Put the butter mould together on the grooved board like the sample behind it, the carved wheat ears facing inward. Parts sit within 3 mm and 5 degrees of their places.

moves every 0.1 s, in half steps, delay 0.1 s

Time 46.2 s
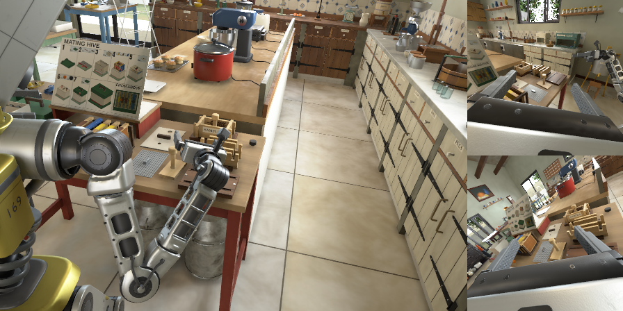C531 R481611460472507596592530525110e459657372 L364598471593507536534520408110e267625405

hold
R500494500 L500494500
R500480500e502482500 L500480500e500482500
R500464500e500464500 L500464500e500464500
R500456500e500456500 L500454500e500454500
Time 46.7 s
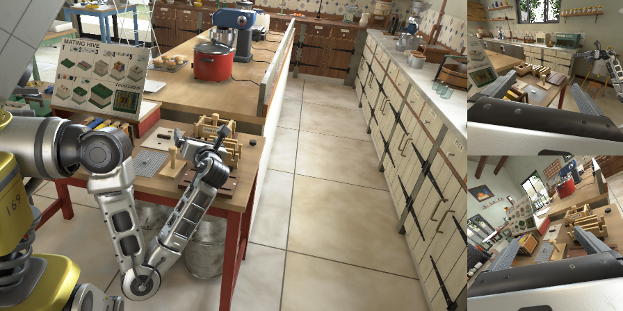C531 R481608460472507596592530525110e459656372 L364595471593507536534520408110e266624406

R500458500e500458500 L500458500e500458500
R500466500e494462499 L500468500e501464496
Re494478499 L500484500e501480496
R500498500
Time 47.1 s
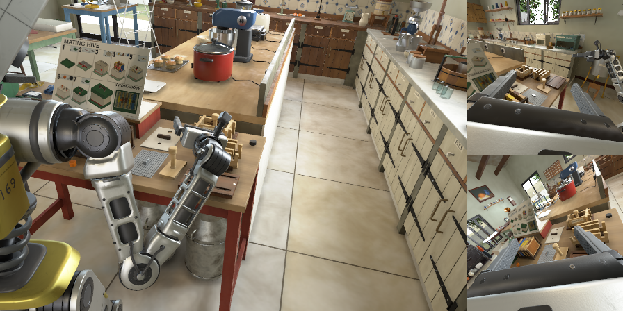C531 R481600460472507596592530525110e459647372 L364587471593507536534520408110e267614405

hold
hold
hold
hold
B498500495
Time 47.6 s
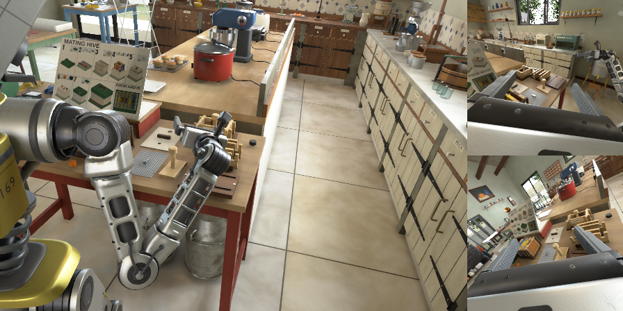C531 R481600460472507596592530525110e459646372 L364587471593507536534520408110e267614405

B493500485
B487500472
L502498498 B482501460
R502500498 B477501450
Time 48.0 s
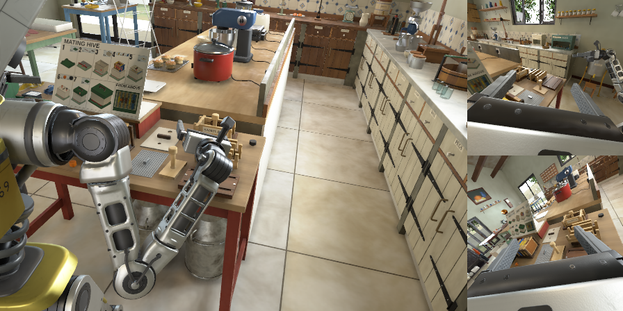C531 R486600451477507597593530520110e458646366 L370587468595507530528520406110e268614408

L502500500 B473501442
R501498496 B469502434
B467502428
B465502424
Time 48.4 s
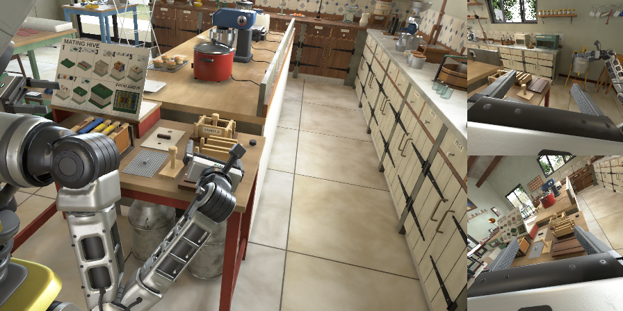C531 R497600419495507600595530502110e455646343 L386587458599507512511520403110e274614416

B464503422
B464503422
B465503424
B467502427
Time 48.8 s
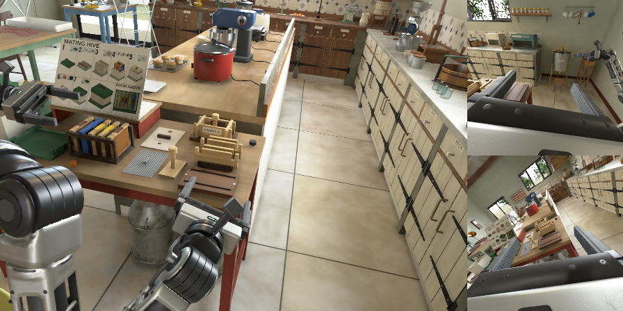C531 R502600377519507598593530480110e443646312 L403587440599507489488520403110e284614426

B470502433
B473502440
B477501449
R500500502 B481501459
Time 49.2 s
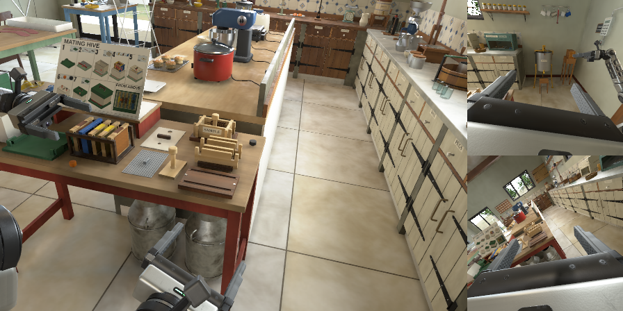C531 R498600341537507593588530462110e428646289 L413587423595507470469520407110e295614432

L500500502 B486500470
R501500504 B491500481
B498500492
R501502504 L498502502 B507500495
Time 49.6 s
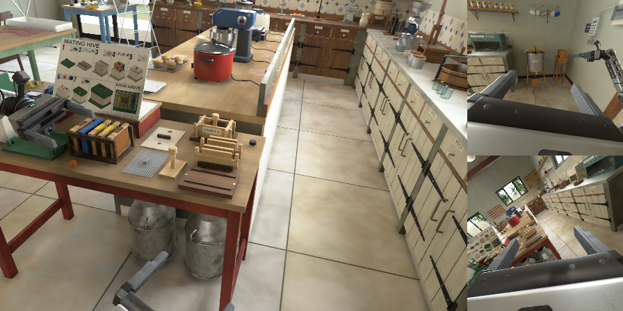C531 R495600327545507589584530455110e419646279 L417587415592507463462520410110e300614434

B518500491
B530500483
B541499476
R502500502 L504500501 B550498471
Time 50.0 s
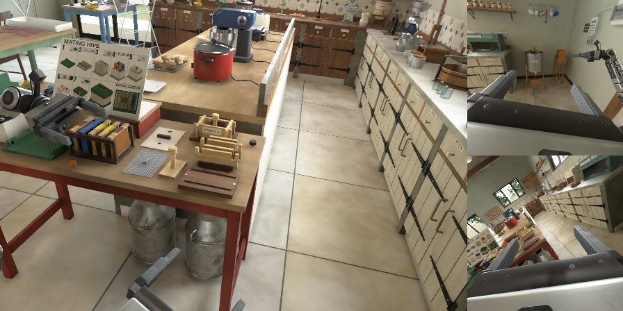C531 R500600330548507588583530453110e421646283 L425587420591507460459520411110e307614441

B557498467
B562498464
B565498462
B566498462
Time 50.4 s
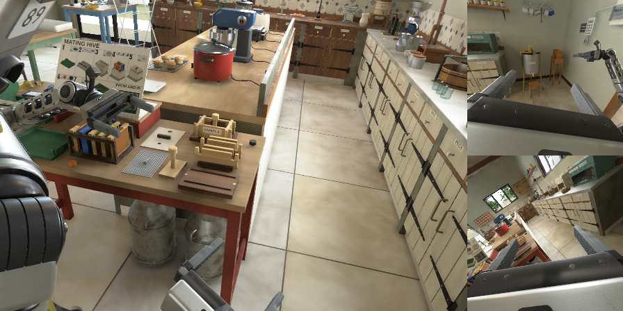C531 R517600335556507582577530444110e432646295 L451587433587507450450520416110e335614464

B564498463
R500500498 B559498465
B552498469
B544498474
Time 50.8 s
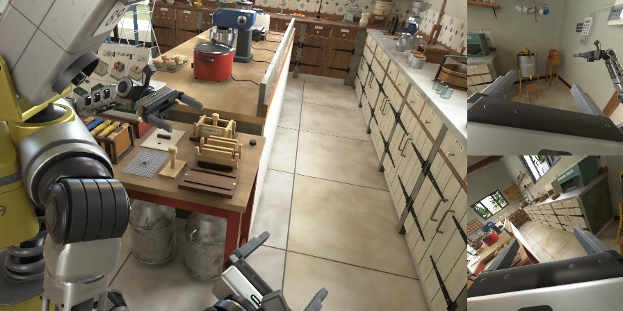C531 R535600339565507576571530436110e447646309 L480587443581507441441520422110e368614487

B534499480
R498500500 B523500486
B511500493
R498498500
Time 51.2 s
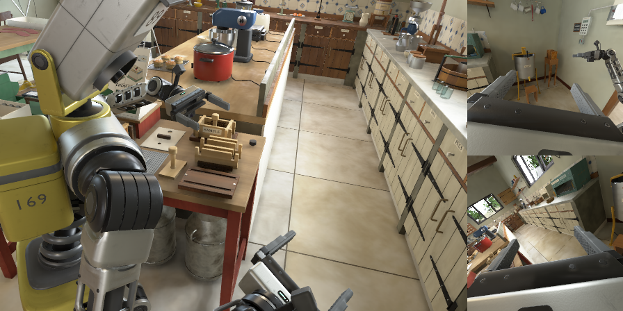C531 R544600340569507572567530432110e455646315 L495587447577507437437519425110e389614499

hold
L498500500
hold
hold
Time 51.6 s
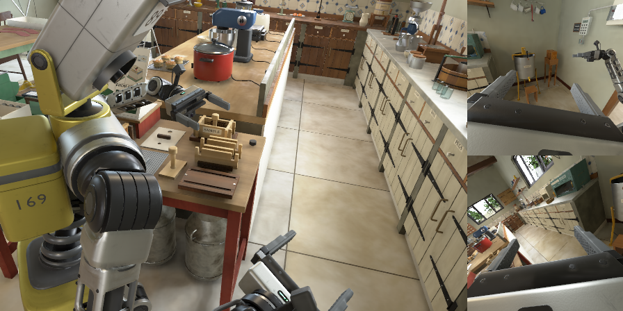C531 R543600340569507572567530432110e456646315 L494587447577507437437520425110e389614499

hold
L512502512513494492460
L525504526525488481460
L535504537534486476460
L538504540540484473460
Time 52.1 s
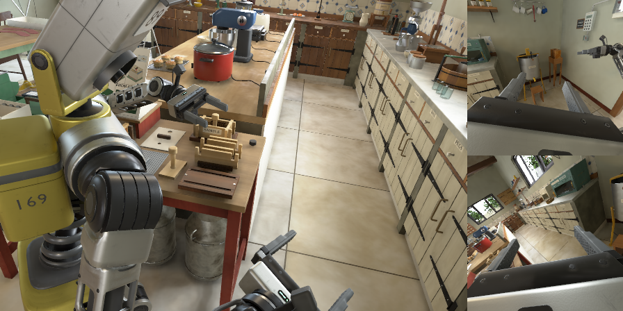C531 R543600340569507572567530432110e456646315 L497587449580507441442530425070e390614499

L541502546547480467477
L539500550555480466500
L540496552563480465500
L538492552565480464500
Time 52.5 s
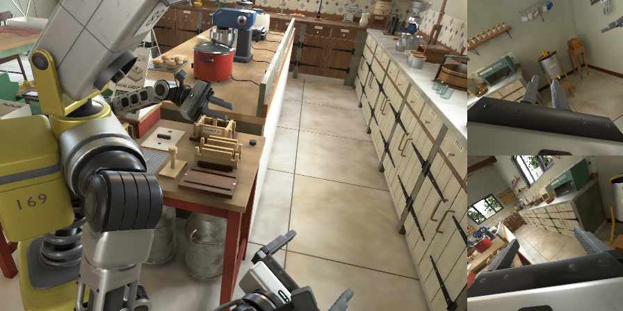C531 R543600340569507572567530432110e456646315 L506588459589506454463566435026e393615499

L535490549567480464500
L530490545569482466500
L527488540569484467500
L525486538569484467500
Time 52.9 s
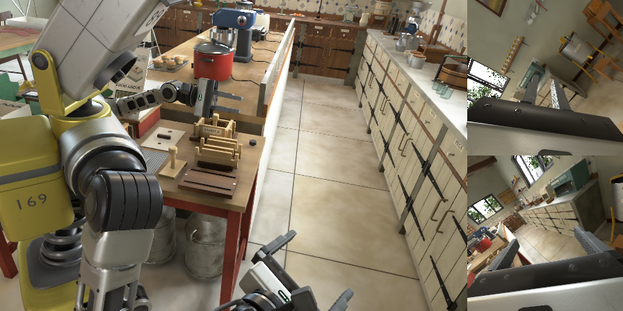C531 R543600340569507572567530432110e456646315 L513586469595500469492596474026e397616499

L522486531570486469500
L517486527572486471500
L514486524572488471500
L513488518572488471500
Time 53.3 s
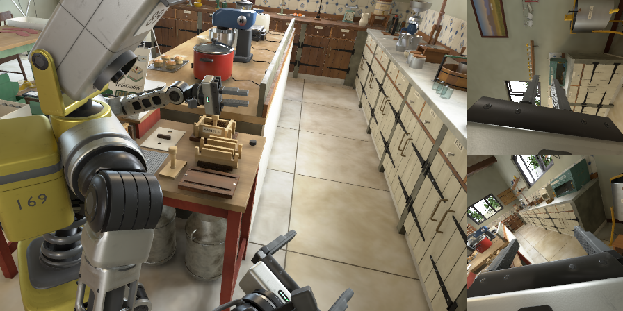C531 R543600340569507572567530432110e456646315 L518583476597491477515595526026e399613501

L513490514572490473500
L510492508573492475500
L507494507573492477500
L507498503575492477500
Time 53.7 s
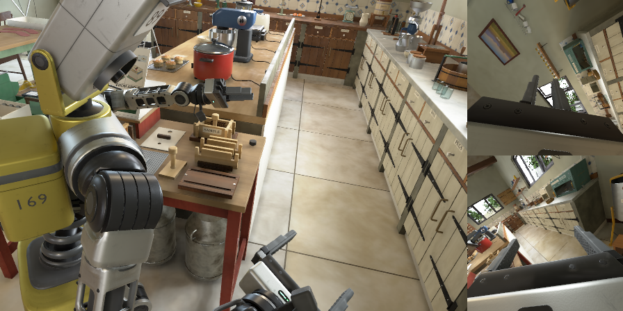C531 R544600340569507572567530432110e456646315 L521581479596483477529563572026e399605505

L506502499575494477500
L505506495575496479500
L505510493573498479500
L503516493573500479500
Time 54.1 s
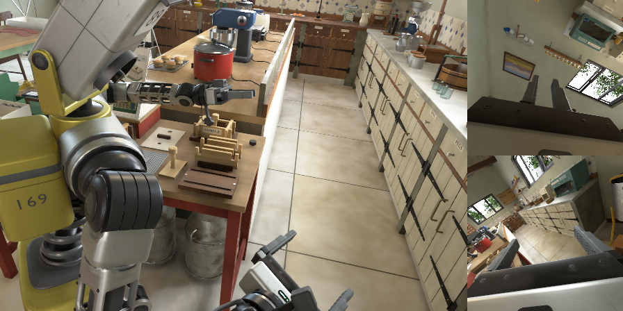C531 R543600340569507572567530432110e456646315 L522581479594481471531509595026e400598508

L503522493576500481500
L501526492576502481500
L501530494576504483500
L499536496576504485500
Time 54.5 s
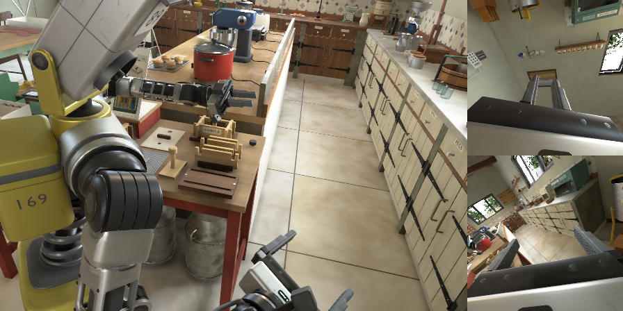C531 R543600340569507572567530432110e456646315 L523585478591485460529452583026e401592509

L498542498575506485500
L496548501575510485500
L495552505577512486500
L492556510577512488500
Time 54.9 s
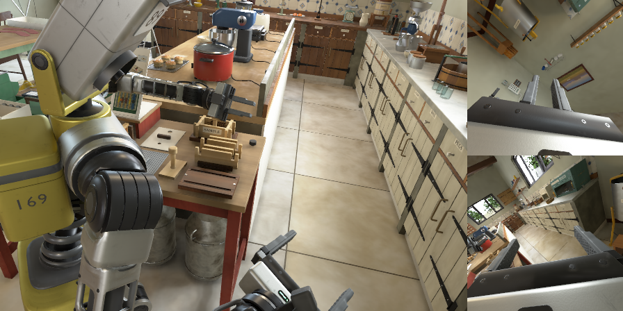C531 R543600340569507572567530432110e456646315 L522594477587499451523412542026e403588510

L488562514576514491500
L487566520576516493500
L487566529576520495500
L484568535574522495500
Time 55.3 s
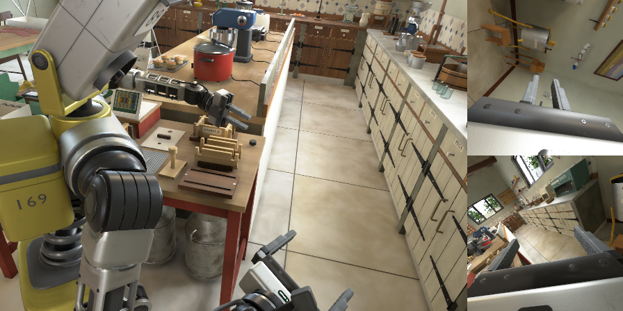C531 R543600340569507572567530432110e456646315 L520607480583522448517402485026e403585510

L479570542575522499500
L474570549575524501500
L470568560574526503500
L465568567572528508500
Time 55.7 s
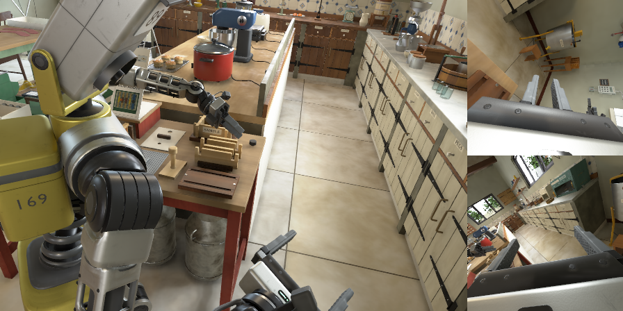C531 R543600340569507572567530432110e456646315 L516622489575548455507426433026e404582511

L462560572569528510500
L462554574563526513500
L464544571555524515500
L465536565547522514500
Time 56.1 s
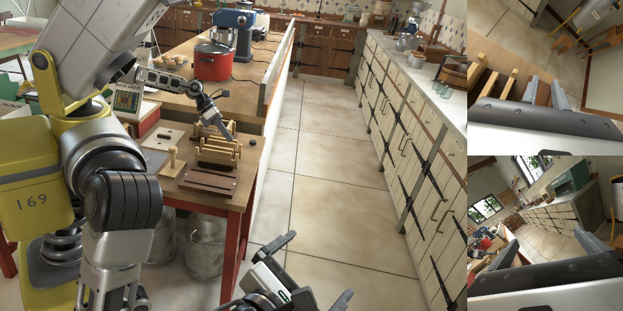C531 R543600340569507572567530432110e456646315 L508635504563572471493468405026e403580511

L468528558541520513500
L470522550535516512500
L483512529520508509500
hold
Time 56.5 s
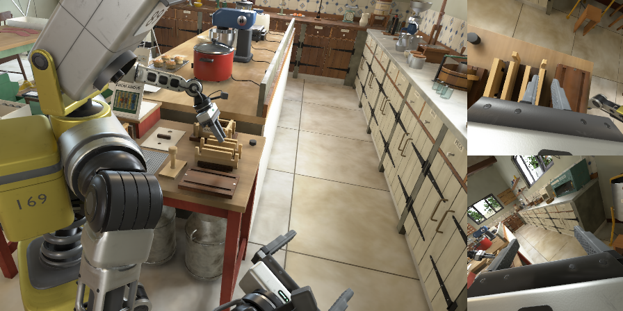C531 R543600340569507572567530432110e456646315 L501641517552584487480498402026e403579511

hold
L502500500500500500500
hold
L501502504
L505508528
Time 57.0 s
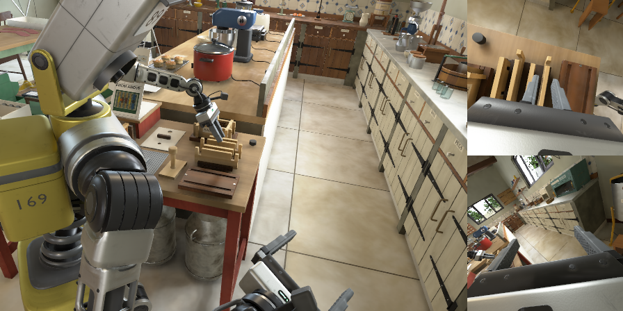C531 R543600340569507572567530432110e456646315 L500642518551585489479500402026e403579511

L512518557500498500500
L515530576
L516540578500498498500
L512552555
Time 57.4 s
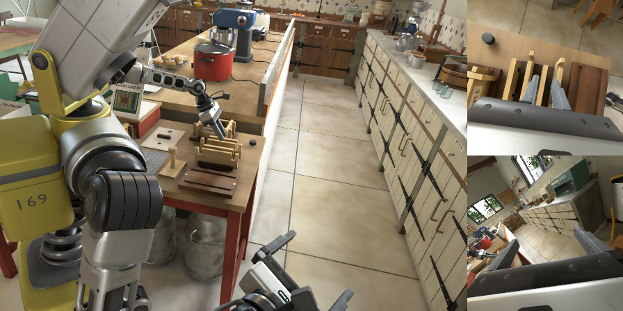C531 R543600340569507572567530432110e456646315 L503646529551585490480500402026e409581511

L507560527500498500500
L502560510
L500550502
L500530500
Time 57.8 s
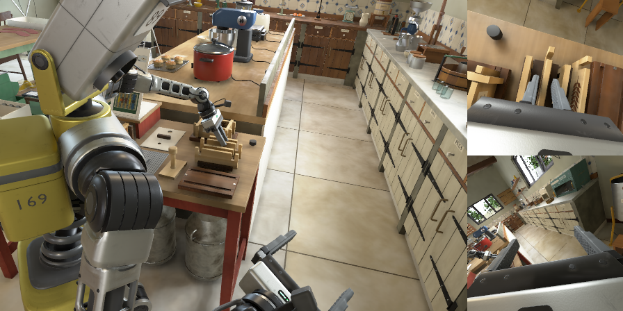C531 R544600340569507572567530432110e456646315 L504658537551585490481499402026e416588510

hold
hold
hold
hold
L498500500500500500474
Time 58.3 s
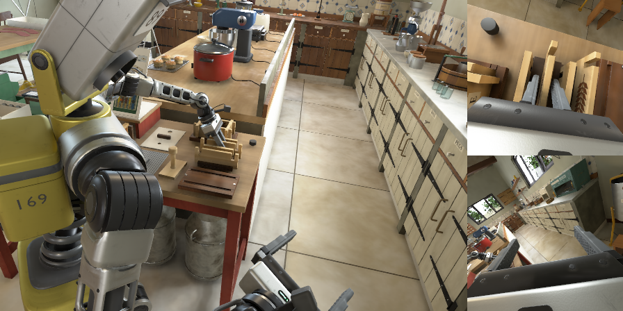C531 R543600340569507572567530432110e456646315 L504661537551585490481500402026e417590509

hold
L500500500
hold
L500496500
L500472500e497478505
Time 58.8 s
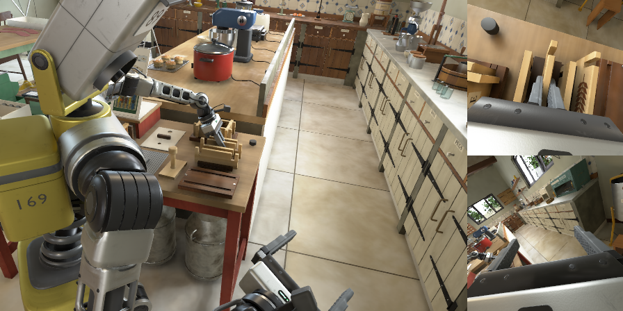C531 R543600340569507572567530432110e456646315 L504661537551585490481500402011e417590509

L500442500
L499414494
L497406482
L492420453
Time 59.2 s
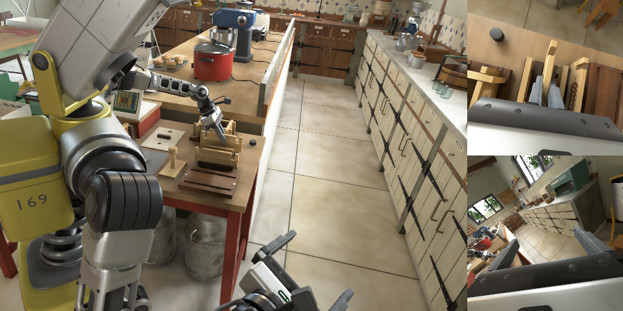C531 R544600340569507572567530432110e456646315 L504651536551585490481500402011e414584510

L488448423500502502500
L485474403501502504500
L484492395
L483500393500502502500
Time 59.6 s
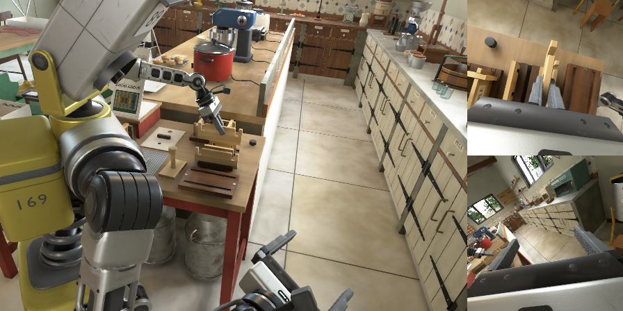C531 R543600340569507572567530432110e456646315 L502638522550586490480501402011e405577511

L483500393500502502500
L483500393498502502500
L484502395499502504500
L482514400e512494500
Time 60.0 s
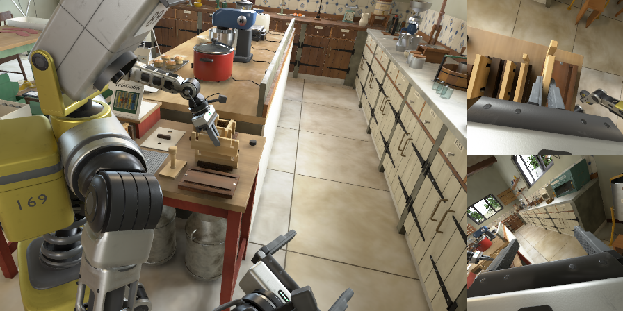C531 R544600340569507572567530432110e456646315 L498638499549587490479501402011e401576511

L486528407
L491552435
L493572463498502502500
L495570485
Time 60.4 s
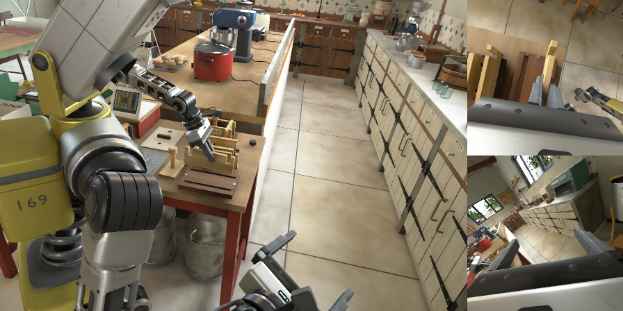C531 R543600340569507572567530432110e456646315 L495644480548587490479501402011e404577511

L499556496500500500500
L500532500
hold
hold
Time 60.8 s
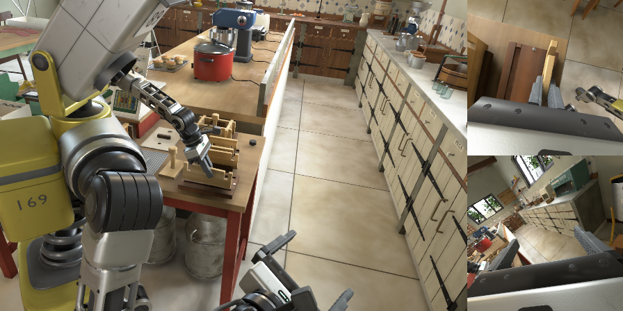C531 R543600340569507572567530432110e456646315 L494657478547588490478500402011e407582511

hold
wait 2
L498502500
L498506500
L498510500500500502500
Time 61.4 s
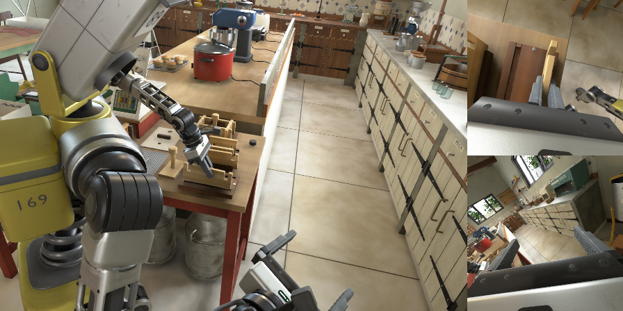C531 R543600340569507572567530432110e456646315 L494657478547588490478500402011e407582511

L500510500
L502508500500500500500
L504506499500500498500
L502506500499500496500
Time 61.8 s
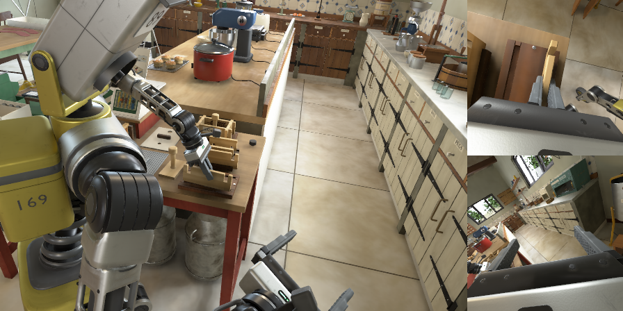C531 R543600340569507572567530432110e456646315 L494659478546588490478500402011e408582511

L500504500499500494500
L498504500499500492500
L496504501499500494500
L498504500
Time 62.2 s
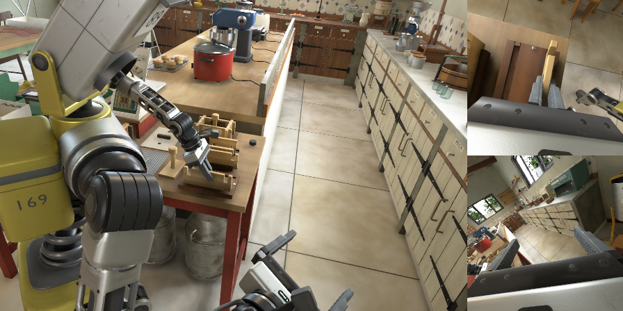C531 R543600340569507572567530432110e456646315 L494660478550586489478500402011e406584511

hold
L500500500
hold
L500500500500500500515
hold
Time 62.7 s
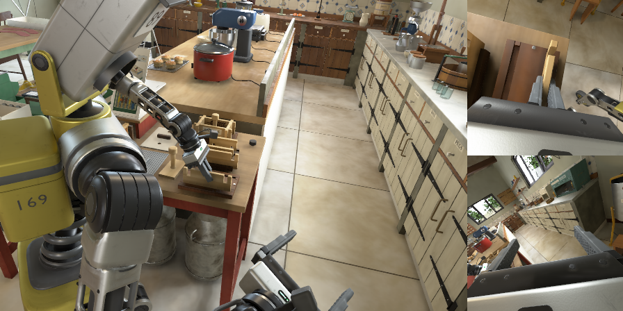C531 R543600340569507572567530432110e456646315 L494660478551585489478500402011e406584511

hold
hold
L500494500
L500470500e496482501
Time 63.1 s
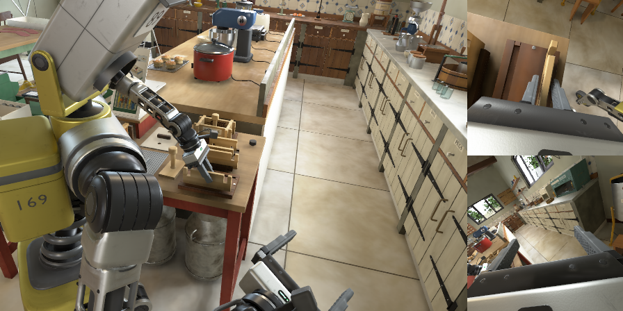C531 R543600340569507572567530432110e456646315 L494660478551585489478500402026e406584511

L501444504500496500500e488470502
Re498498502 L501440516500470502500
L501452530499444506500
L505470540499430506500
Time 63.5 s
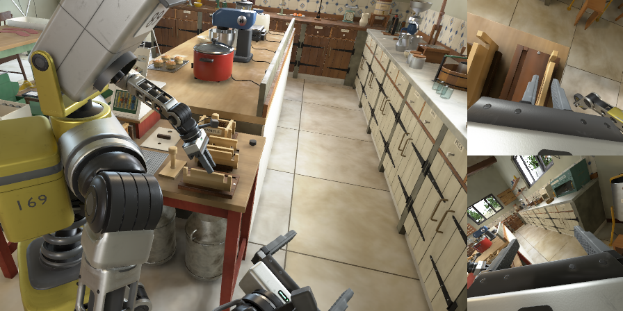C531 R543600340569507572567530432110e456646315 L494650480551586496493500400026e404579511

L503488540499426506500
L501496540499424506500
L499500541499424504500
L499502539497424505500
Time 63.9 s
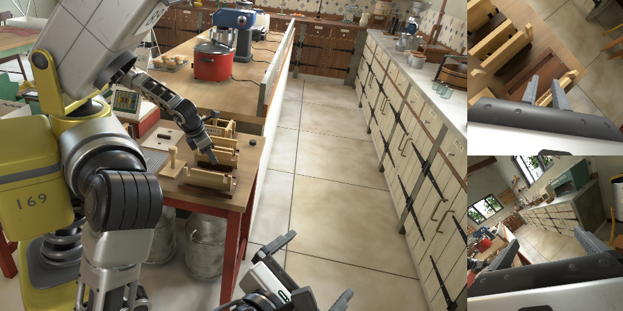C531 R543600340569507572567530432110e456646316 L495647489542588522546500411026e409580511

L498502537495424505500
L498504535491424506500e550498493
L496504533491424506500
L496504533489426506500
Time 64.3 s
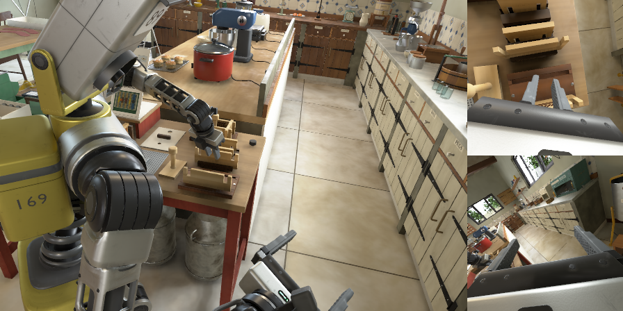C531 R543600340569507572567530432110e456646315 L494648497521591535586499450026e419581510

L497504531487426504500
L499504529486426502500
L499504527486428500500
L499504527486428498500
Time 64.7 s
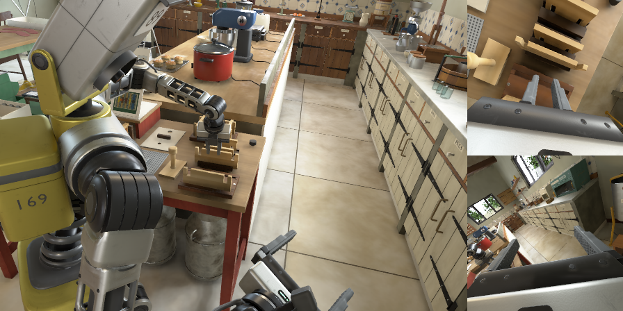C531 R543600340569507572567530432110e456646315 L494648504499595532600500503026e426582508

L501506526485426495500
L503506526484428493500e506506497
L505504526486428490500e506500499
L505504526486428488500e498506500
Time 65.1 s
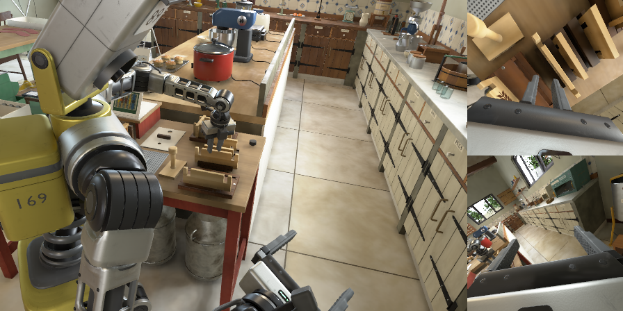C531 R544600340569507572567530432110e456646316 L494649509489598517584500554026e429584507

L506504525488428488500e496508501
L507504527489428486500e490508502
L507506527491430483500
L506504523495442485500
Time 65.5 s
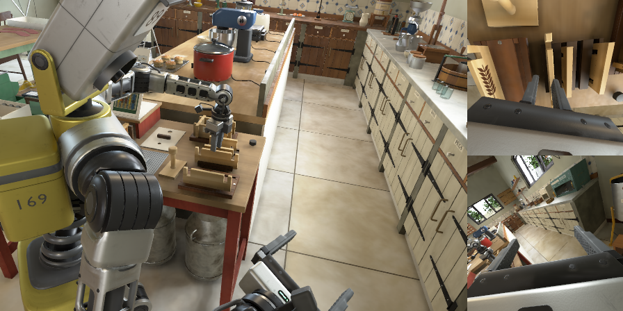C531 R544600340569507572567530432110e456646315 L496650515494600503544500590026e428586507

L505502515498458490500
L503500508499478494500
hold
hold
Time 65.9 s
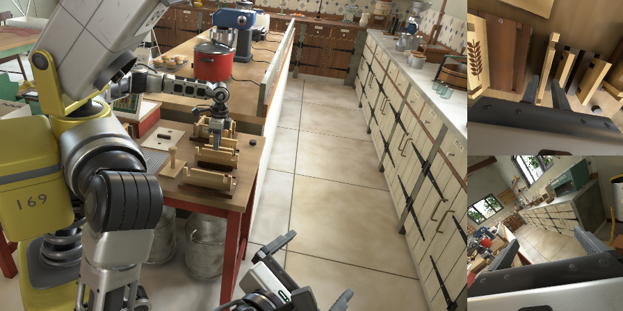C531 R544600340569507572567530432110e456646315 L496651518500600500519500598026e425587508

L500500500
L500504500
L500524500
L500548498
L500556498
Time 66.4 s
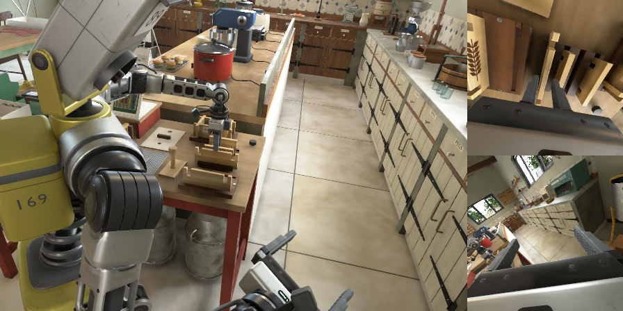C531 R543600340569507572567530432110e456646315 L496653518500600500519500598026e425588508

L500548500
L500528500
hold
hold
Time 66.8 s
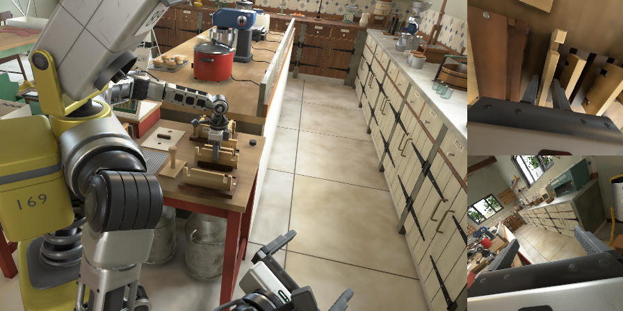C531 R543600340569507572567530432110e456646315 L496663518500600500519500598026e427592507

L500500500
L500500500500500500474
hold
hold
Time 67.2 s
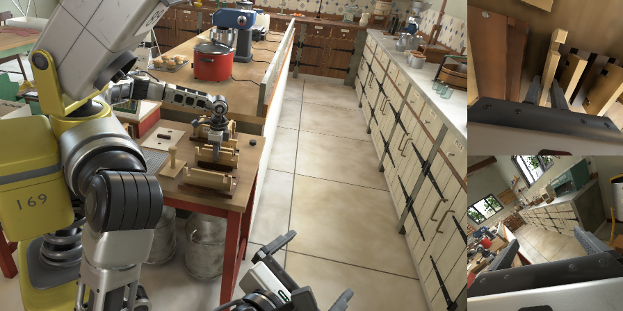C531 R543600340569507572567530432110e456646315 L496663518500600500519500598011e427592507

hold
L500494500
L500468500
L502438500500502500500
L502418498500514500500
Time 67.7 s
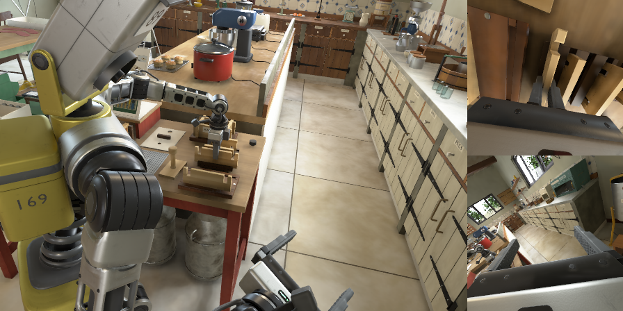C531 R544600340569507572567530432110e456646315 L496660518500600500519500598011e426591507

L499414494500532500500
L498434490500552500500
L499462484498566500500
L499480484498574500500
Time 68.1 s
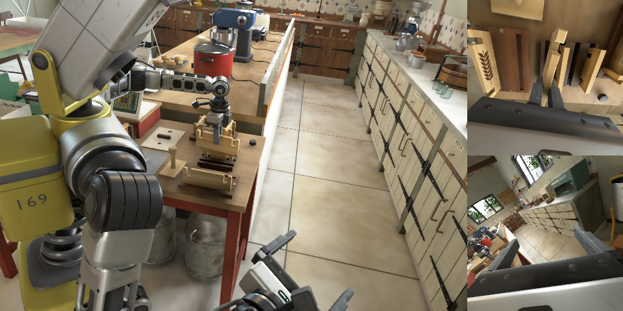C531 R543600340569507572567530432110e456646315 L496644516501600500541499591011e424584509

L499484484500574498500
L499490484500574498500
L499492484498574500500
L499494482498576500500e500492500
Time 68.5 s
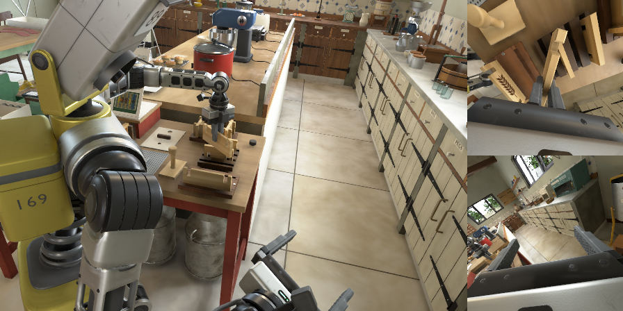C531 R543600340569507572567530432110e456646315 L496640513501600499583500556011e424583509

L499496482498576500500e498492500
L497498484500574500500e498496500
L499500484498574500500e500496500
L499498484498576500500e502496500
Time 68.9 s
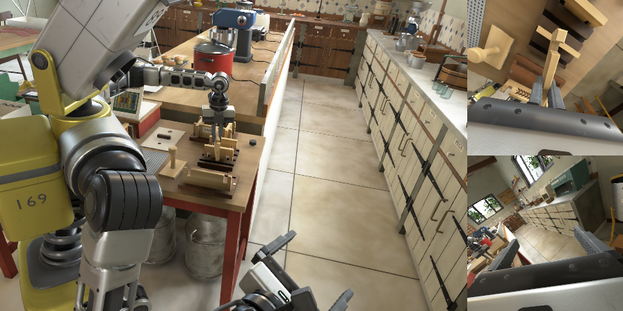C531 R543600340569507572567530432110e456646316 L496639509500600498600500504011e424582509

L499500484498576500500
L497502484498574500500
L497504484498574500500
L497504484498576500500
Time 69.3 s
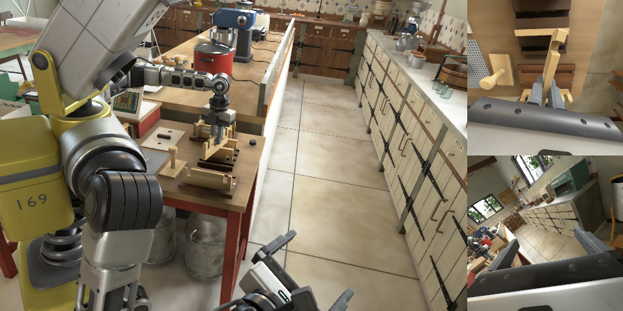C531 R543600340569507572567530432110e456646315 L495640506498600497587500450011e424582509

L499504484500576500500
L499508484500574500500
L497512484500574502500
L497516484498576502500
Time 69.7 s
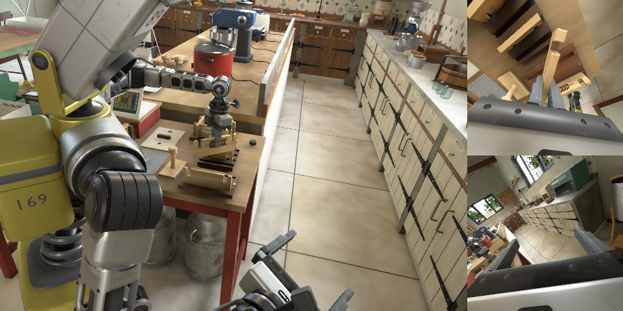C531 R543600340569507572567530432110e456646315 L495641502496600498547500412011e425583509

L499522484498574502500
L500540486500570500500
L498556488500560500500
L499560494500536500500
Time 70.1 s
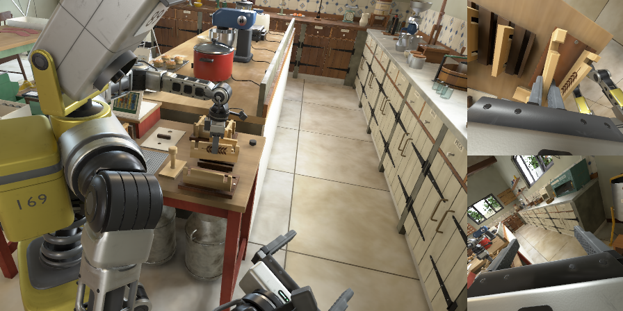C531 R544600340569507572567530432110e456646315 L495646499495600500494500400011e426585508

L500554498
L500532500500502500500
L500510500
hold
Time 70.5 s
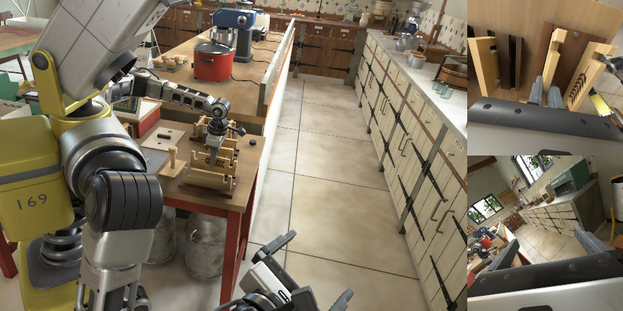C531 R544600340569507572567530432110e456646315 L494657498494600501478500402011e427589507

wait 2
L500500500
L498504500
L498508500
L500510500
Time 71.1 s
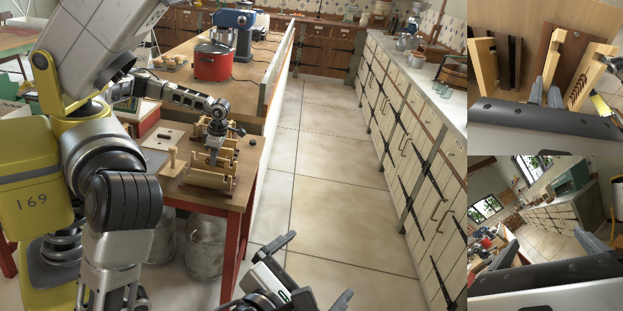C531 R543600340569507572567530432110e456646315 L494658498494600501478500402011e427589507

L502512500
L504510499
L504506499500500498500
L502504500499500496500
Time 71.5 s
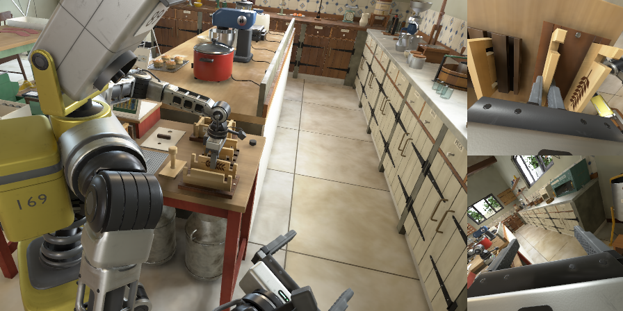C531 R544600340569507572567530432110e456646315 L495660498494600501478500402011e428590507

L498506500499500494500
L498506500499500494500e490494504
L498506500499500494500
hold
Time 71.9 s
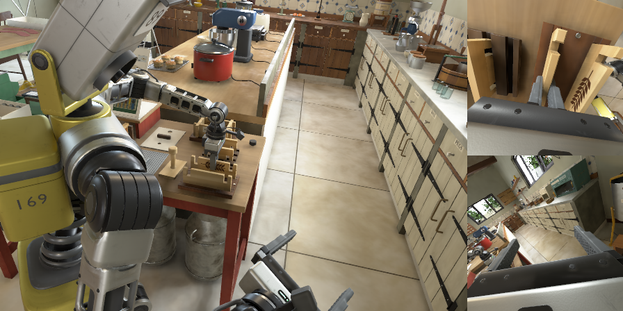C531 R543600340569507572567530432110e456646315 L495661498499600500478500402011e426590507

hold
hold
L500502500500500502514
hold
hold
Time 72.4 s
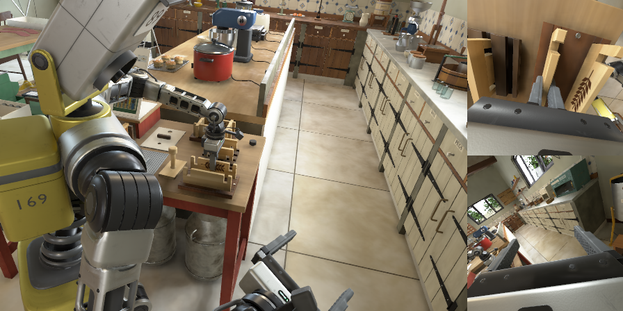C531 R543600340569507572567530432110e456646315 L494662498500600500478500402023e425590508

hold
L500494500
L500470500
L501442504500500498500
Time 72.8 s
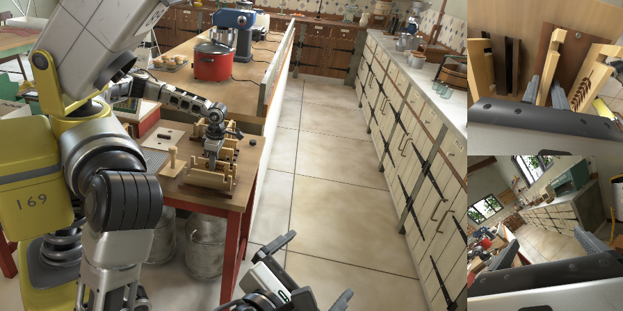C531 R543600340569507572567530432110e456646315 L494661498499600500478500402025e425590508

L503420518499500494500
L509416537498500488500
L514442567494498479500
L520472592492498469500
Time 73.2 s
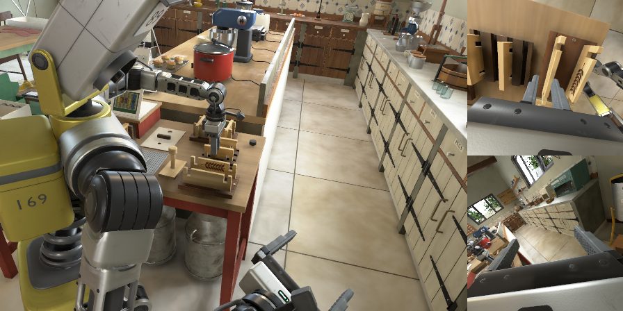C531 R543600340569507572567530432110e456646315 L496645504506600499478500402025e422584509

L522490604492498465500
L523496606494498465500
L523498606494498465500
L523500606494498465500
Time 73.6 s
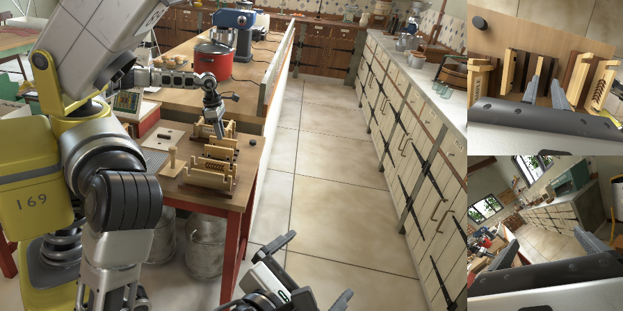C531 R543600340569507572567530432110e456646315 L501642526531595493480500402025e415585510

L522512602494500467500
L520526588495500470500
L511540553499500482500
L505548517
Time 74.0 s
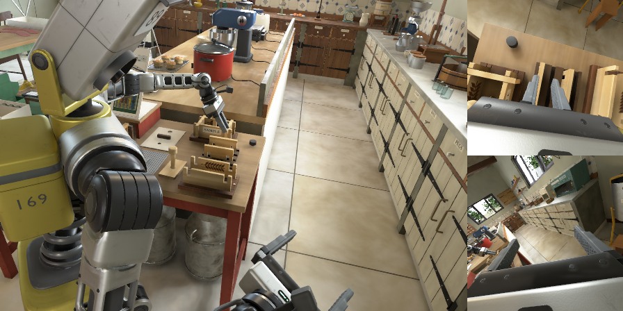C531 R544600340569507572567530432110e456646315 L505646546551585489481499402025e418590509

L502532500
L502512500500500500500
L500502500
hold
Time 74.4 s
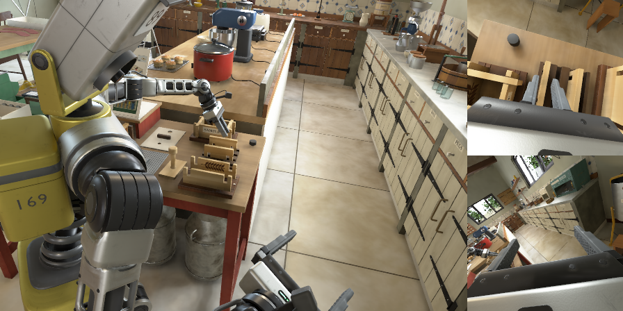C531 R543600340569507572567530432110e456646315 L505651547552585490480500402025e421594508

hold
hold
L500524500
L500548500
L500556498
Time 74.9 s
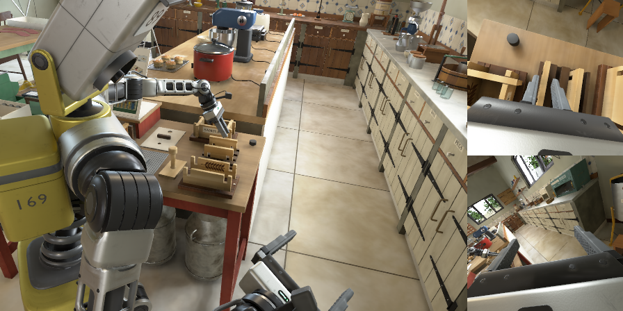C531 R543600340569507572567530432110e456646315 L505653547552585490480500402025e421595508

L500548500500498500500
L500528500
hold
hold
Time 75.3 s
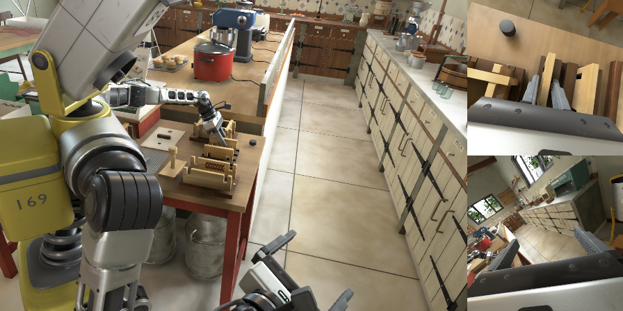C531 R544600340569507572567530432110e456646315 L505663547552585490481500402025e424599506

hold
L500500500
L500500500500500500475
hold
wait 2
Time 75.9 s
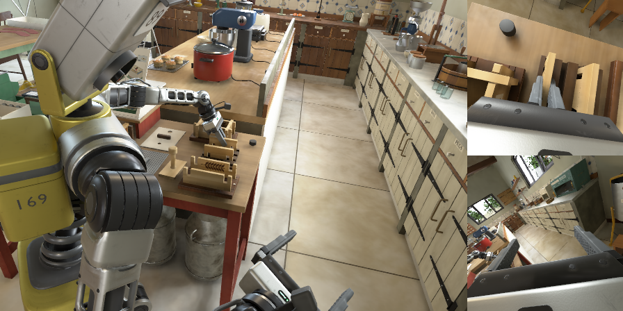C531 R543600340569507572567530432110e456646315 L505663547552585490481500402011e424599506

L500484500
L500454500
L500424498
L501404494500496500500
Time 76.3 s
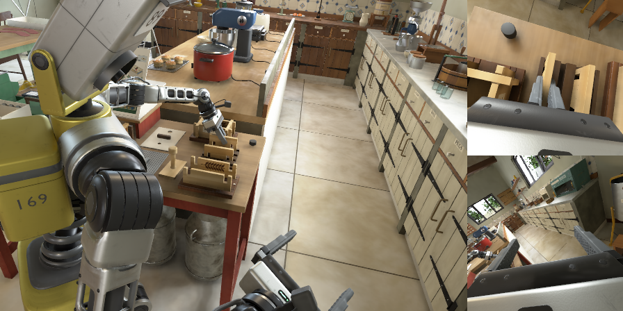C531 R544600340569507572567530432110e456646315 L505659547552585490481500402011e422597507

L504412479500482500500
L506438454500464500500
L509468435500452500500
L510488427498446498500
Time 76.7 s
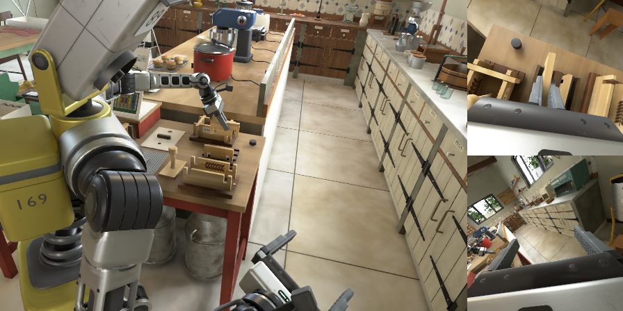C531 R544600340569507572567530432110e456646315 L506642542553585498495501400011e413589510

L509502423498444498500
L509506421498440500500
L508506419498438500500
L508506419500436500500
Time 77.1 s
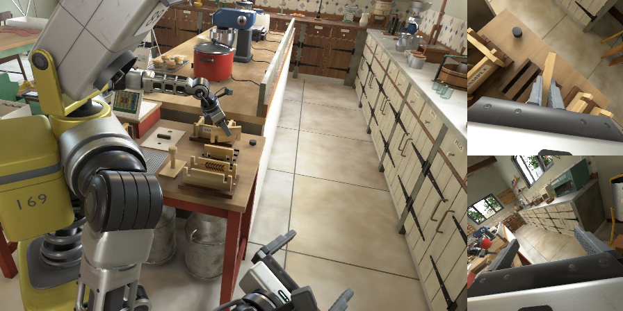C531 R543600340569507572567530432110e456646315 L507641526549585519535500406011e408587510

L506508420500436498500
L506508420500436498500
L506506418500436500500
L504506416500436500500
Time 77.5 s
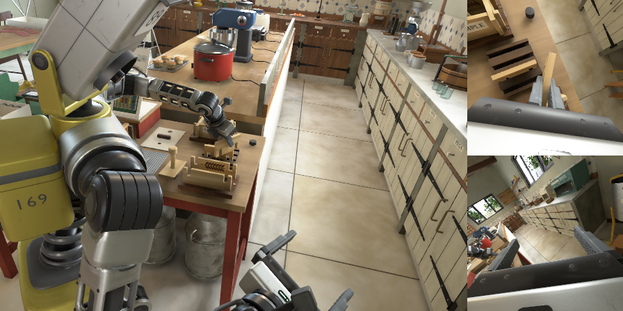C531 R543600340569507572567530432110e456646315 L508642508536584539573500432011e420590509

L502506418500440500500
L500506433498448500500e579514464
L501504449498460500500
L501502473500478500500
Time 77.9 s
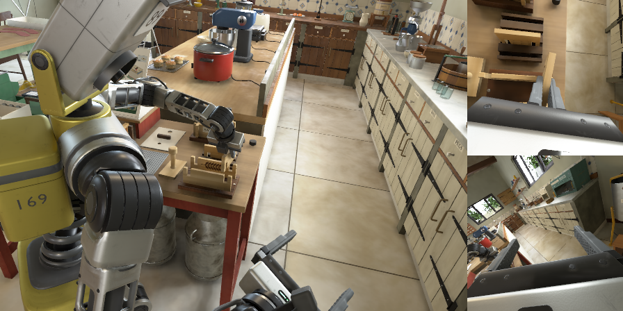C531 R544600340569507572567530432110e456646315 L509643491517584551595500469011e439595502

hold
L498500500
hold
hold
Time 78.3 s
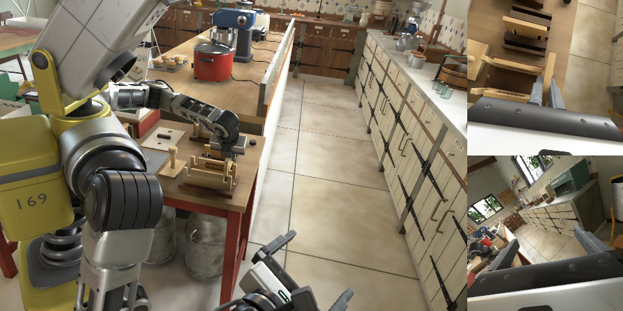C531 R543600340569507572567530432110e456646316 L509644488511584552598500479011e443596499

L500504500
L500510500
L500518500
L500524500
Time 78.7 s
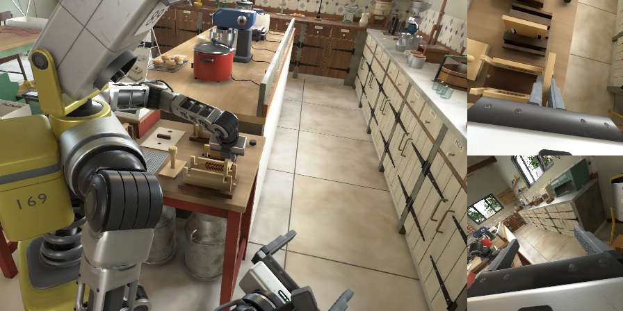C531 R543600340569507572567530432110e456646316 L509645488512584552598500478011e443596499

L500528500
L500528500
L500526500
L500526500
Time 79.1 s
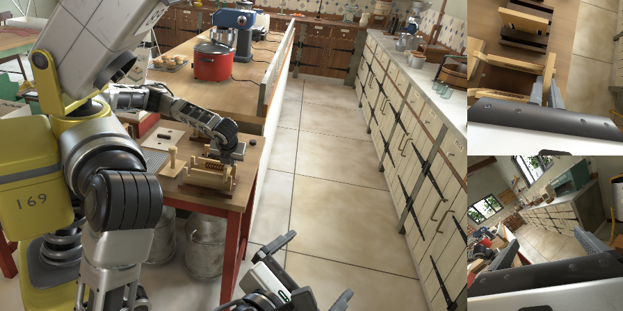C531 R543600340569507572567530432110e456646316 L509650488512584552598500478011e442599498

L500528500
L500528500
L500526500
L500524500
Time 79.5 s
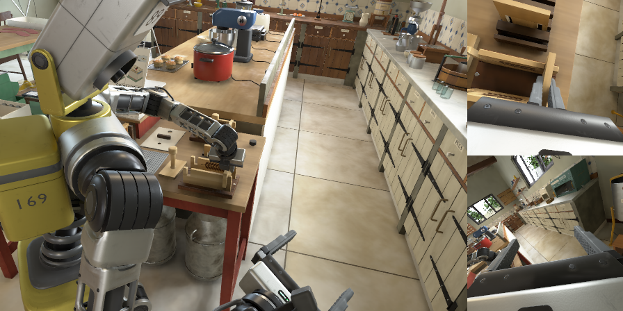C531 R543600340569507572567530432110e456646316 L509656488512584552598500478011e442601498

L500518500
L500512500
hold
hold
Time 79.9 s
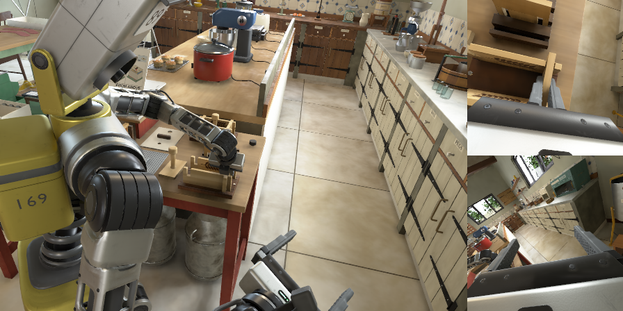C531 R543600340569507572567530432110e456646316 L509660488512584552598500478011e442603497

L500502500500500500515
hold
hold
hold
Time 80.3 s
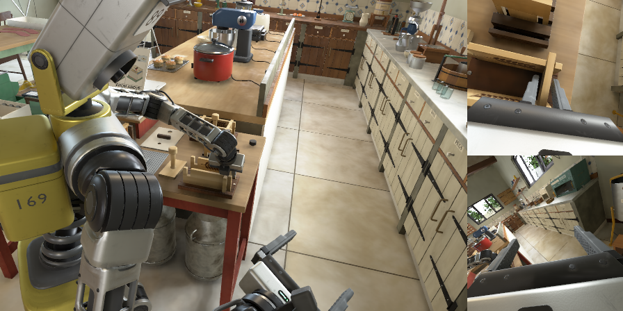C531 R543600340569507572567530432110e456646316 L509661488512585552598500478026e442603497

hold
L500480500
L500452500
L498432513500512500500
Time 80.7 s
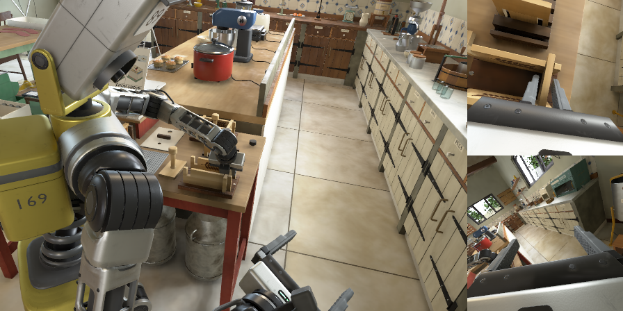C531 R544600340569507572567530432110e456646316 L509658488512585552598500478026e442603497

L495426531500532500500
L495442550498552500500
L492470560498566500500
L489490565500572500500
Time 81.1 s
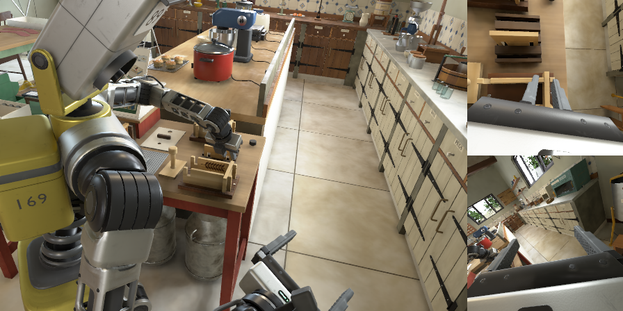C531 R543600340569507572567530433110e456646316 L508645495525585546588500452026e434595504

L489498565500572500500
L489500563498572502500
L488502561498574502500
L486500559500572500500
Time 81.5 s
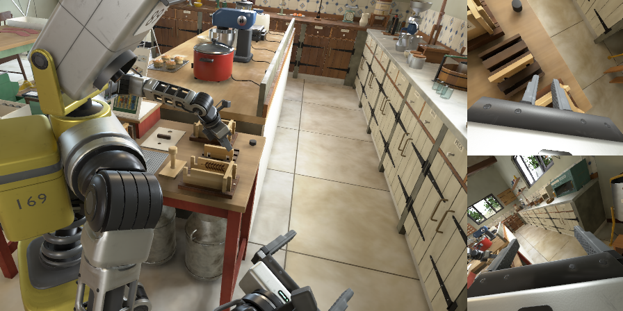C531 R543600340569507572567530433110e456646316 L506644509544586526551500414026e413590510

L486500557500568500500
L485502553500564502500
L485508551500564502500
L486514547500560500500
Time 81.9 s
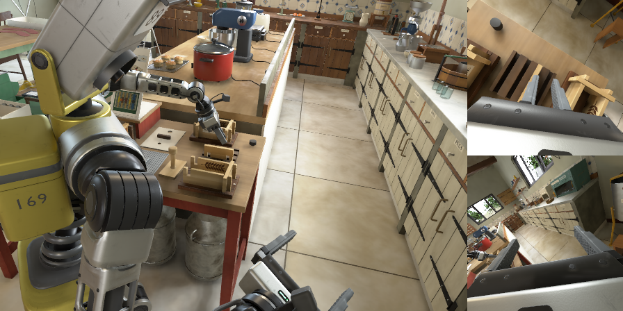C531 R543600340569507572567530432110e456646316 L503644522551586502505500400026e404587510

L491530530502540498500e514510500
L498540511502518500500e514508500
L500530500
L500512498
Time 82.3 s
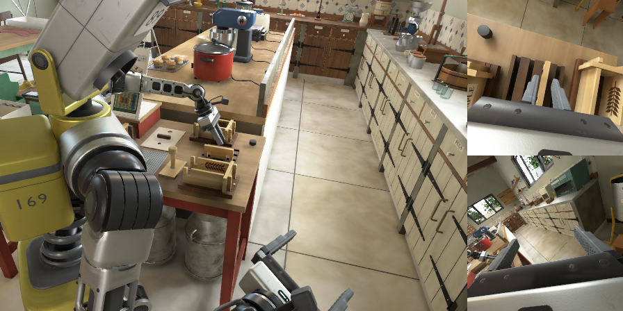C531 R543600340569507572567530432110e456646315 L501651527550586490480500402026e406589510

hold
hold
hold
hold
L500524500
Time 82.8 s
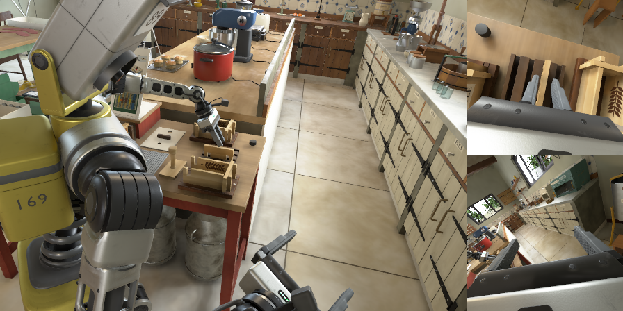C531 R543600340569507572567530432110e456646315 L501652527550586490480500402026e407589510

L500548500
L502556500
L500548500
L500528500
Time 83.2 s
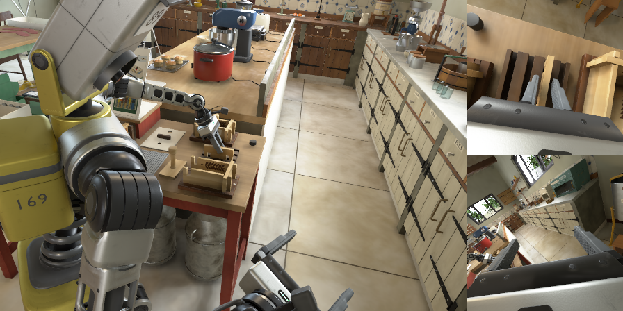C531 R543600340569507572567530432110e456646315 L501661527550586490480500402026e408593509

hold
L500500500
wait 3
L500500500500500500474
hold
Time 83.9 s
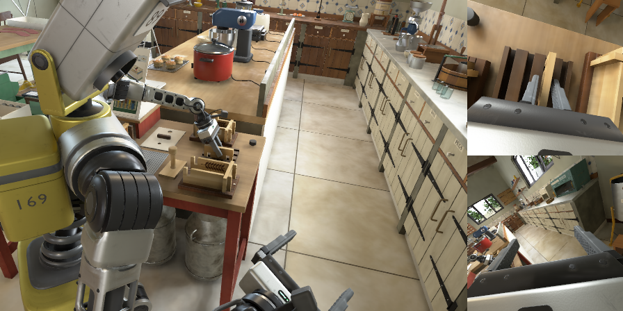C531 R543600340569507572567530432110e456646315 L501663527550586490480500402026e409594509

hold
hold
L500484500
L500456500
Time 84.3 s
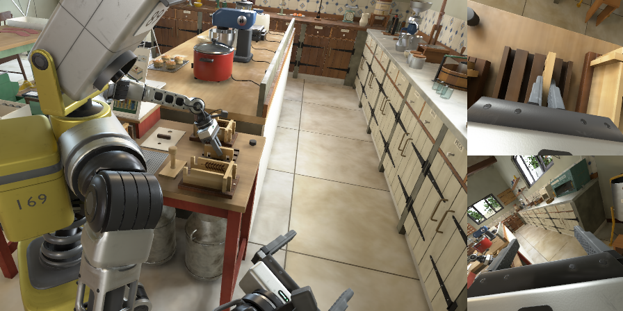C531 R543600340569507572567530432110e456646315 L501663527550586490480500402011e409594509

L500424498500496498500
L497404496500492500500
L491412485500478500500
L480440469500456500500
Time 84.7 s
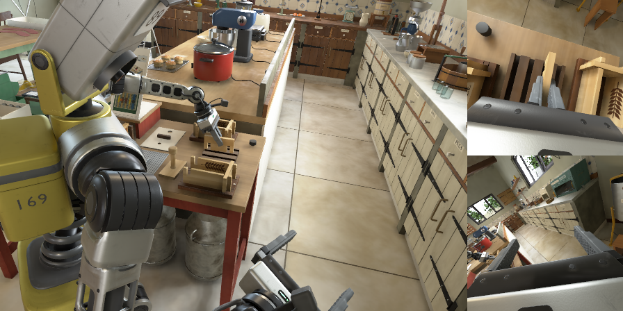C531 R543600340569507572567530432110e456646315 L501649527550586492483500401011e405589510

L470470457500440500500
L467490453498434500500
L467502451498432500500
L465508449498428500500
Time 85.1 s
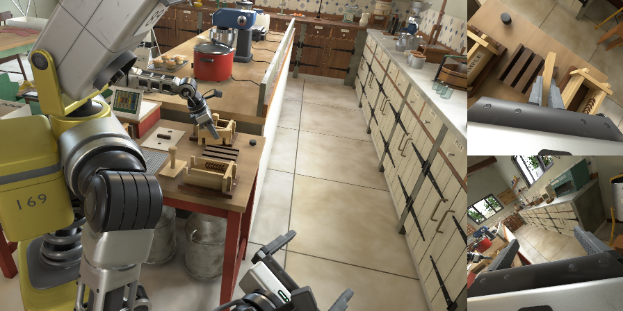C531 R543600340569507572567530432110e456646315 L495641519549586512522501402011e396584510

L461508450498426500500
L460508448500426500500
L460506448500424500500
L458508446500424498500
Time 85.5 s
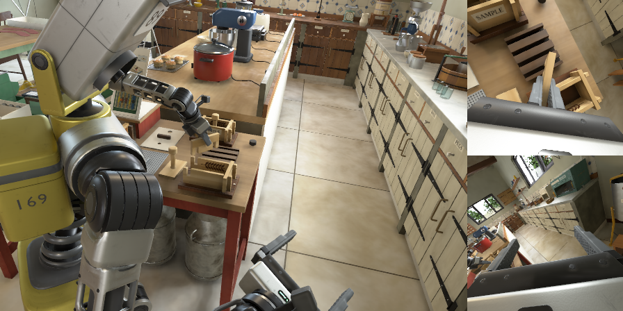C531 R543600340569507572567530432110e456646315 L487642508537586535568500427011e398586510

L460508448500428500500
L466506457500442500500
L476504468498460500500
L487504484498478500500
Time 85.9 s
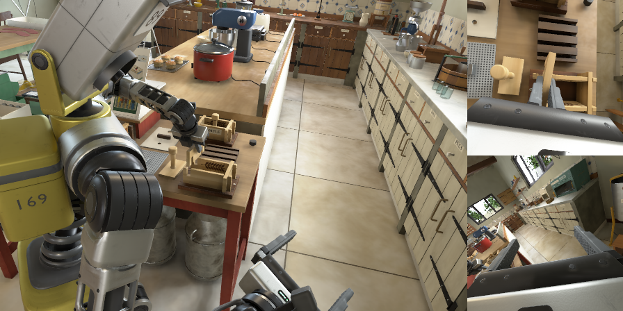C531 R544600340569507572567530432110e456646315 L478643497516586549595500469011e409591510

L497502494
hold
hold
L500504500
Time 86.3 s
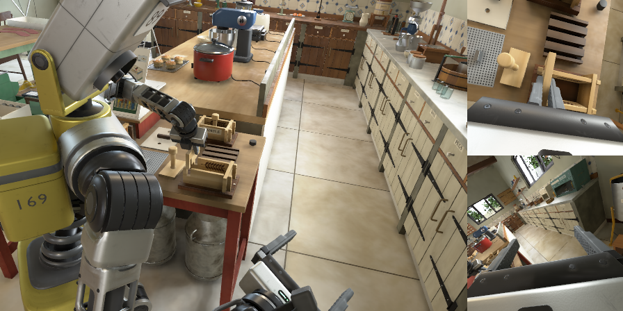C531 R543600340569507572567530432110e456646315 L477644495511586550598500479011e412593509

L500510500
L500518500e502500500
L500524498
L502526500
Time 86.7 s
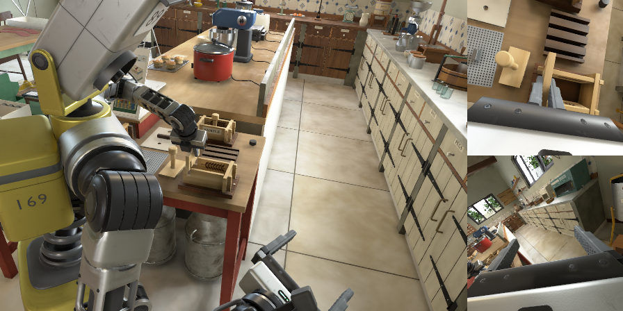C531 R543600340569507572567530432110e456646315 L477647495511586550598500479011e412593509

L500530500
L500528500
L500526498
L500526500
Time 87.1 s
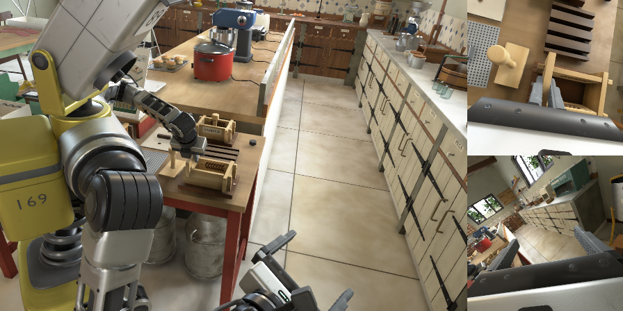C531 R543600340569507572567530432110e456646315 L477653495511586549598500478011e412595509

L498528500
L500526500
L500524500
L500520500
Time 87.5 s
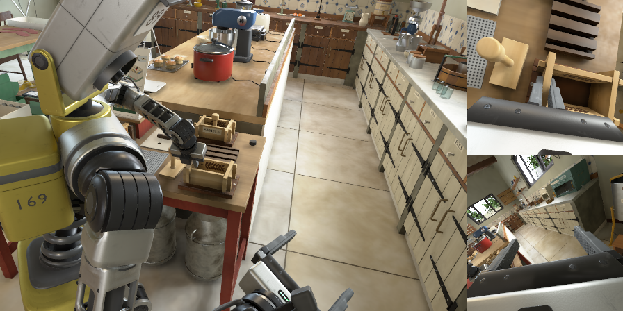C531 R543600340569507572567530432110e456646315 L477658495511586549598500479011e412598508

L500514500
hold
hold
hold
L500502500500500500540
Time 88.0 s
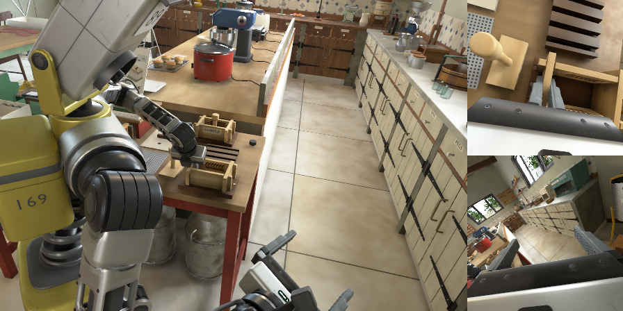C531 R543600340569507572567530432110e456646315 L477661495511586550598500478011e412599508

L500502500500500500540
L500502500500500500540
L500500500500500500510
hold
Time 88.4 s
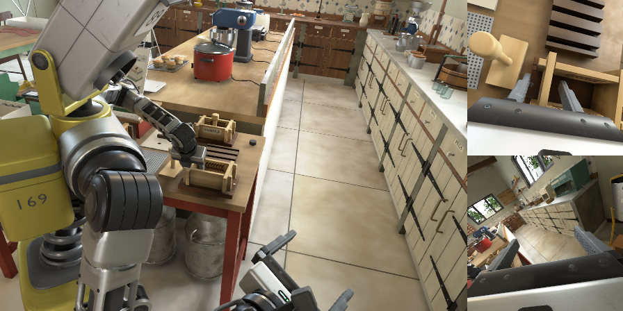C531 R543600340569507572567530432110e456646315 L477661495511586550598500479057e412599508

hold
L500488500
L500466500
L498442502
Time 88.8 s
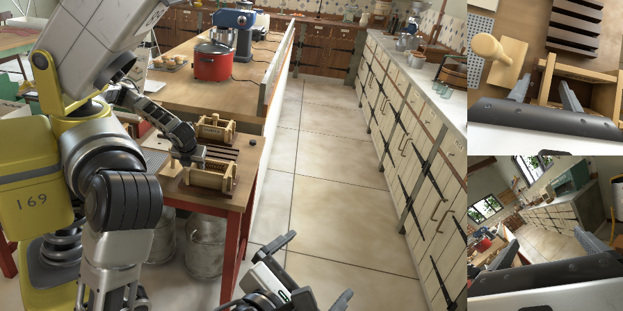C531 R543600340569507572567530432110e456646315 L477659495511586550598500479057e412599508

L493424505
L474430517496494501500
L451454535494488501500e441458508
L433480548494484503500
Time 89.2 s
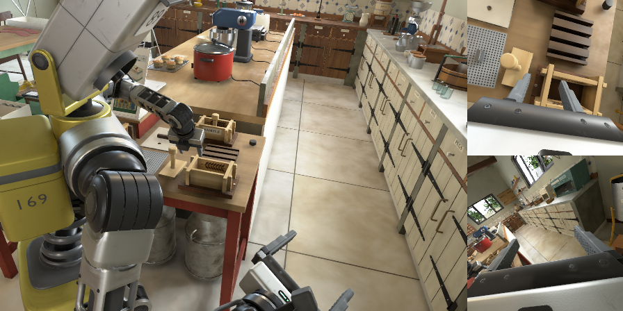C531 R544600340569507572567530432110e456646315 L473645497510587548598499481057e409593509

L426496552492484503500
L435502544494486501500
L451504533496490501500
L471502519498494500500
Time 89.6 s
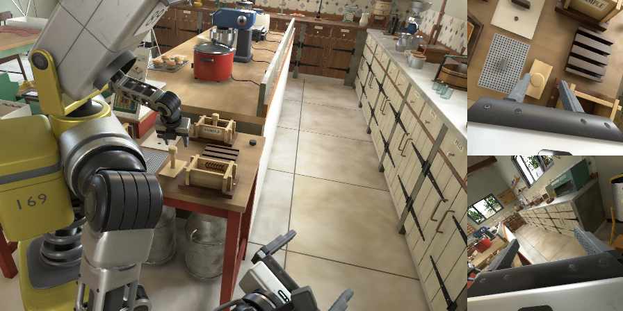C531 R543600340569507572567530432110e456646315 L459644507504589545600500492057e392586509

L490500510498496500500
L498500502
hold
hold
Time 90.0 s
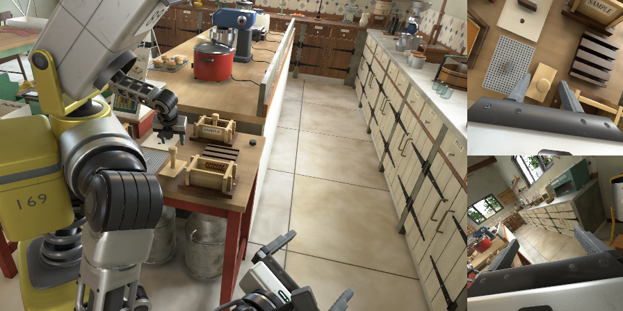C531 R544600340569507572567530432110e456646315 L456644509503590544600500494057e387585508

L500524500
L500546500
L500554500
L500546500
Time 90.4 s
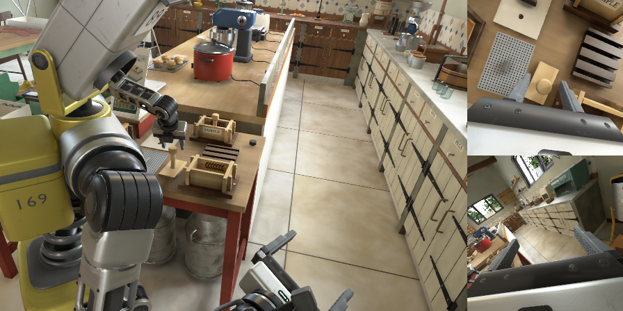C531 R543600340569507572567530432110e456646315 L456650509502590544600500494057e388586508

L500528498
L500510498
hold
hold
L500500500500500500460
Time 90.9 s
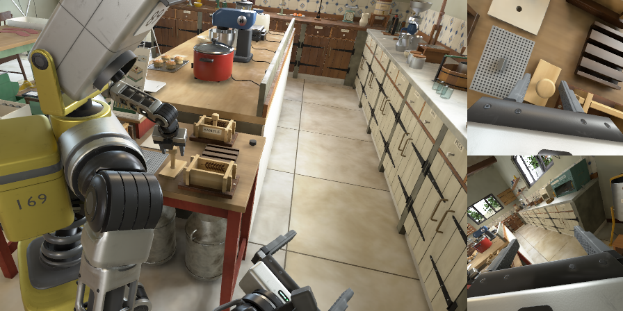C531 R543600340569507572567530432110e456646315 L456655509502590544600500494057e389588508

L500500500500500500460
L500500500500500500460
L500500500500500500490
L500484500500500500490
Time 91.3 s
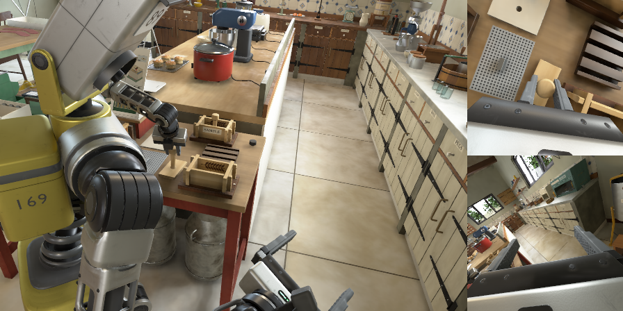C531 R543600340569507572567530432110e456646315 L456655509502590544600500494030e389588508

L500456500500500500490
L502426500500502500500
L504404499500504500500
L519410493500520500500
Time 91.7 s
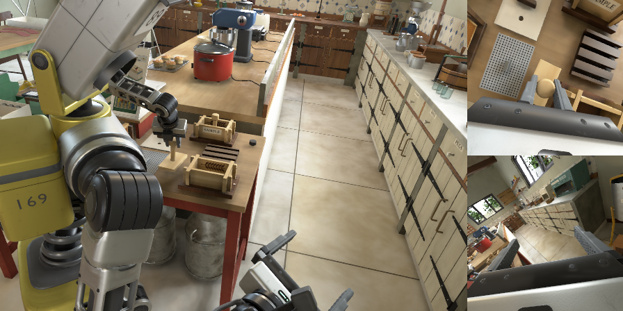C531 R543600340569507572567530432110e456646315 L457644509503590544600500493030e388586508

L543434480498546500500
L562462471498564500500
L567484468498570500500e521496504
L567496468498572502500e521494506
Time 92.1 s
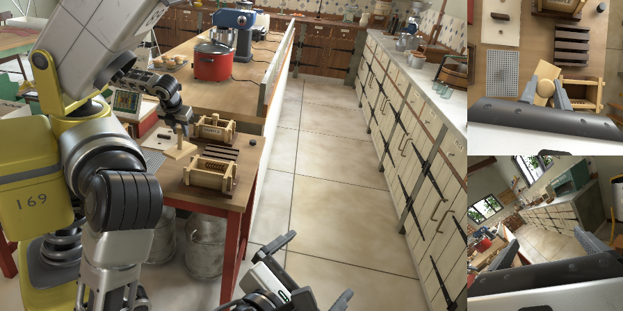C531 R543600340569507572567530432110e456646315 L466632504518590539591500459030e389583508

L565500468498574502500
L565500466500574500500
L565500464500572500500
L562500463498572502500
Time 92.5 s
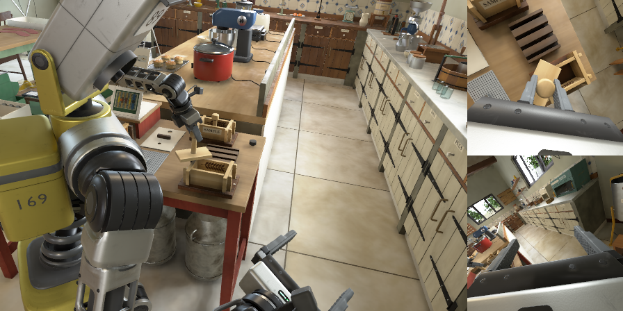C531 R543600340569507572567530432110e456646315 L480632497534591524557501418030e394583510

L563500465498572502500
L555504468500566502500
L542510474502552502500
L526512483500532500500
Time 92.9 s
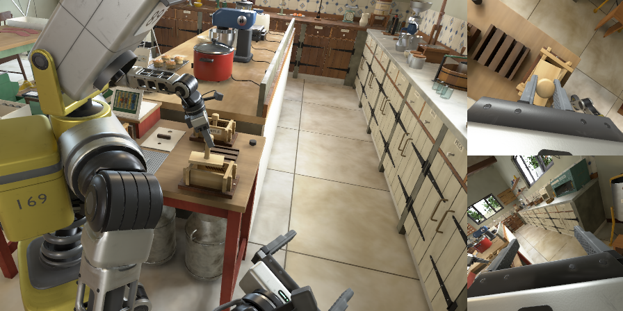C531 R544600340569507572567530432110e456646315 L493632490539592505510501401030e402584510

L511506494500514500500
hold
hold
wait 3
L498500500
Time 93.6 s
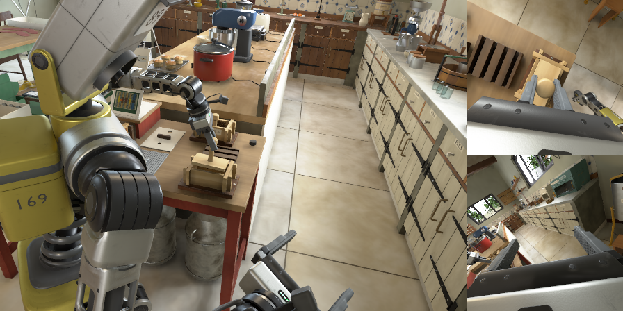C531 R543600340569507572567530432110e456646315 L495634488540592501500501400030e405585510

hold
hold
hold
L500504500
L500508500
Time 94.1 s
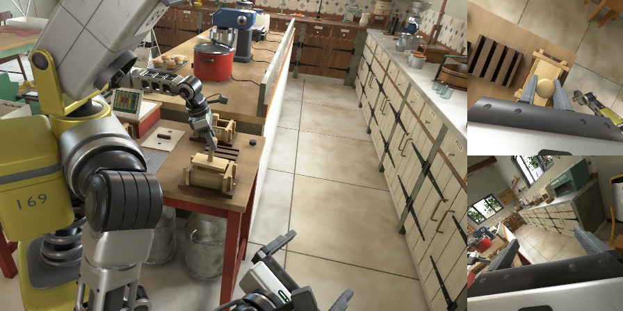C531 R544600340569507572567530432110e456646315 L495634489540592501500501400030e405585510

L502512500
L502512500
L504510497
L506506499
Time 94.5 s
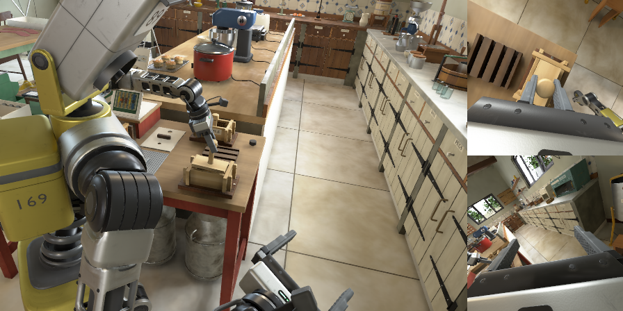C531 R544600340569507572567530432110e456646315 L495636488540592501500501400030e405586510

L502510500499500496500
L498516500497500494500
L494526501497500492500
L494532501499500494500
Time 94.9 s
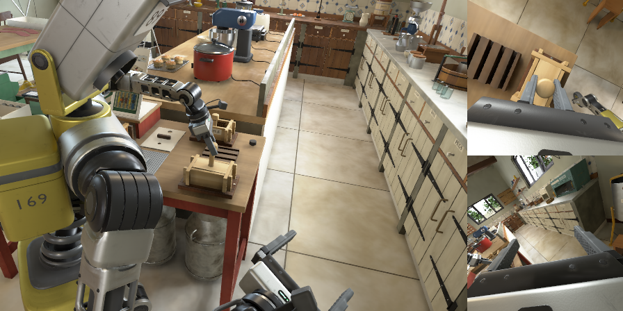C531 R543600340569507572567530432110e456646315 L496639488542591500500500400030e404587510

L496534501
L498534500500500498500
L498534500
L498530500e502502500
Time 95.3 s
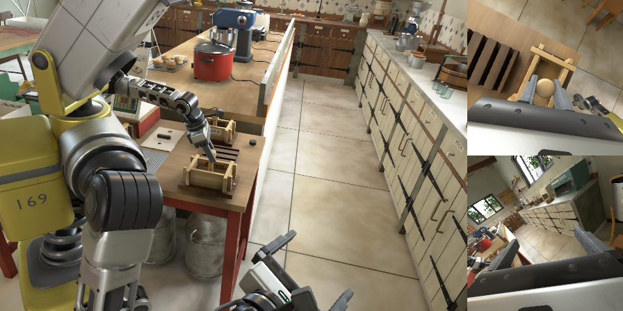C531 R544600340569507572567530432110e456646315 L495647488544590500500500400030e402590510

L500524500
L502514500
L500508500
hold
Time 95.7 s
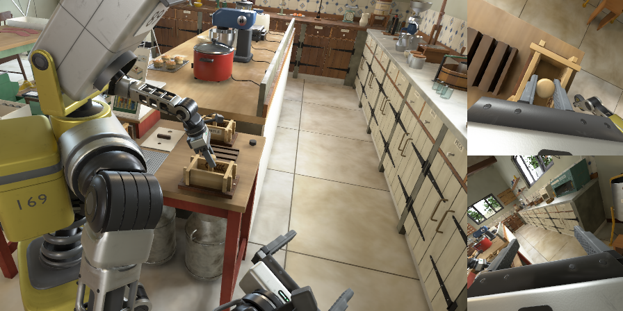C531 R543600340569507572567530432110e456646315 L495651489545590500500500400030e402590510

hold
L500500500500500500500
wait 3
L500500500500500500518
hold
hold
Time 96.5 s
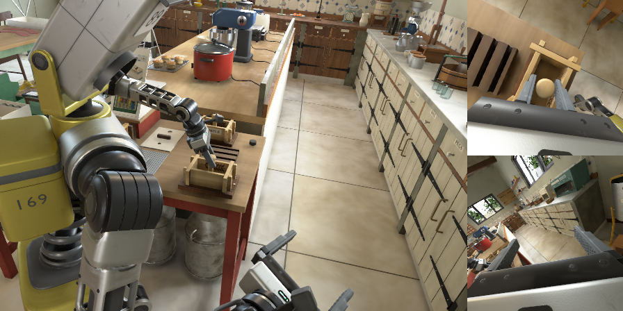C531 R543600340569507572567530432110e456646315 L495651489545589500500500400048e402591510

hold
L500492500
L498474500
L496450499
L492428499
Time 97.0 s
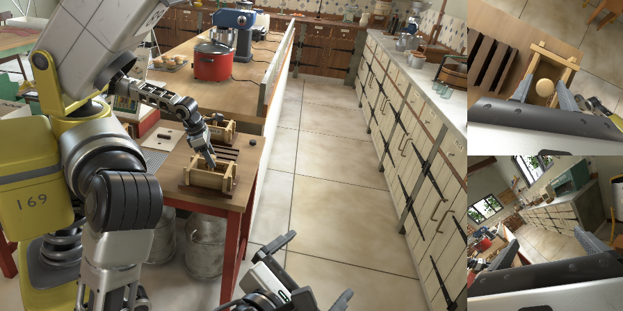C531 R544600340569507572567530432110e456646315 L495648489545590500500500400048e402590510

L486418498
L476418500
L468428502
L472446501
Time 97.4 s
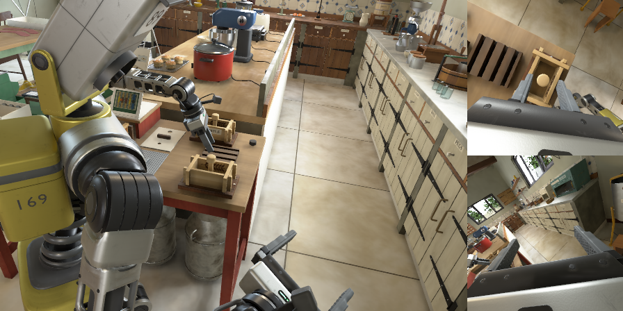C531 R544600340569507572567530432110e456646315 L492632488545589500500500400048e398584510

L482466499
L492484499
hold
hold
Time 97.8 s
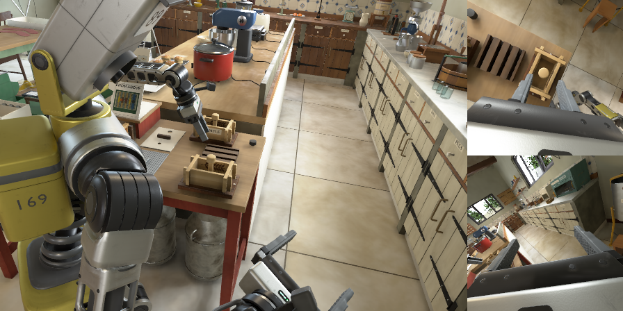C531 R543600340569507572567530432110e456646315 L487624488545589500500500400048e394582510

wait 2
L502502500
hold
L502500500
L502500500
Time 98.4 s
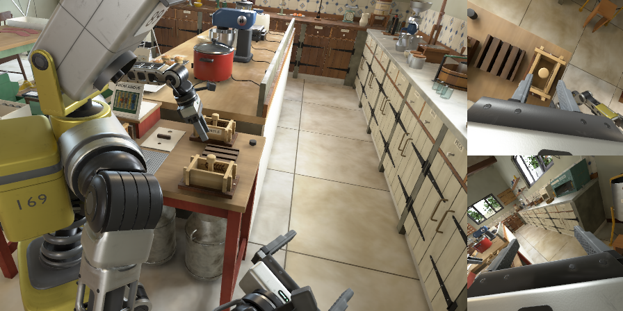C531 R543600340569507572567530432110e456646315 L487624488545589500500500400048e394582510

hold
hold
hold
hold
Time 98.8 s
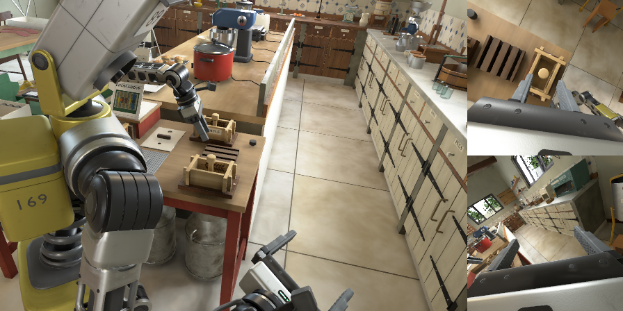C531 R543600340569507572567530432110e456646315 L488624488545589500500500400048e395582510

hold
hold
hold
hold
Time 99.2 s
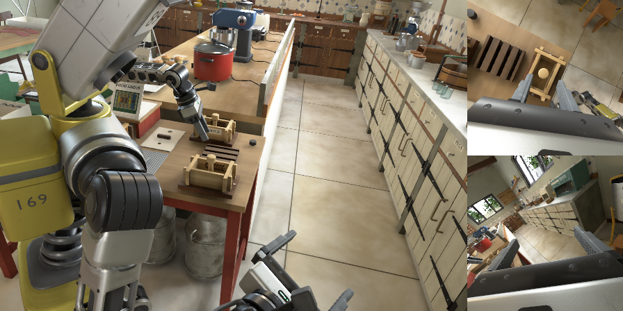C531 R543600340569507572567530432110e456646315 L488624488545589500500500400048e395582510

done
